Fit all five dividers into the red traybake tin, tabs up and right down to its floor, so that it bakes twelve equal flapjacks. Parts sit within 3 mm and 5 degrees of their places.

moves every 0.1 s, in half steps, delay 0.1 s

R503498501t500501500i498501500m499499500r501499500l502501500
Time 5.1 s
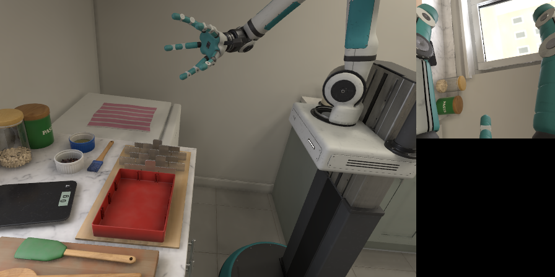C529 R489541456426507433436462567158t500410647i585472647m553573647r447573647l415472647e601468463

Rt500504500i494502501m497495501r503495501l506502501
Rt500526507i483506505m489485505r511485505l517506505
Rt500529507i482506505m489485505r511485505l518506505
Rt500529506i482506504m489485504r511485504l518506504
Rt500529501i482506502m489485502r511485502l518506502
Rt500529499i483505501m489485501r511485501l517505501
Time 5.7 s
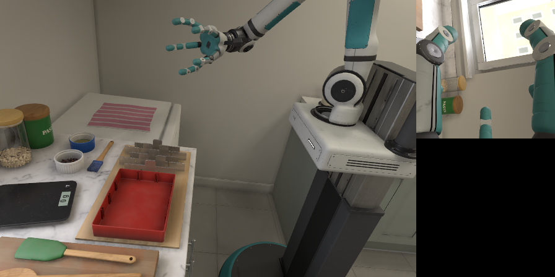C529 R489541456426507433436462567120t500438654i568478651m542558651r458558651l432478651e602468463

Rt500525497i485505500m489485500r511485500l515505500
Rt500518496i489504499m489485499r511485499l511504499
Rt500513495i492503499m490486499r510486499l508503499
Rt500509495i494502498m491488498r509488498l506502498
Ri494502498m492489499r508489499l506502498
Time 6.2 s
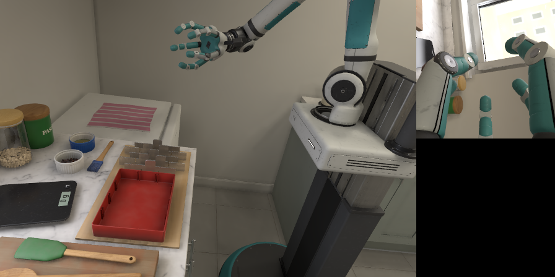C529 R489541456426507433436462567062t500473650i547485652m527536652r473536652l453485652e602468463

Rt500502498i495501498m492489498r508489498l505501498
Ri495501497m493490498r507490498l505501497
Ri495501497m492490497r508490497l505501497
Rm493490497r507490497
R503498501i498501499m494492498r506492498l502501499
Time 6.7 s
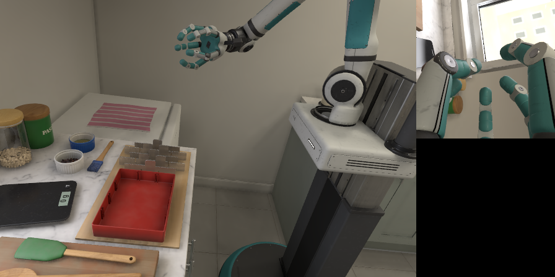C529 R489541456426507433436462567034t500478646i539487648m515521649r485521649l461487648e602468463

hold
R503498503
Rm499499499r501499499
hold
hold
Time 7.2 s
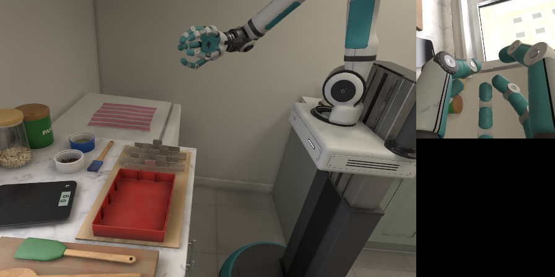C529 R489541456426507433436462567020t500478646i537488647m509513647r491513647l463488647e602468463

R500500500501500496500
R500504500502502487500
R498508501503502478500
R497512499504502471500
R496514499507504466500
R496516499506508464500
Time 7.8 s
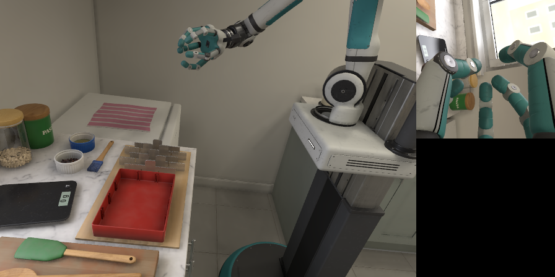C529 R488543456427520434432471567020t500478646i537488647m509513646r491513646l463488647e605467461

R494516500506510464500
R494518500509510465500
R494520500509510465500
R493520498509512465500
R491522499509514467500
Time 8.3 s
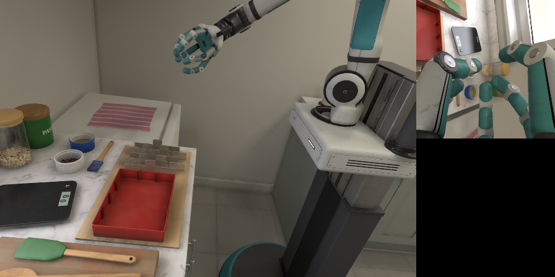C529 R486549456434548442431489571020t500478646i537488647m509513646r491513646l463488647e608467459

R491524499510516469500
R491528499510518469500
R490532497510520469500
R489536498509520471500
R487538498508520474500
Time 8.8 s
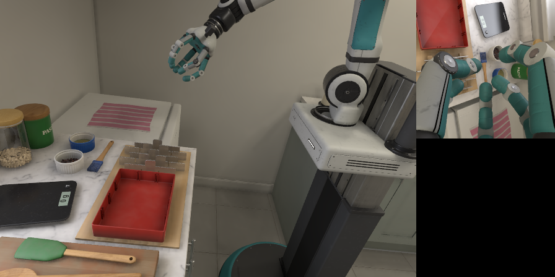C529 R484558455444571458441501581020t500478646i537488647m509513646r491513646l463488647e607467458

R487542498508522474500
R484546497508524474500
R482550498506524475500
R482554498506526475500
R482558498507528478500
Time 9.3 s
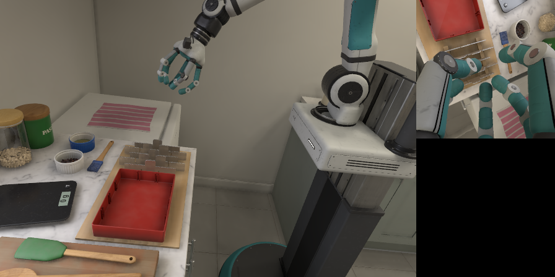C529 R479570455456586474460508591020t500478646i537488647m509513646r491513646l463488647e596468459

R482558498507528483500
R484556497508528487500
R484554497510528492500
R487550498508528499500
R489544500508526506500
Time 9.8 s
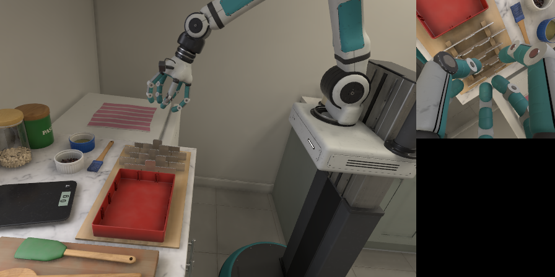C529 R474587454466593490486505599020t500478646i537488647m509513646r491513646l463488647e582473457

R493532498506518506500
R497518499502510506500
R501506502
R503500503501502502500
hold
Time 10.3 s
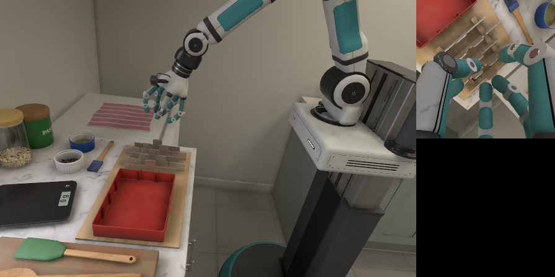C529 R472594454461592499500500600020t500478646i537488647m509513646r491513646l463488647e577475456

hold
R501500502
R501508502e498510501
R503520503e500522500
R503534503e500536500
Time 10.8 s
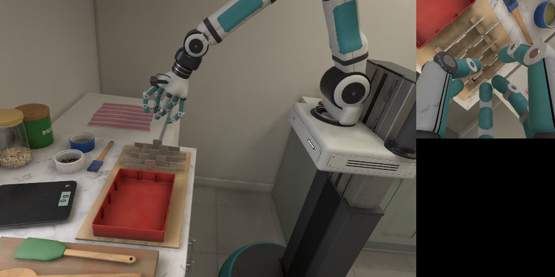C529 R472595454461592500500500600020t500478646i537488647m509513646r491513646l463488647e577475455

R503544501e498544501
R503550501e494546500
R503546501e496542499
R503540503e498540501
R503536503e500540500
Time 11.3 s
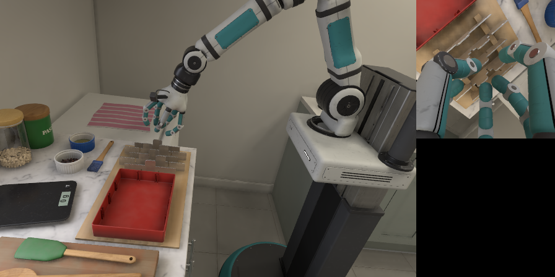C529 R472607454461592500500500600020t500478646i537488647m509513646r491513646l463488647e576486455

R501536502e500540500
R501538502e498542501
R503538501e500542500
R503538501e500542500
R503538501e500542500
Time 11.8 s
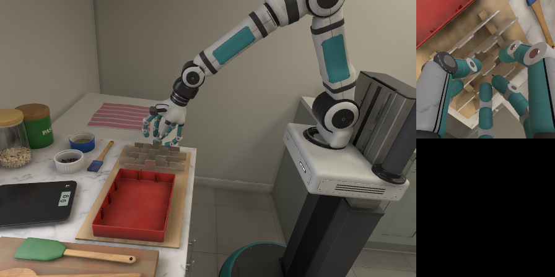C529 R472618454461592500500500600020t500478646i537488647m509513646r491513646l463488647e576497456

R503532501e503540501
R503520501e506532500
hold
hold
hold
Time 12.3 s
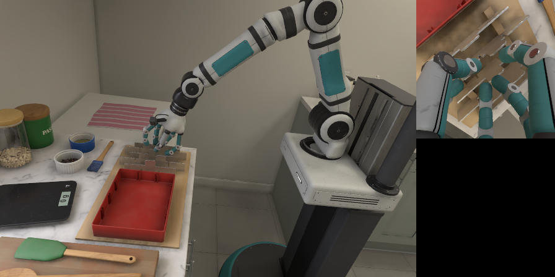C529 R472626454461592500500500600020t500478646i537488647m509513646r491513646l463488647e578506455

hold
R501500504
R505502502
R516506498
R524512496
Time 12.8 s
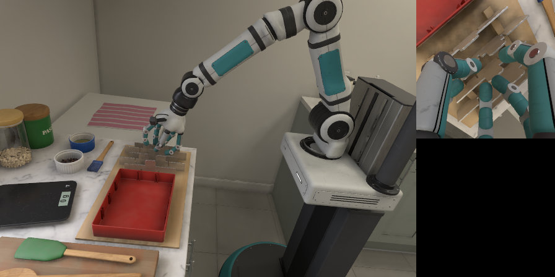C529 R472626454461592500500500600020t500478646i537488647m509513646r491513646l463488647e577506456

R518520498
R506528500
R501536502
R503538501
R504530501
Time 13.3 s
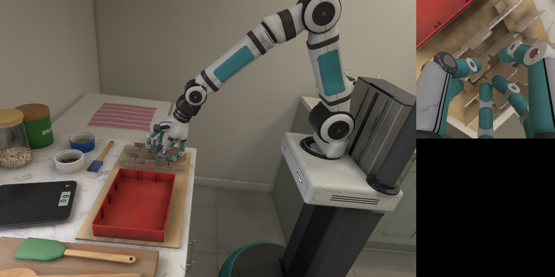C529 R475632453461592500500500600020t500478646i537488647m509513646r491513646l463488647e575507455

R504520499
R502510499
hold
hold
Rt500504500i496501500m498497500r502497500l504501500
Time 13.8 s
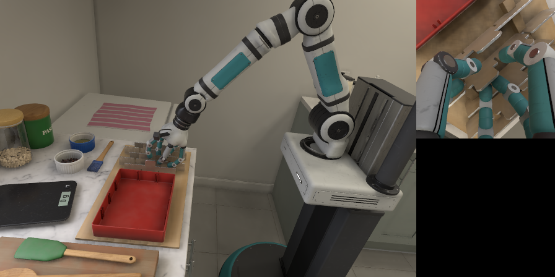C529 R475638453461592500500500600020t500478646i537488647m509513646r491513646l463488647e572508455

Rt500511501i493502502m495493499r505493499l507502502
Rm495493498r505493498
R503500501t500512498i493502501m494491496r506491496l507502501
Rt500508498i492503501l508503501
Ri491503500m495495497r505495497l509503500
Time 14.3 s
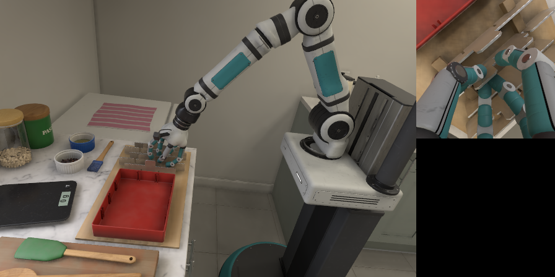C529 R475638453461592500500500600003t500490647i530490649m506506645r494506645l470490649e572508455

R501498502t500508497i491503499l508503500
Rt500510495i489504497l509504499
Rt500513494i488504496r506495496l510506498
Rt500514493i488504496m493493495r510491493l508505498
Rt500514492i488504496m490489491r512489490
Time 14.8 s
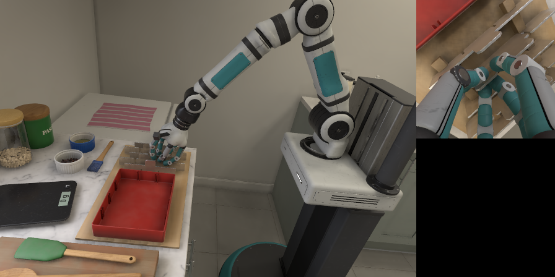C529 R475638453461592500500500600001t500493647i520492648m506508646r494508646l480493649e572508455

Rt500512491i495504498m489489490l501503499
R503498501
R503490501
R503476501
R503452501
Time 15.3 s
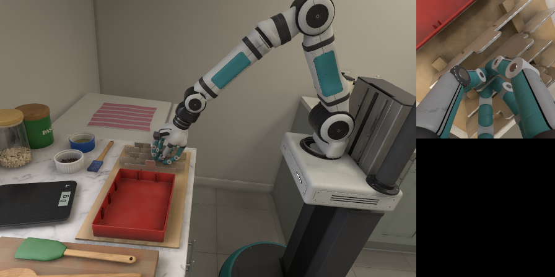C529 R475637453461592500500500600001t500494646i515493647m506508646r494508646l481493649e573508455

R503428501
R500418500500498500500
R498422494500492500500
R495446485498482501500
R492472477498472501500
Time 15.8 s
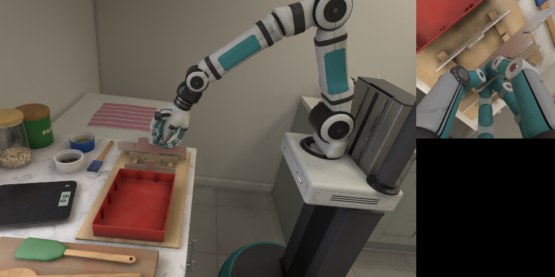C529 R475618451461592498496500600001t500494646i515493647m506508646r494508646l481493649e583504455

R489490474498466501500
R488496472499464503500
R490498472499462503500
R491498469499462503500
R489496470498464501500
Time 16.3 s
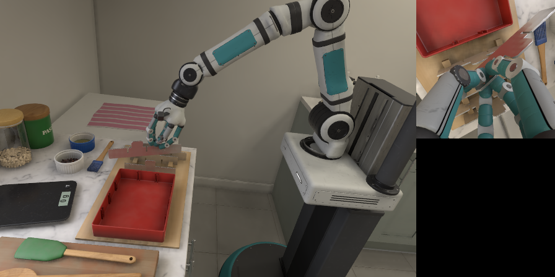C529 R471617443463591485464501593001t500494646i515493647m506508646r494508646l481493649e581504455

R489498470498464501500
R489498470498462501500
R489498470499462503500
R489498470499464503500
R487496471498464501500
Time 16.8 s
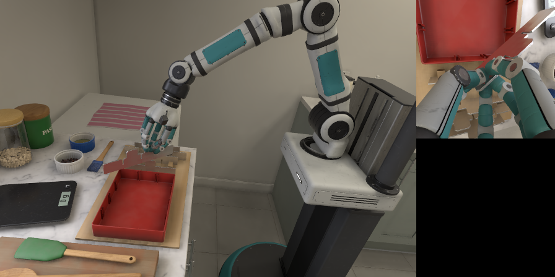C529 R468617434469591472434501575001t500494646i515493647m506508646r494508646l481493649e575507455

R488498472498462501500
R488498472499462503500
R489498470499464503500
R489498470498464501500
R489498470498464501500
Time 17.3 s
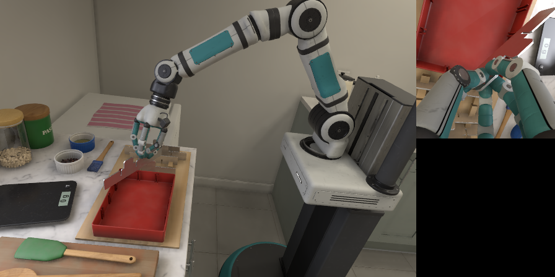C529 R465617425480591463412501548001t500494646i515493647m506508646r494508646l481493649e568511454

R487498471498464501500
R487496471498464501500
R489498470499464503500
R489504470499466503500
R489510470498468501500
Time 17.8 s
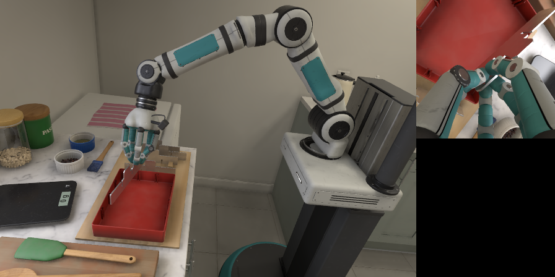C529 R462617416493590457401500516001t500494646i515493647m506508646r494508646l481493649e559517451

R491514475498476501500
R495512485498486501500
R500506494
hold
hold
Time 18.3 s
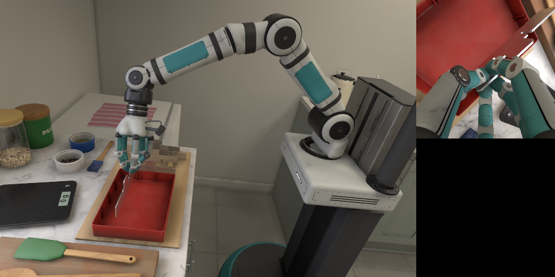C529 R460620411500590456400500501001t500494646i515493647m506508646r494508646l481493649e553523449

hold
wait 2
R501504504
R500512506497498499500
R502516506
R501518504
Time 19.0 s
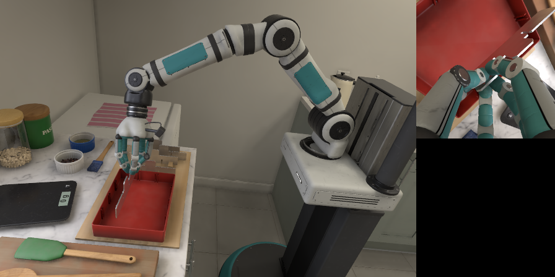C529 R459622411501589455400501500001t500494646i515493647m506508646r494508646l481493649e552524449

R503516501
R503514501
R503510503
R501506504
R502504506
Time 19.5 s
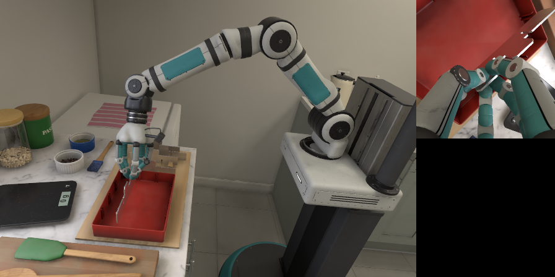C529 R460626411501589455400501500001t500494646i515493647m506508646r494508646l481493649e551525449

R503502508
R502502506503500501500
R503502501506500500500
R502506499506500500500
R502508499504502501500
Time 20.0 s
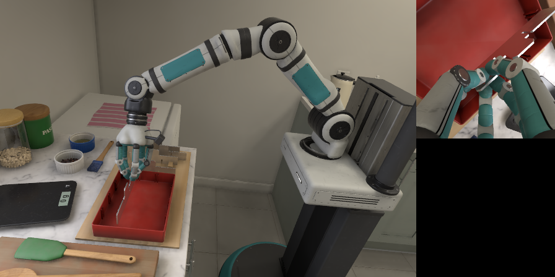C529 R459628412501591458400501500001t500494646i515493647m506508646r494508646l481493649e550526449

R503512501
R503514501502500499500
R503520501
R503522501
R503520501
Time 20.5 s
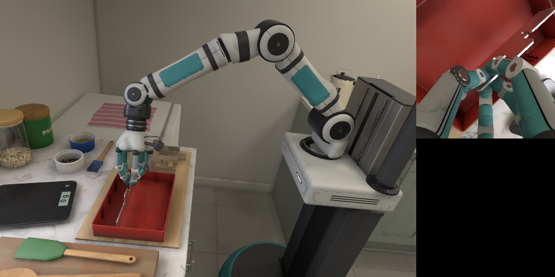C529 R459633411501592460400501501001t500494646i515493647m506508646r494508646l481493649e549527448

R503516501
R503510501
R503506501
hold
hold
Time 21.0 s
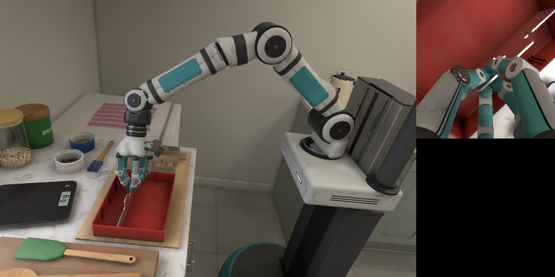C529 R460637411500591460400501501001t500494646i515493647m506508646r494508646l481493649e548529448

hold
Rt500490500i507498500m504506501r496506501l493498500
hold
Rt500490500i507498500m504506501r496506501l493498500
R501500502t500488499i507498499m503504500r497504500l493498499
Rt500491501i508499499m501501500r499501500l493498499
Rt500494502i508499500l493498499
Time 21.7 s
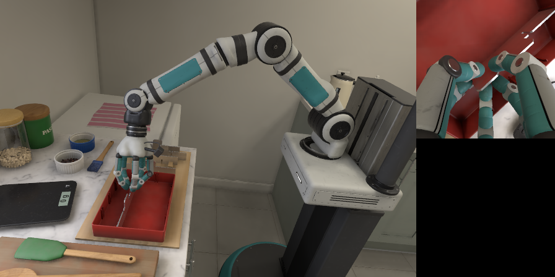C529 R459637411500591460400501501017t500483645i522491647m510513647r491513647l475491648e547529448

Rt500499502i510499501l492498499
Ri510498501l493499499
hold
Ri505499500
hold
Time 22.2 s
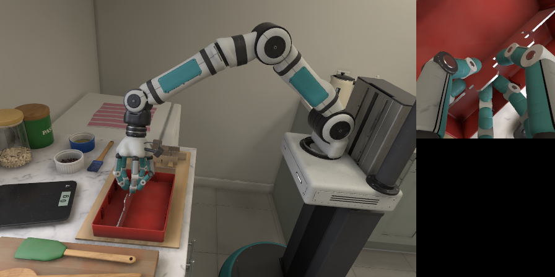C529 R459637411501591460400501501021t500477647i534489647m510513647r490513647l465488647e547529448

hold
R503486503
R501470504
R501448504500502500500
R503434508500504500500
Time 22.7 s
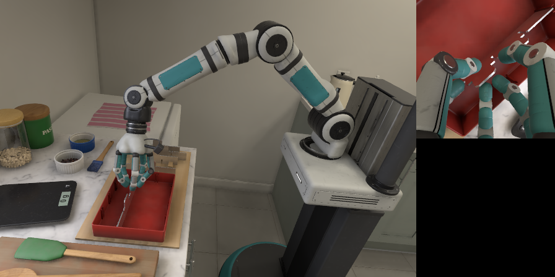C529 R459633411500591460400501501021t500477647i537488647m510513647r490513647l464488647e548528448

R507442521500514500500
R510462535500524500500
R514482544500530500500
R515494548500534500500
R517500549500538500500
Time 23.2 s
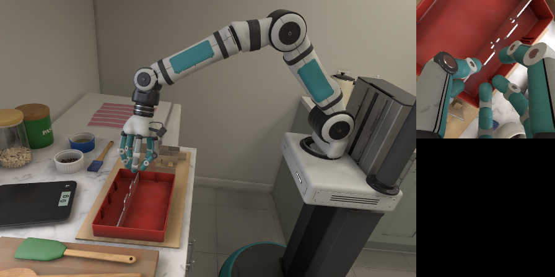C529 R461623419493592460402501520021t500477647i537488647m510513647r490513647l464488647e556520451

R518500551500538500500
R518500551500536500500
R516500552502538499500
R516500552502538499500
R516500550501536502500
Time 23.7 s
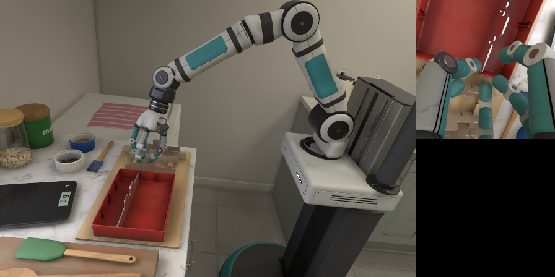C529 R465623432480592466415501553021t500477647i537488647m510513647r490513647l464488647e564513455

R517500549501536502500
R517500549502538499500
R516500552502538499500
R516500550500536500500
R517500549500536500500
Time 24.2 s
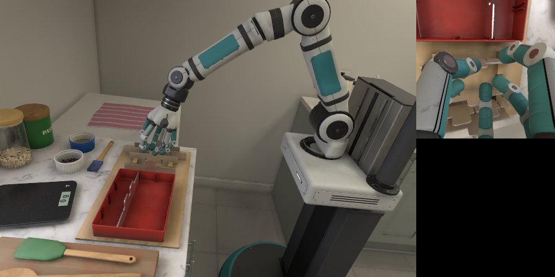C529 R468624446469592476439500579021t500477647i537488647m510513647r490513647l464488647e571509458

R517500549500538500500
R516500550500538500500
R516500550502538499500
R516500550502538499500
R517500547500536500500
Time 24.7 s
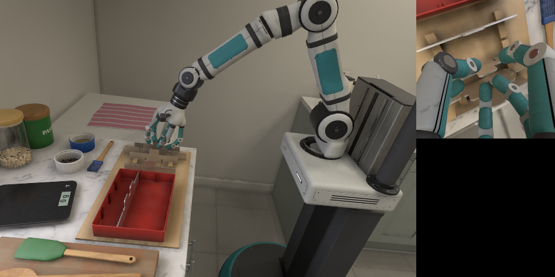C529 R472624459462592488470500595021t500477647i537488647m510513647r490513647l464488647e577506460

R517500547500536500500
R514500546502534499500
R510500535502524499500
R507500521500516500500
hold
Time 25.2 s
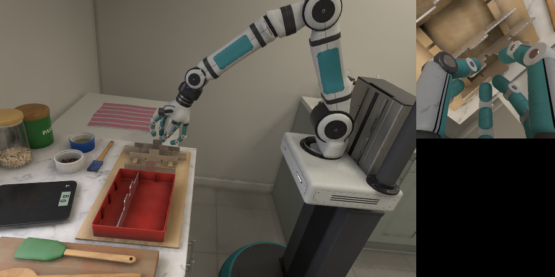C529 R475625471461592499498500600021t500477647i537488647m510513647r490513647l464488647e580505461

R503498503
hold
hold
R501518502
R501540502502502499500
R503548501
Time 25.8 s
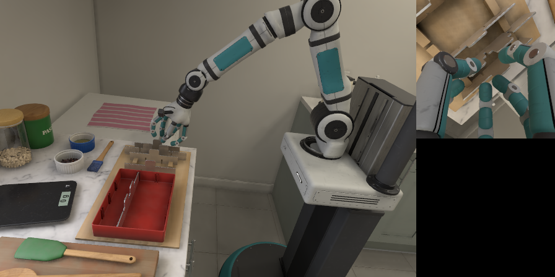C529 R475628471461592500500500600021t500477647i537488647m510513647r490513647l464488647e579505461

R502542499
R503532501
R504522501
R502510499
R501504497
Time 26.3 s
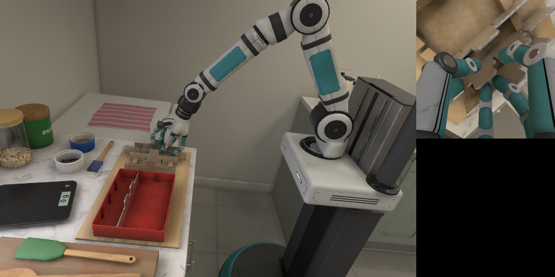C529 R475637471461592501501499600021t500477647i537488647m510513647r490513647l464488647e573508462

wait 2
R503498501
hold
Rt500510500i491503500m495494499r504494499l509503500
Rt500511500i493502501m495493498r505493498l507502501
Rt500511500i493502502m494492498r506492498l507502502
Rt500510498i493502501m494492496r506492496l507502501
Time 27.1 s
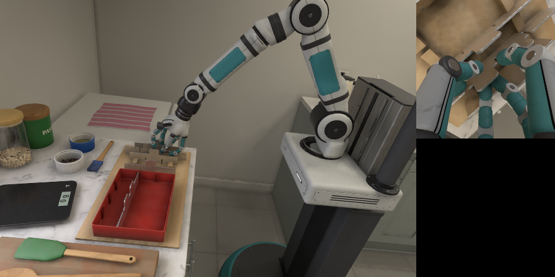C529 R475638471461592501501499600011t500484647i532490647m507510646r493510646l468490647e572509461

Ri493502501l507502501
Rt500506498i491503500l507503501
Rt500508497i490503499l507504501
Rt500511495i489504497l507504500
Rt500513493i488504496r508493494l509506498
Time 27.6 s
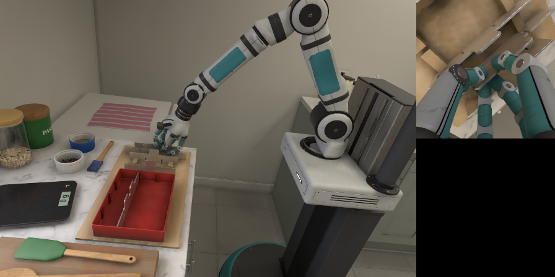C529 R475638471461592501501499600002t500491647i524492649m506506646r494506646l476491650e572509461

Rt500513492i489504496m492492494r511490492l507505498
Rt500512492i493504497m490489492r511489490l503504499
hold
hold
R503490501
R503476501
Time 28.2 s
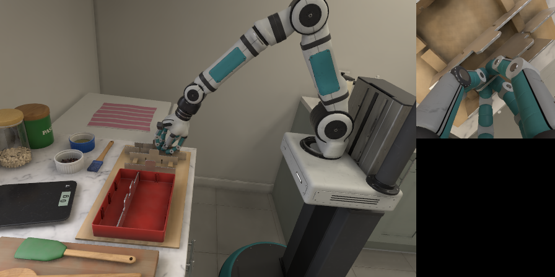C529 R475638471461592501501499600001t500494646i515493647m506508646r494508646l481493650e572509461

R503452501
R503428501
R503418497500496500500
R500422489498490501500
R500446477499480503500
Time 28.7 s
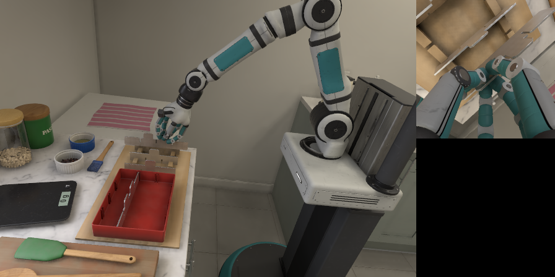C529 R475624470461592501500499600001t500494646i515493647m506508646r494508646l481493650e581504460

R501472466501472502500
R500490460500466500500
R502496457498464501500
R502498457498464501500
R501498455498464501500
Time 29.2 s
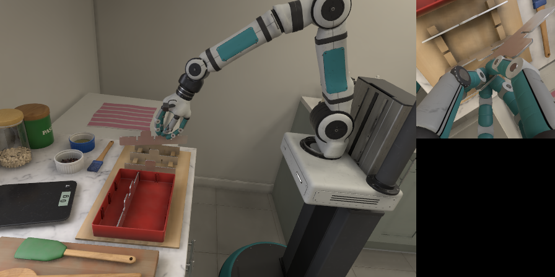C529 R475617461462592490474500597001t500494646i515493647m506508646r494508646l481493650e584503459

R501498455498462501500
R501498455498462501500
R501498455498464501500
R501498455496464501500
R501498455497462503500
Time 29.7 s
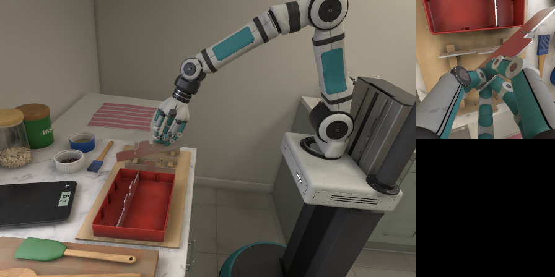C529 R475617447467592477443500582001t500494646i515493647m506508646r494508646l481493650e581504458

R499498456499462503500
R499498456498464501500
R501498455498464501500
R501496455498462501500
R501498455498462501500
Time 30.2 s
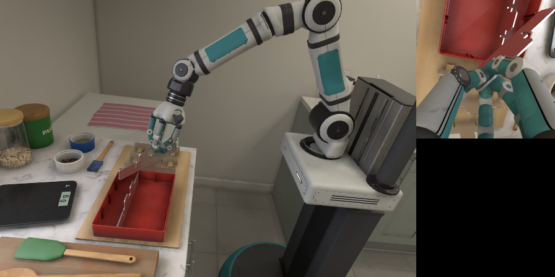C529 R475617434476591466418500557001t500494646i515493647m506508646r494508646l481493650e577506456

R499498456498464501500
R499498456498464501500
R501496455499464503500
R501498455499464503500
R502504457498464501500
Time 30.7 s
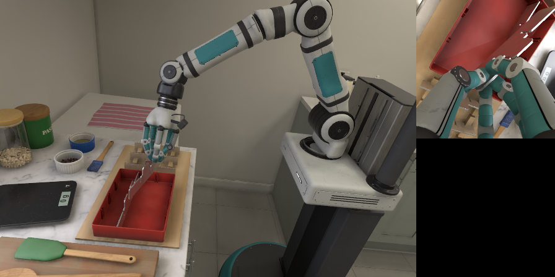C529 R475617421489590459403500526001t500494646i515493647m506508646r494508646l481493650e570509453

R500512460498468501500
R500514470498478501500
R500512483498486501500
R502506493
hold
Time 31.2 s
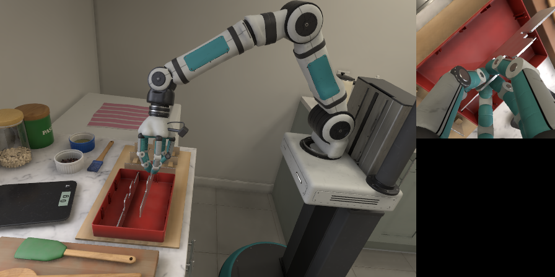C529 R475620412499590456400500501001t500494646i515493647m506508646r494508646l481493650e564514450

hold
hold
R501504504499502496500
R501512504496502495500
R501516502
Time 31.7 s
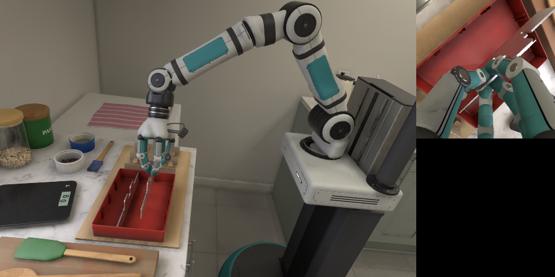C529 R475620411500590456400501501001t500494646i515493647m506508646r494508646l481493650e563514450

R501516502
R503516501
R503516503
R503512503
R501506504
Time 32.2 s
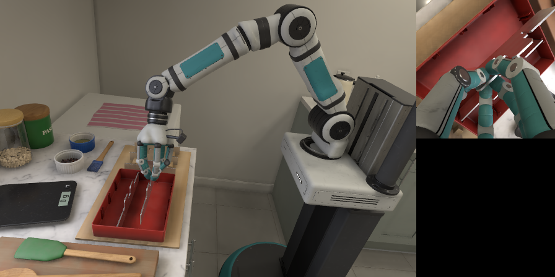C529 R475626411501589455400502501001t500494646i515493647m506508646r494508646l481493650e561516450

R502502506
R503500508
R502500506504500499500
R501502502506500500500
R502506499506500500500
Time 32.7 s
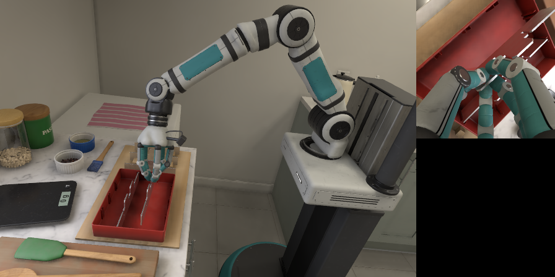C529 R475627412502590456400502501001t500494646i515493647m506508646r494508646l481493650e560517450

R502508499504502501500
R502512499503500501500
R503516501
R503520501502500499500
R503522501
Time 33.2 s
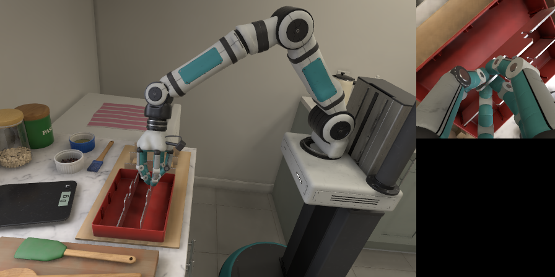C529 R475631411501591459400502501001t500494646i515493647m506508646r494508646l481493650e559518449

R503520501
R503516501
R503512501
R503508501
hold
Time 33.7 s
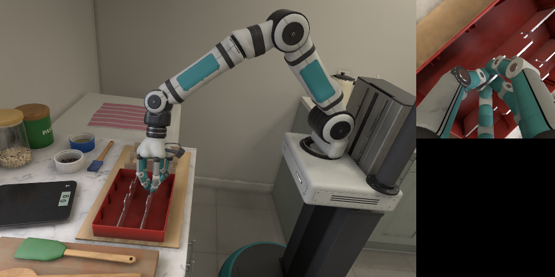C529 R475636411502592460400502502001t500494646i515493647m506508646r494508646l481493650e556520448

hold
Rt500491500i507498500m504506501r496506501l492497501
Rt500490500l493498500
Rt500490500i507498500m505506501r496506501l493498500
Rt500489499i507498499m503504500r497504500l493498499
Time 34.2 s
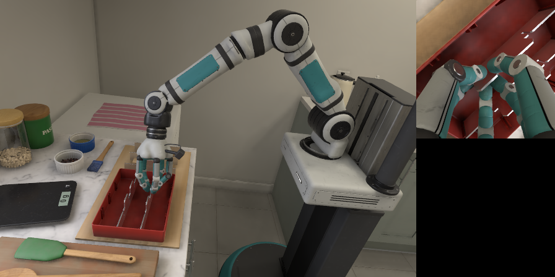C529 R475637411501592460400502502012t500487646i520491647m509511647r492512646l476492650e556520448

Rt500492501i508499499m501501500r499501500l493498499
Ri508499499l493498499
Ri510499500l493498498
Ri510498500l493498498
Ri508498501m499500500
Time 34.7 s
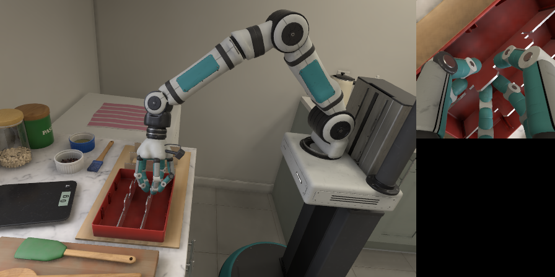C529 R475637411502592460400502502022t500477647i531490646m510513647r490514647l467489648e556520448

Rl497499499
hold
hold
R501488502
R501472502
R499448504500502500500
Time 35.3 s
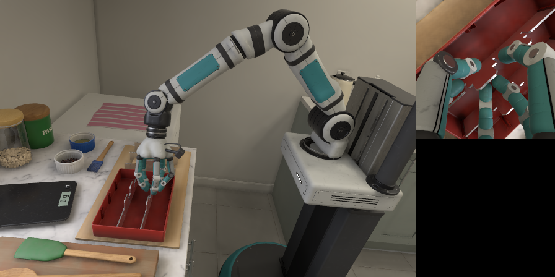C529 R475635411501592460400502502021t500477647i537488647m509514647r490514647l463488647e557520448

R500434506500506500500
R498442513500514500500
R498464520502522499500
R498484524504530501500
R499496526506536500500
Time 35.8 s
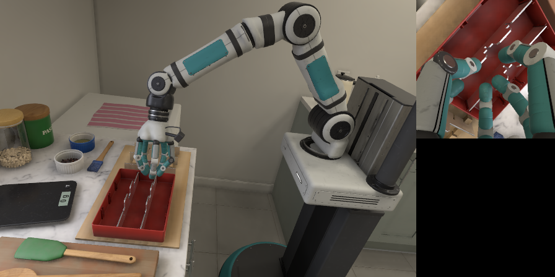C529 R473623414496592461401502515021t500477647i537488647m509514647r490514647l463488647e563515450

R497502529506538498500
R496502529506536498500
R496502529506536500500
R497502529506538500500
R497500529504538501500
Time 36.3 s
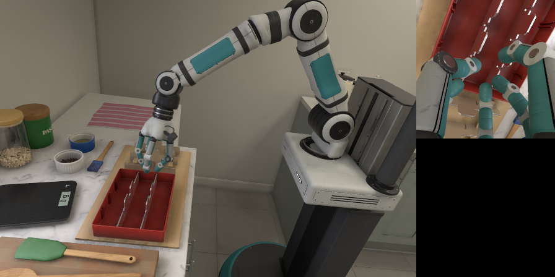C529 R472624421485594470412501548021t500477647i537488647m509514647r490514647l463488647e567512451

R497502529504536501500
R496502529506536500500
R496502529506538498500
R497502527506538498500
R497502527506536500500
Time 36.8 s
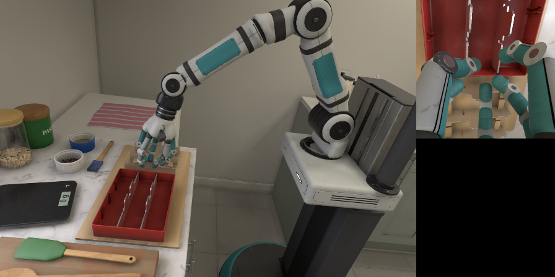C529 R470625429477596481434499575021t500477647i537488647m509514647r490514647l463488647e570510451

R495500527506536500500
R496500529506538500500
R496502529504538501500
R497502527504538499500
R497502527506538498500
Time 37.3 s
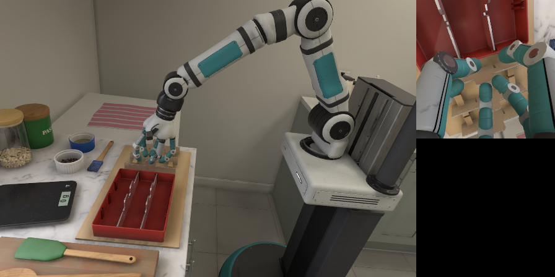C529 R468626437473596495464495593021t500477647i537488647m509514647r490514647l463488647e570510451

R495502527506536500500
R495502527506536500500
R496500525506534500500
R498500520504526499500
R500500513502516499500
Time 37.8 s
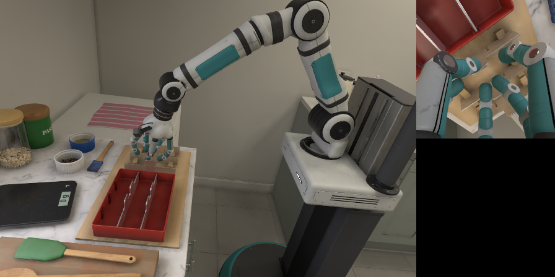C529 R466627443475596508496490599021t500477647i537488647m509514647r490514647l463488647e568511450

hold
hold
hold
R501498504i515495502m499498500r502498500l507503502
Ri517495502l508503501
Ri517495502l515505495
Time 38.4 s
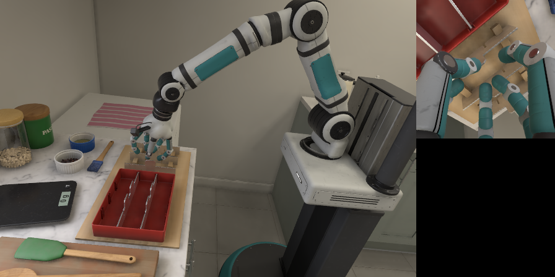C529 R466627445476596510500490599021t500477647i539487647m509513647r490514647l464488647e567512450

R503498501i517495500l516505494
Ri517494499r500499500l515505493
Ri517494498l514505492
Ri517494497l514505491
Ri517495496l513504491
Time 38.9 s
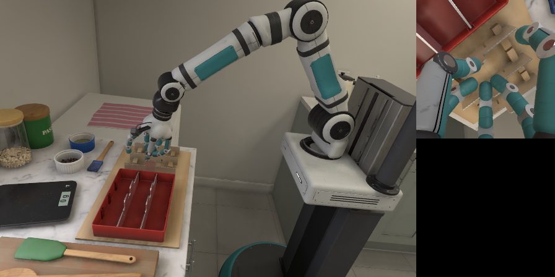C529 R466627445476596510500490599018t500477647i566479648m508512647r492512647l484495641e567512450

Ri517495495l513504490
Ri517495494l512504489
Ri516495493l511504489
Ri516495492l510503488
R503500501i514495493l510503488
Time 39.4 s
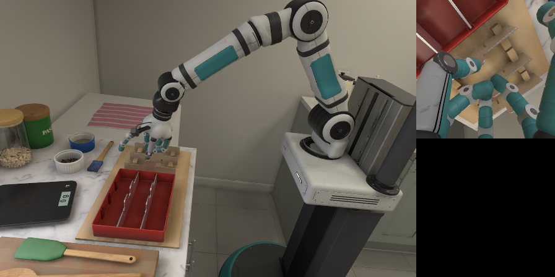C529 R466627445476597510500490599018t500477647i590471642m508512647r492511647l503501626e567512450

R503514501i511496494l509503487
R503528501500502500500i508497495l508502487
R503534501i507498495l507502487
R502532499i506498496l506502486
R502526499i505498497l505502488
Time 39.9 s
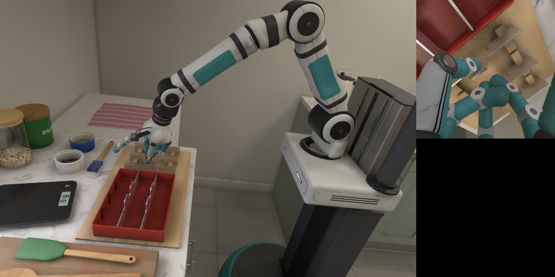C529 R466632444476597510501490599018t500477647i606465633m508512647r492511647l516505608e565513449

R502518499i504499498l503501490
R502512499
R501504497l500500496
R501500497
hold
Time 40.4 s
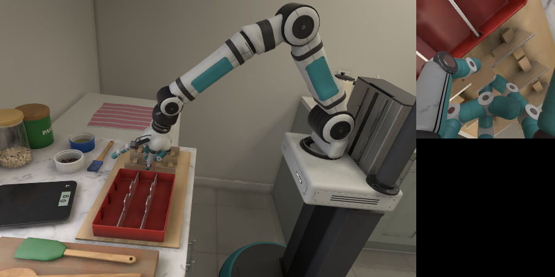C529 R466637444476597510501490599018t500477647i612464629m508512647r492511647l520507594e562515449

hold
hold
Rt500511500m496495499r504495499
hold
Rt500512500r503496500
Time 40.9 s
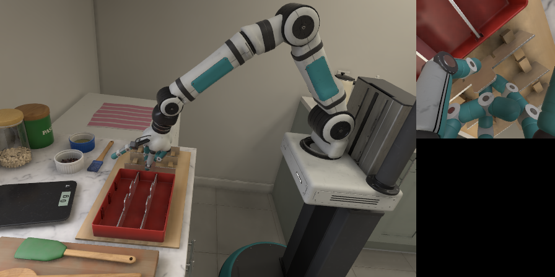C529 R466637443476597510501490599016t500479647i612464630m508511647r492511647l520507593e562515449

Rt500511497
hold
Rt500507497
Rt500509495m498498499
Rt500512494
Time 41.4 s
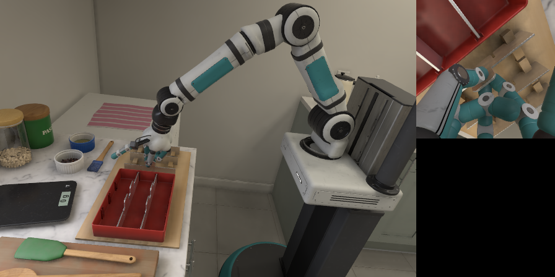C529 R466637443476597510501490599003t500492646i612464630m507508647r493508648l520507593e562515449

Rt500513493m497497499r504496498
Rt500512493m495494497r506494496
Rt500511494m494490495r508490494
Rt500508495m493487493r508487492
Rt500507496
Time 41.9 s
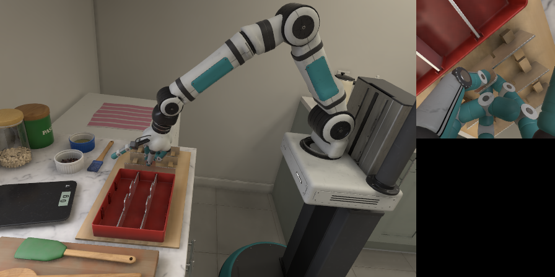C529 R466637443476597510501490599003t500496645i612464630m506511649r494510649l520507593e562515449

R501490504t500506495
R503478503
R503452501
R502432499
R501420491
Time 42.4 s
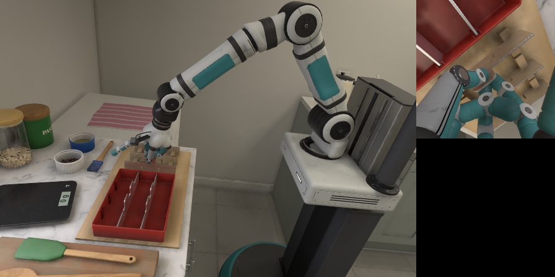C529 R466633443476597510501490599001t500494645i612464630m506508648r494508648l520507593e565513449

R503424478
R502446453501500502500
R501472425503500503500
R501490408503500503500
R501496402504500505500
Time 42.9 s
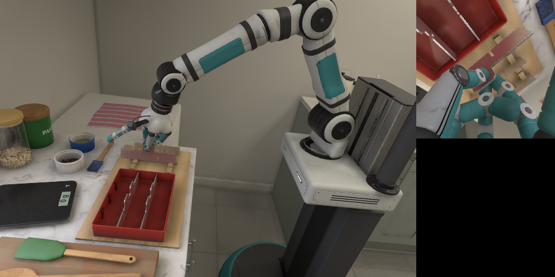C529 R466617433475596511501489599001t500494645i612464630m506508648r494508648l520507593e571510446

R503498401
R503498401501500504500
R503500401501500504500
R502500404502498506500
R501506415
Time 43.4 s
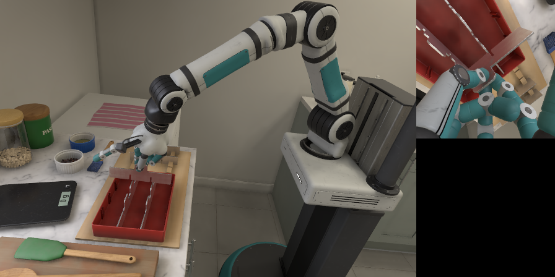C529 R466617406471595514502486599001t500494645i612464630m506508648r494508648l520507593e568514435

R502510429501500502500
R502508451
R502504470
R502502489
hold
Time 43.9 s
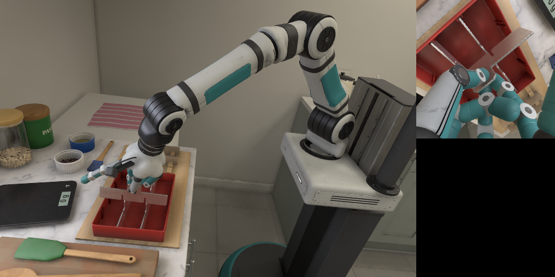C529 R466619388470594516502484599001t500494645i612464630m506508648r494508648l520507593e566518427

hold
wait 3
R501496504
hold
hold
R503496501
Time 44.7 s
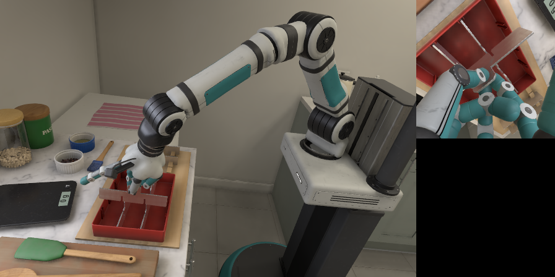C529 R466619388470594515502485599001t500494645i612464630m506508648r494508648l520507593e565519427

hold
R503500501
R504508501501504502500
R504516501
R502518499
R501516502
R501516504
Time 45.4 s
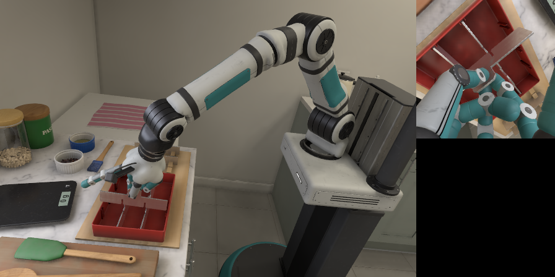C529 R466622388469594516504484599001t500494645i612464630m506508648r494508648l520507593e565520426

R503514503
R503508503
R504504501498502501500
R507500502
R507500502499500498500
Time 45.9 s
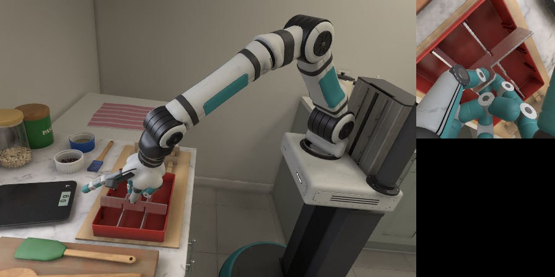C529 R467626388469594516504485599001t500494645i612464630m506508648r494508648l520507593e564521425

R503502501500500494500
R499508503499500492500
R497510503499500492500
R499512503500500494500
R501514502
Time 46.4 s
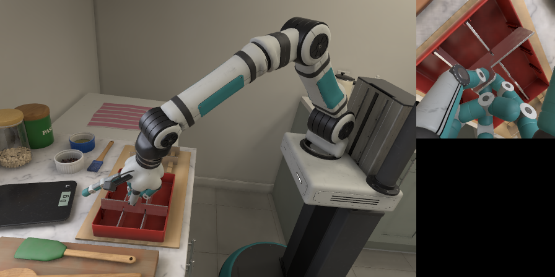C529 R467628388474595516504485599001t500494645i612464630m506508648r494508648l520507593e562523425

R501518502
R501522502498500501500
R501520502496500499500
R501516504
R501514504496500501500
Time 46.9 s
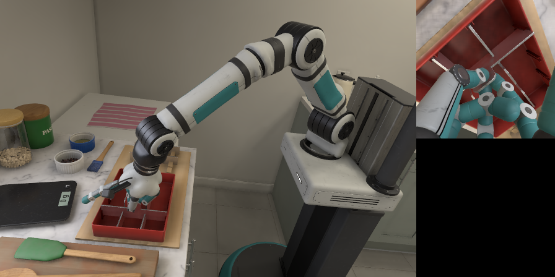C529 R466634388476596514503486599001t500494645i612464630m506508648r494508648l520507593e559525424

R503510501
R503504503
hold
R501498502
hold
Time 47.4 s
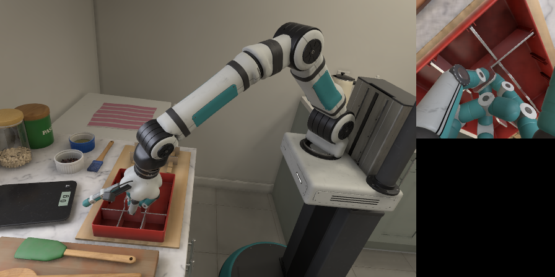C529 R466636388475596513503488599001t500494645i612464630m506508648r494508648l520507593e559525424

hold
Rt500490499m502503500r498503500
Rm503505500r497505500
Rt500490499m504506501r496506501
Rt500488501m501503500r499503500
Rt500493502m500500499r500500499
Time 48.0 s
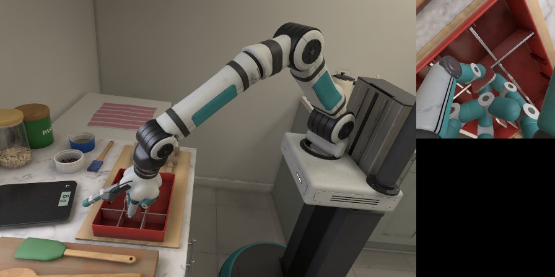C529 R466636388475596513503488599013t500485644i612464630m509511648r492511648l520507593e559526424

hold
hold
Rt500500501
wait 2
Rr500501500
hold
R503496503
R503488503
R503474508
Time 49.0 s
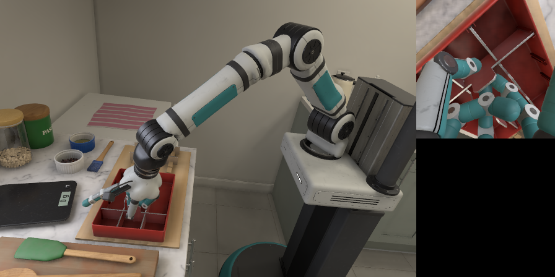C529 R466636388475596513503488599017t500478647i612464630m508511647r492512647l520507593e559525424

R502454516
R501440527
R502452554
R503472580499498498500
R503490599
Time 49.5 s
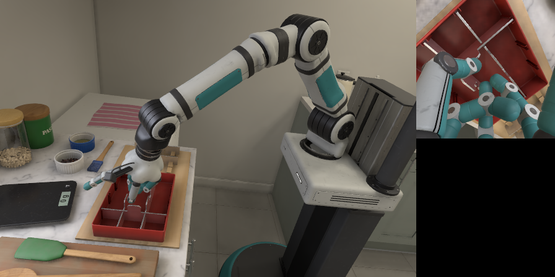C529 R466626394475596513503488599018t500478647i612464630m508511647r492512647l520507593e563520429

R502498607
R503502609498500501500
R503502609
R503502609
R503502609499498498500
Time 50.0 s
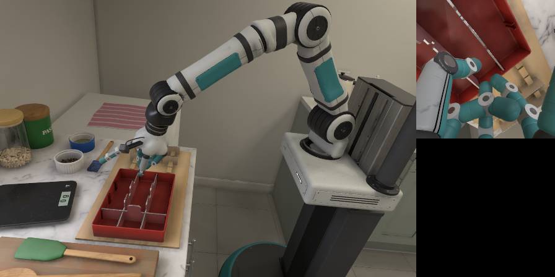C529 R466625422475596511502489599018t500478647i612464630m508511647r492512647l520507593e566514441

R503502611
R503504611
R503502605
R503502597500500500500
R503502573
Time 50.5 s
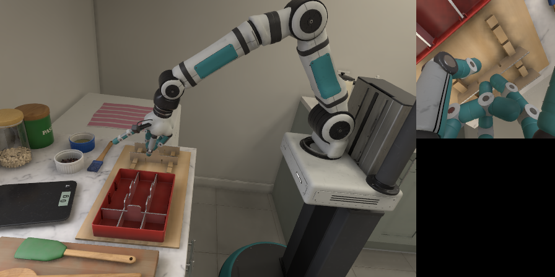C529 R466627451476597510501490599018t500478647i612464630m508511647r492512647l520507593e567511452

R502500548
R502498523
hold
hold
hold
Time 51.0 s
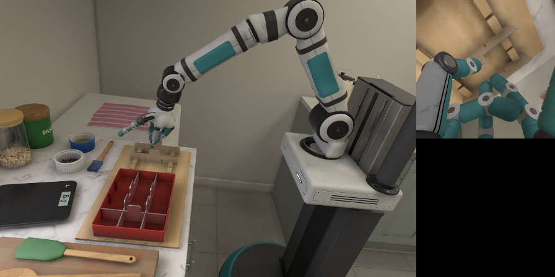C529 R466627463476597510501490599018t500478647i612464630m508511647r492512647l520507593e567511456

hold
R503500501
hold
hold
hold
R503512501500498500500
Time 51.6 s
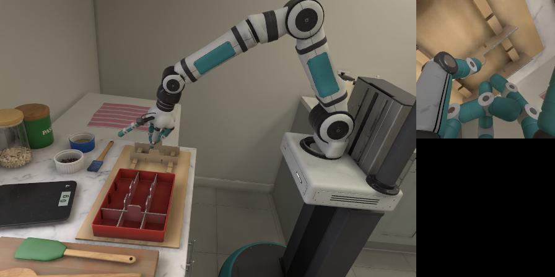C529 R466627463476597510501490599018t500478647i612464630m508511647r492512647l520507593e567511456

R503526501
R503534501
R502532499
R502526499
R502518499
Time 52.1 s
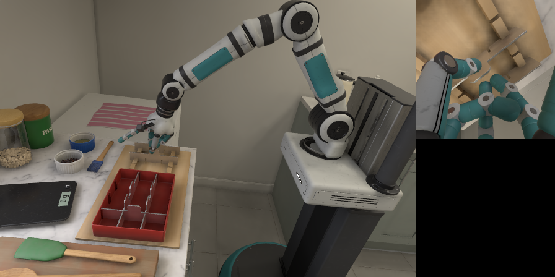C529 R466634462476597510500490599018t500478647i612464630m508511647r492512647l520507593e564514456

R501510497
R503506497
hold
hold
R503498501
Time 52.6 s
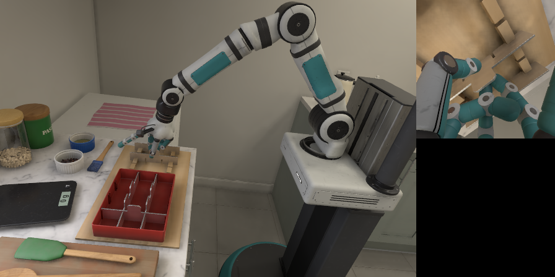C529 R466637461476597510500490599018t500478647i612464630m508511647r492512647l520507593e562515456

hold
Rt500509500m496496499r504494499
Rt500511500
Rt500512500r503495500
Rt500512497m498498500
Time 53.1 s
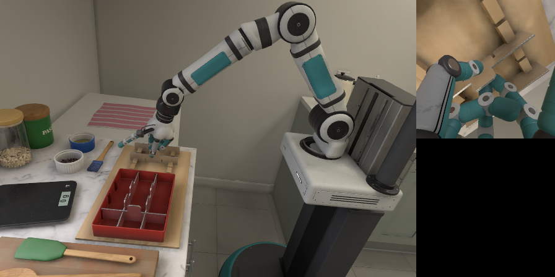C529 R467637461476597510500490599010t500484647i612464630m507509647r493509647l520507593e562515456

hold
Rt500508496r502499499
Rt500510495r503498498
Rt500512493m497497498r505496497
Rt500513493m495495496r506494495
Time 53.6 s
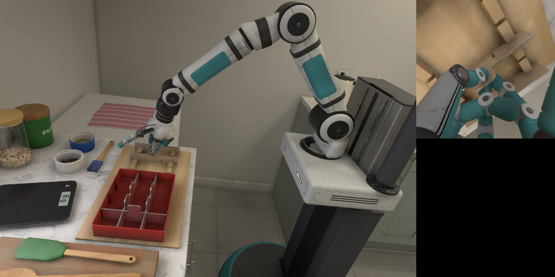C529 R467637461476597510500490599003t500493646i612464630m507509648r493509648l520507593e562515456

Rm494492495r508492494
Rm492489492r509489492
Rt500509494m491487491r509488492
hold
hold
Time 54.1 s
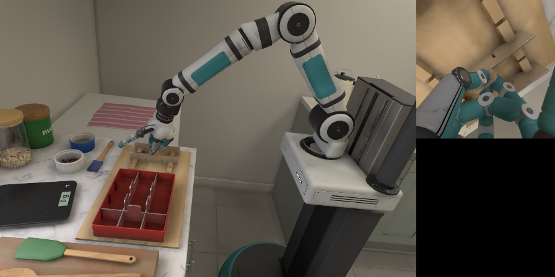C529 R467637461476597510500490599002t500496645i612464630m506509648r494509648l520507593e562515456

R501490502
R503476501
R503450501
R502428499
R502418489501500502500
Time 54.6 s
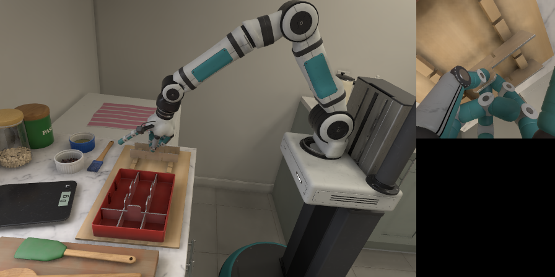C529 R467632461476597510500490599001t500495645i612464630m506509648r494508648l520507593e565513456

R503424473
R501448444501500502500
R501474419501500504500
R501492402503500503500
R502498397503500503500
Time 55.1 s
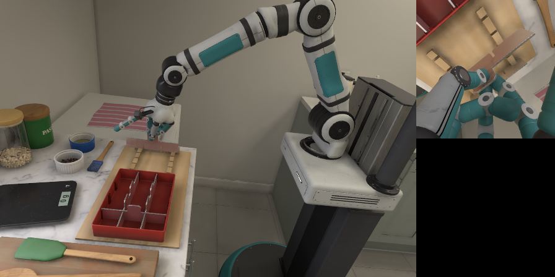C529 R467617450474596511501489599001t500495645i612464630m506509648r494508648l520507593e572508452

R501500396502500506500
R501498396502500506500
R504498397501500504500
R503500401501500504500
R502504410501500504500
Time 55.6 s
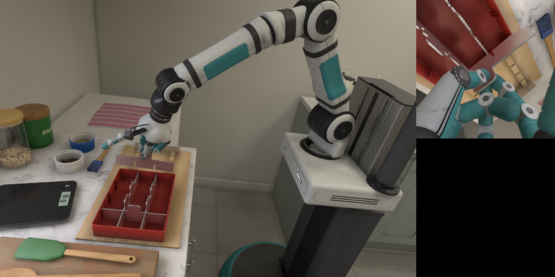C529 R466617421471595514501486599001t500495645i612464630m506509648r494508648l520507593e571511441

R500510423
R501510449
R503506471
R502500489
R503500497
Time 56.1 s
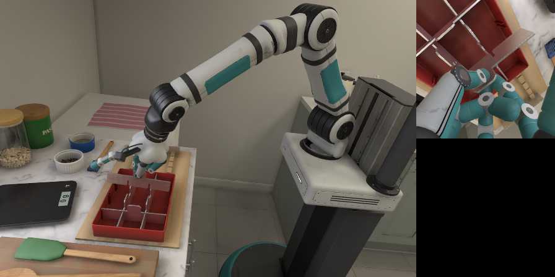C529 R466619403469594515502485599001t500495645i612464630m506509648r494508648l520507593e568514434

hold
hold
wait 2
R501496504
R502496506
hold
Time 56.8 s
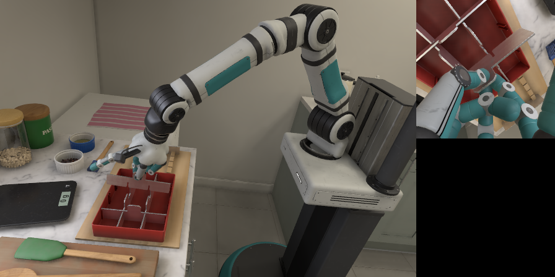C529 R466619402469594515502485599001t500495645i612464630m506509648r494508648l520507593e568514433

hold
hold
R501504502499502498500
R501512502497506497500
R501518502
R503518501
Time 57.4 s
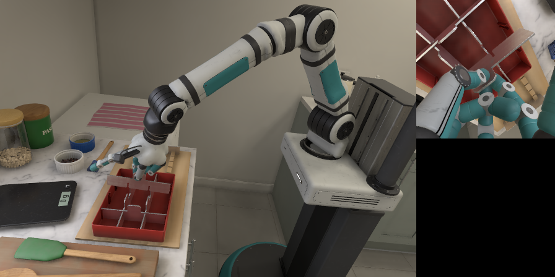C529 R466621403471595515503486599001t500495645i612464630m506509648r494508648l520507593e567515433

R503516501
R503514503
R503512503
R503506503
R505502502
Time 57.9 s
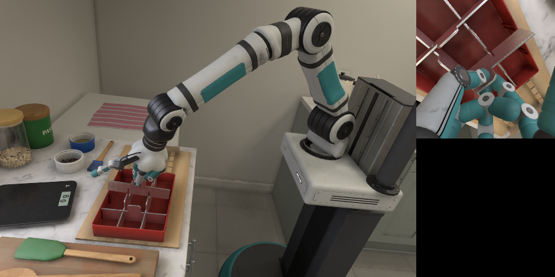C529 R466626403471595514504486599001t500495645i612464630m506509648r494508648l520507593e565517432

R507500502
R504502501501500496500
R500504500499500492500
R496508501499500492500
R499510503500500494500
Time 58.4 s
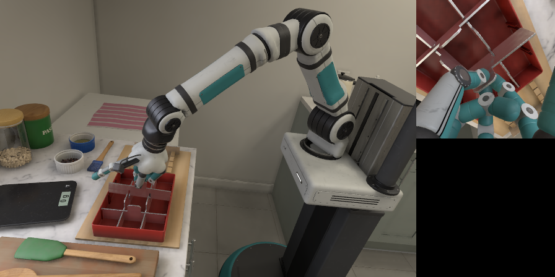C529 R467627402474595514503486599001t500495645i612464630m506509648r494508648l520507593e564518432

R499512503501500496500
R499516503
R501520502
R501522504498500501500
R501518504
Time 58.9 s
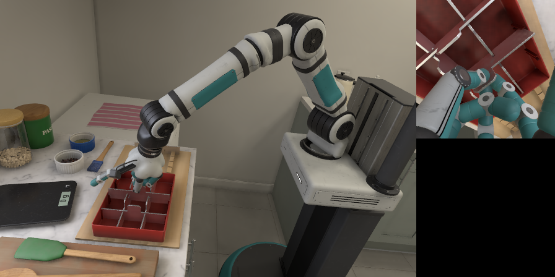C529 R466632403478596515503486599001t500495645i612464630m506509648r494508648l520507593e561521431

R501516504498500501500
R503512501
R503508501498500501500
hold
hold
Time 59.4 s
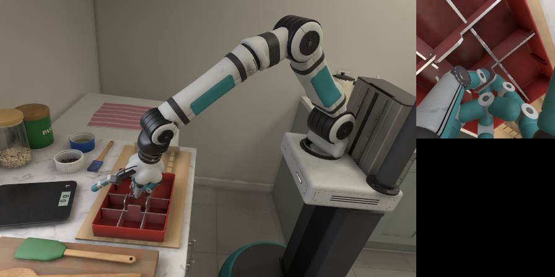C529 R466636403477596513503487599001t500495645i612464630m506509648r494508648l520507593e559522431

Rt500491500m502502500r498502500
Rt500490500m503504500r497504500
Rt500490499m504506500r496506500
Rt500490498m501503500r499503500
Rt500490501m500501500r500501500
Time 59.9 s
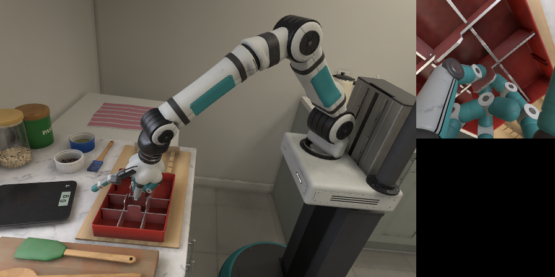C529 R466637403477596513503487599012t500486645i612464630m509511647r492511647l520507593e559522431

Rt500493502m499499499
Rt500497503r500499499
hold
hold
hold
R501488504
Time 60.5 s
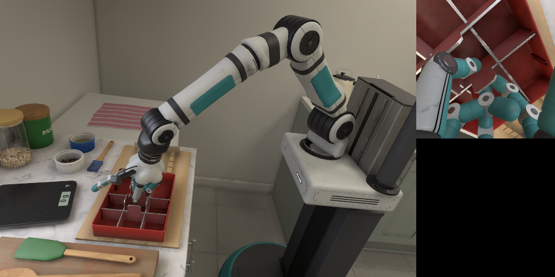C529 R466637403477596513503487599018t500477647i612464630m508511646r492511646l520507593e559522431

R502476506
R502456512
R502442523
R503450544
R503470567
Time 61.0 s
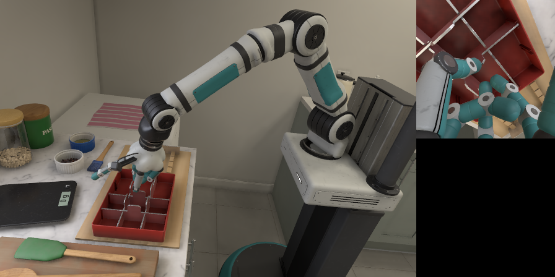C529 R466627406477596513503487599018t500477647i612464630m508511646r492511646l520507593e562518433

R501486587
R503496597497498499500
R504502601
R504502601
R504502601501500502500
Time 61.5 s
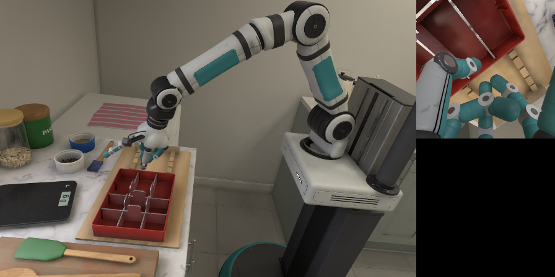C529 R466625430477597511502489599018t500477647i612464630m508511646r492511646l520507593e566513443

R504502601
R504502601
R502500601500500500500
R504502601498498501500
R504502601
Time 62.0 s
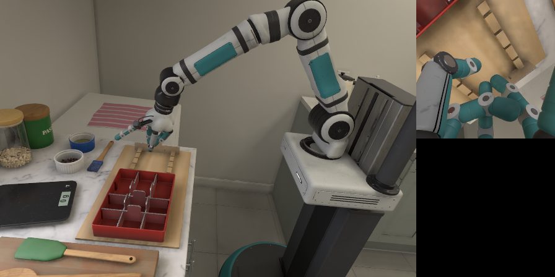C529 R466626457477597511502489599018t500477647i612464630m508511646r492511646l520507593e567511453

R503502597
R502502589
R503500567
R503498544
R503498520
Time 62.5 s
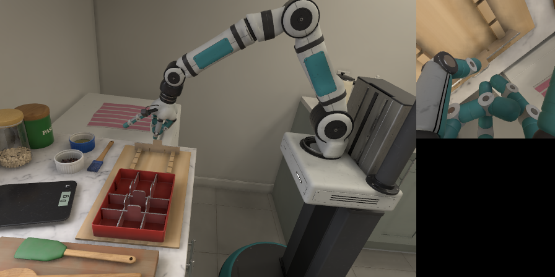C529 R467627479476597510501490599018t500477647i612464630m508511646r492511646l520507593e567512462

hold
R503498501
hold
R503500501
R502514499
R502528499501498502500
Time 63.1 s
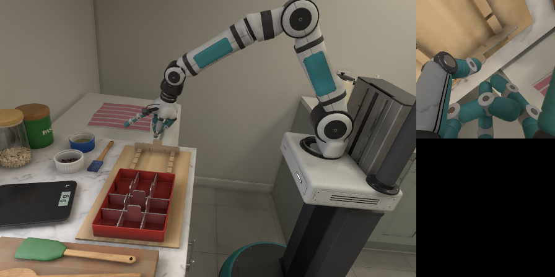C529 R467627481476597510501490599018t500477647i612464630m508511646r492511646l520507593e567512463

R502534499
R503532501
R502526499
R501520497
R503512497
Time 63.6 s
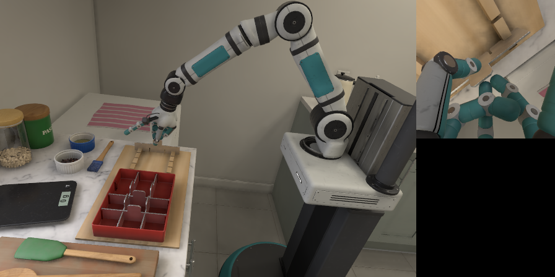C529 R467636480476596510500489599018t500477647i612464630m508511646r492511646l520507593e563514463

R503506497
hold
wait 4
R502498499
hold
R502498499
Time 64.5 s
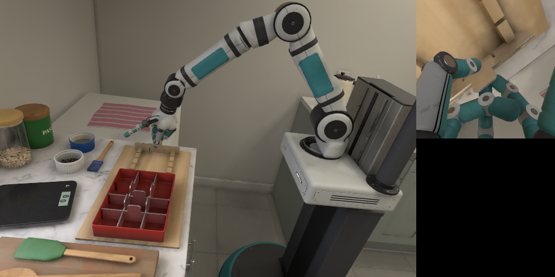C529 R467637479476596510500489599018t500477647i612464630m508511646r492511646l520507593e562515463

hold
hold
Rt500510500m496494499r504494499
Rt500511500
Rt500512499
Rt500511497m498498500r502498500
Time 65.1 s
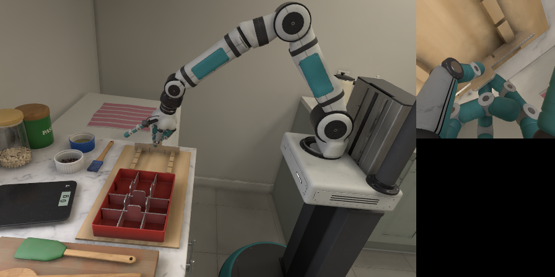C529 R467637479476596510500489599007t500486647i612464630m507507646r493507646l520507593e562515463

hold
Rt500509497
Rt500512495
Rt500514493m497498498r503498498
Rt500514492m495495497r505496497
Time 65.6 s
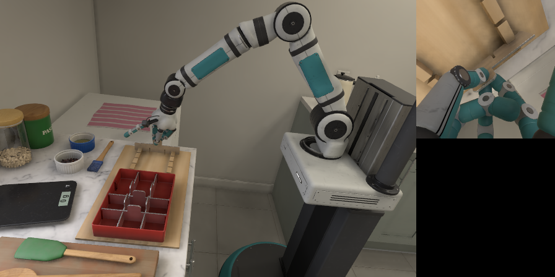C529 R467637479476596510500489599003t500494646i612464630m507509648r493509648l520507593e563515463

Rm494491495r507492495
Rt500510493m494489495r507490495
Rt500508493m494488494r507489494
Rt500507493m494486492r507488493
R503490501
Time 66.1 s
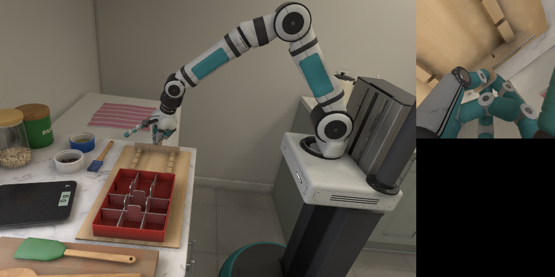C529 R467637479476596511500489599002t500495645i612464630m506509648r494509648l520507593e563515463

R503476501
R502448499
R501424497
R502416487
R501426468
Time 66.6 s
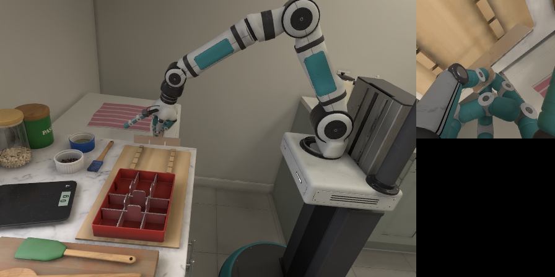C529 R467625479475596511500489599001t500493645i612464630m507507647r494507648l520507593e567512462

R499452439501500502500
R501476413
R502492397503500503500
R502498393
R502498391501502504500
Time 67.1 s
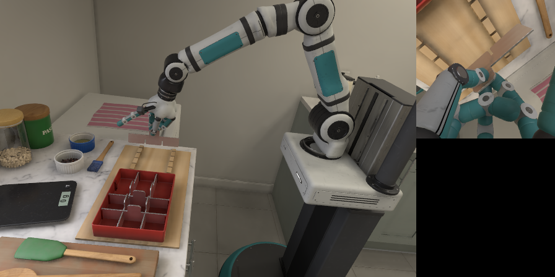C529 R467617458474596512501487599001t500493645i612464630m507507647r494507648l520507593e573508455

R502498391502502506500
R502498393
R502500397501500504500
R501506408
R502508421501500502500
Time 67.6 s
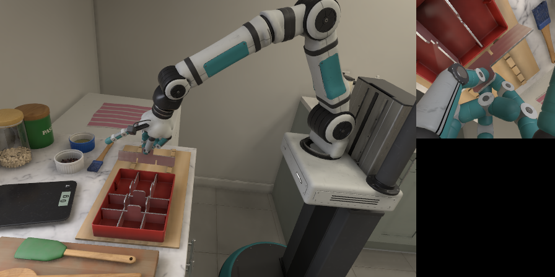C529 R466617428470594515502485599001t500493645i612464630m507507647r494507648l520507593e572509445

R501508444
R501506468
R502504489
hold
hold
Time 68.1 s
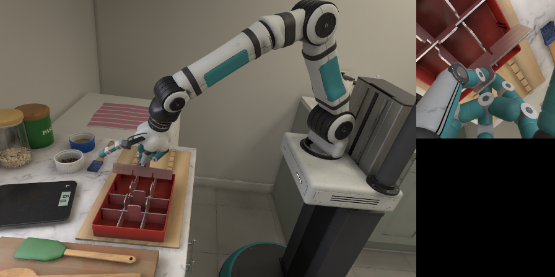C529 R466619417470594515502485599001t500493645i612464630m507507647r494507648l520507593e570512439

hold
hold
R503500503504506501500
R504506505509512501500
R501516504506510500500
R501524504
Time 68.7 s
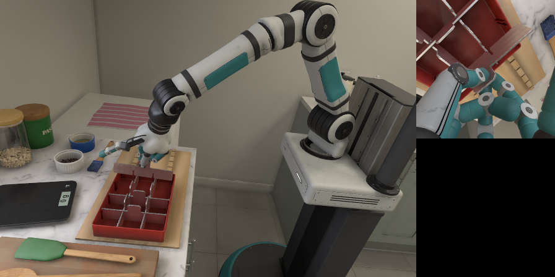C529 R467620418471593520507481598001t500493645i612464630m507507647r494507648l520507593e569512438

R503524503
R503518503
R503510501
R503506501
R507502502
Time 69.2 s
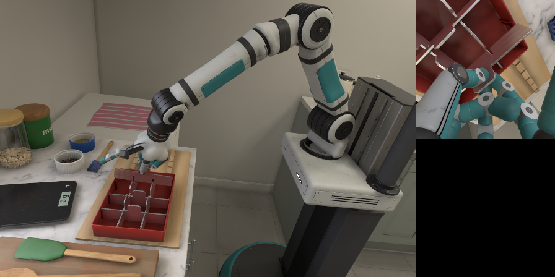C529 R467626418471593521508481598001t500493645i612464630m507507647r494507648l520507593e566514437

R509502501
R505502502501500496500
R499506503501500491500
R496510501499500492500
R499510503500500494500
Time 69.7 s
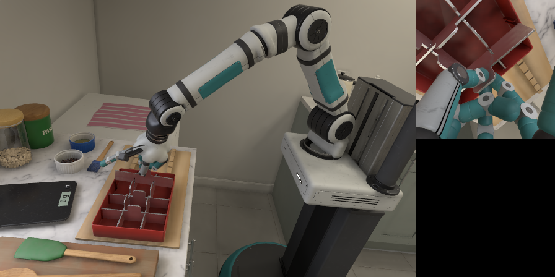C529 R467628418475594521507480598001t500493645i612464630m507507647r494507648l520507593e565516437

R501512502
R499516503499500498500
R499520503496500499500
R499520504494500500500
R502518506491500499500
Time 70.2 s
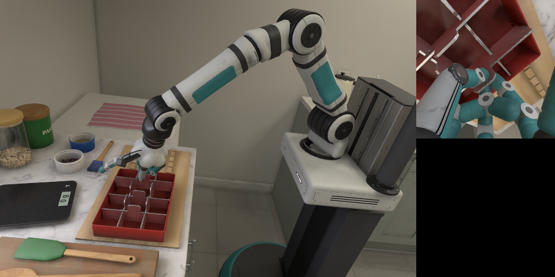C529 R466633418477595520507482598001t500493645i612464630m507507647r494507648l520507593e562518436

R503516503489500500500
R503512501492500501500
R503506501
R503502501498500501500
hold
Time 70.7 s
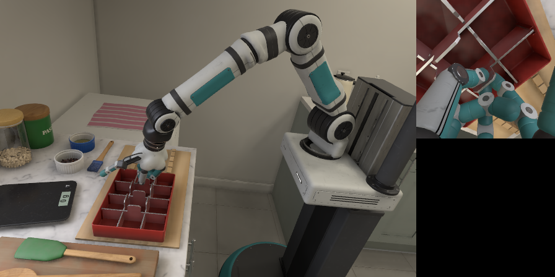C529 R466637418478596514507487599001t500493645i612464630m507507647r494507648l520507593e560519437

hold
Rt500497499m502502500r498502500
Rt500490499m503504500r497504500
Rt500490499m504505500r496505500
Rt500490498m501502500r498503500
Rt500492502r500501500
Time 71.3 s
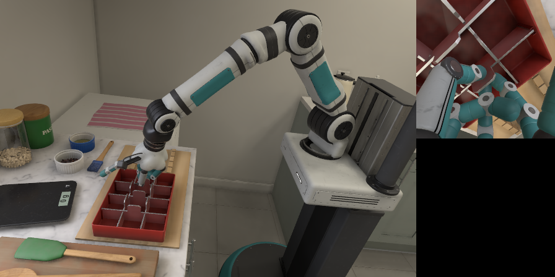C529 R466637418478596514507488599010t500486644i612464630m509509647r492510647l520507593e560519437

Rt500495503m499500500
Rm499501499
hold
Rr500501499
hold
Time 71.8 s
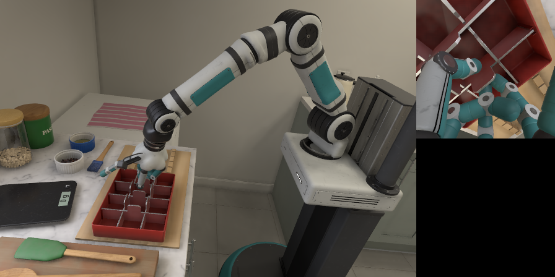C529 R466637418478596514507488599017t500478646i612464630m508511647r492511647l520507593e560519437

hold
hold
R502488506
R503476508
R505452507
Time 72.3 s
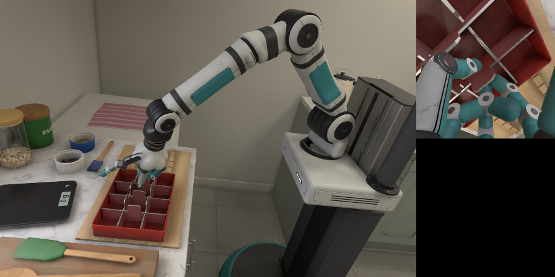C529 R466636418478596514507488599017t500478646i612464630m509511646r492512646l520507593e561518438

R509432507
R522422509
R540426511
R560432513
R573438514
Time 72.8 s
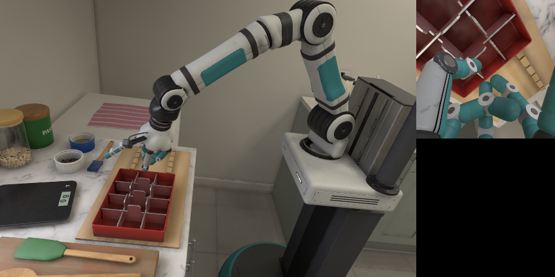C529 R471619420477596513507488599017t500478646i612464630m509511646r492512646l520507593e571511441

R576444516
R571450515
R553462513
R535476509
R517488505
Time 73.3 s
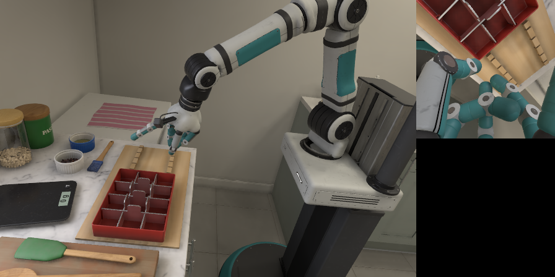C529 R489605424477596513507488599017t500478646i612464630m508511646r492512646l520507593e590502447

hold
hold
hold
hold
hold
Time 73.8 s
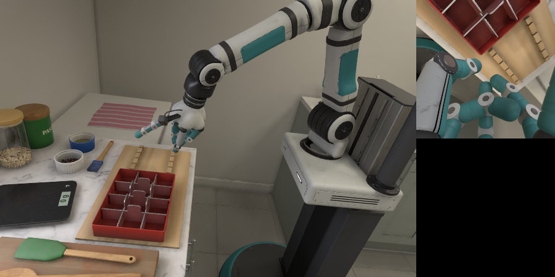C529 R490604424477596514507488599017t500478646i612464630m508511646r492512646l520507593e592501448

hold
hold
hold
hold
hold
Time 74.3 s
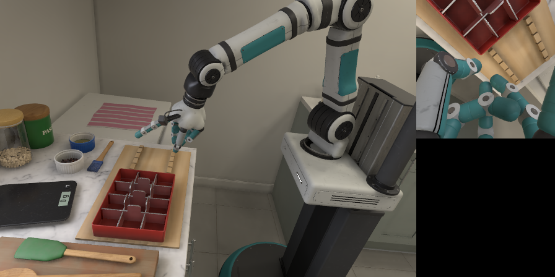C529 R490604424478596514507488599017t500478646i612464630m508511646r492512646l520507593e592501448

hold
hold
hold
hold
hold
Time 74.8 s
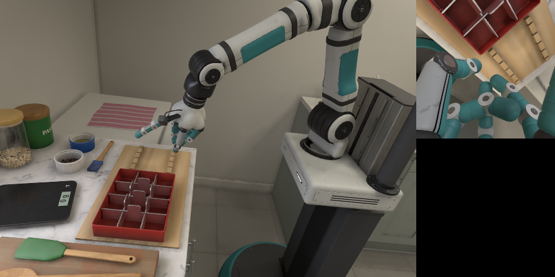C529 R490604424478596514507488599017t500478646i612464630m508511646r492512646l520507593e592501448

done
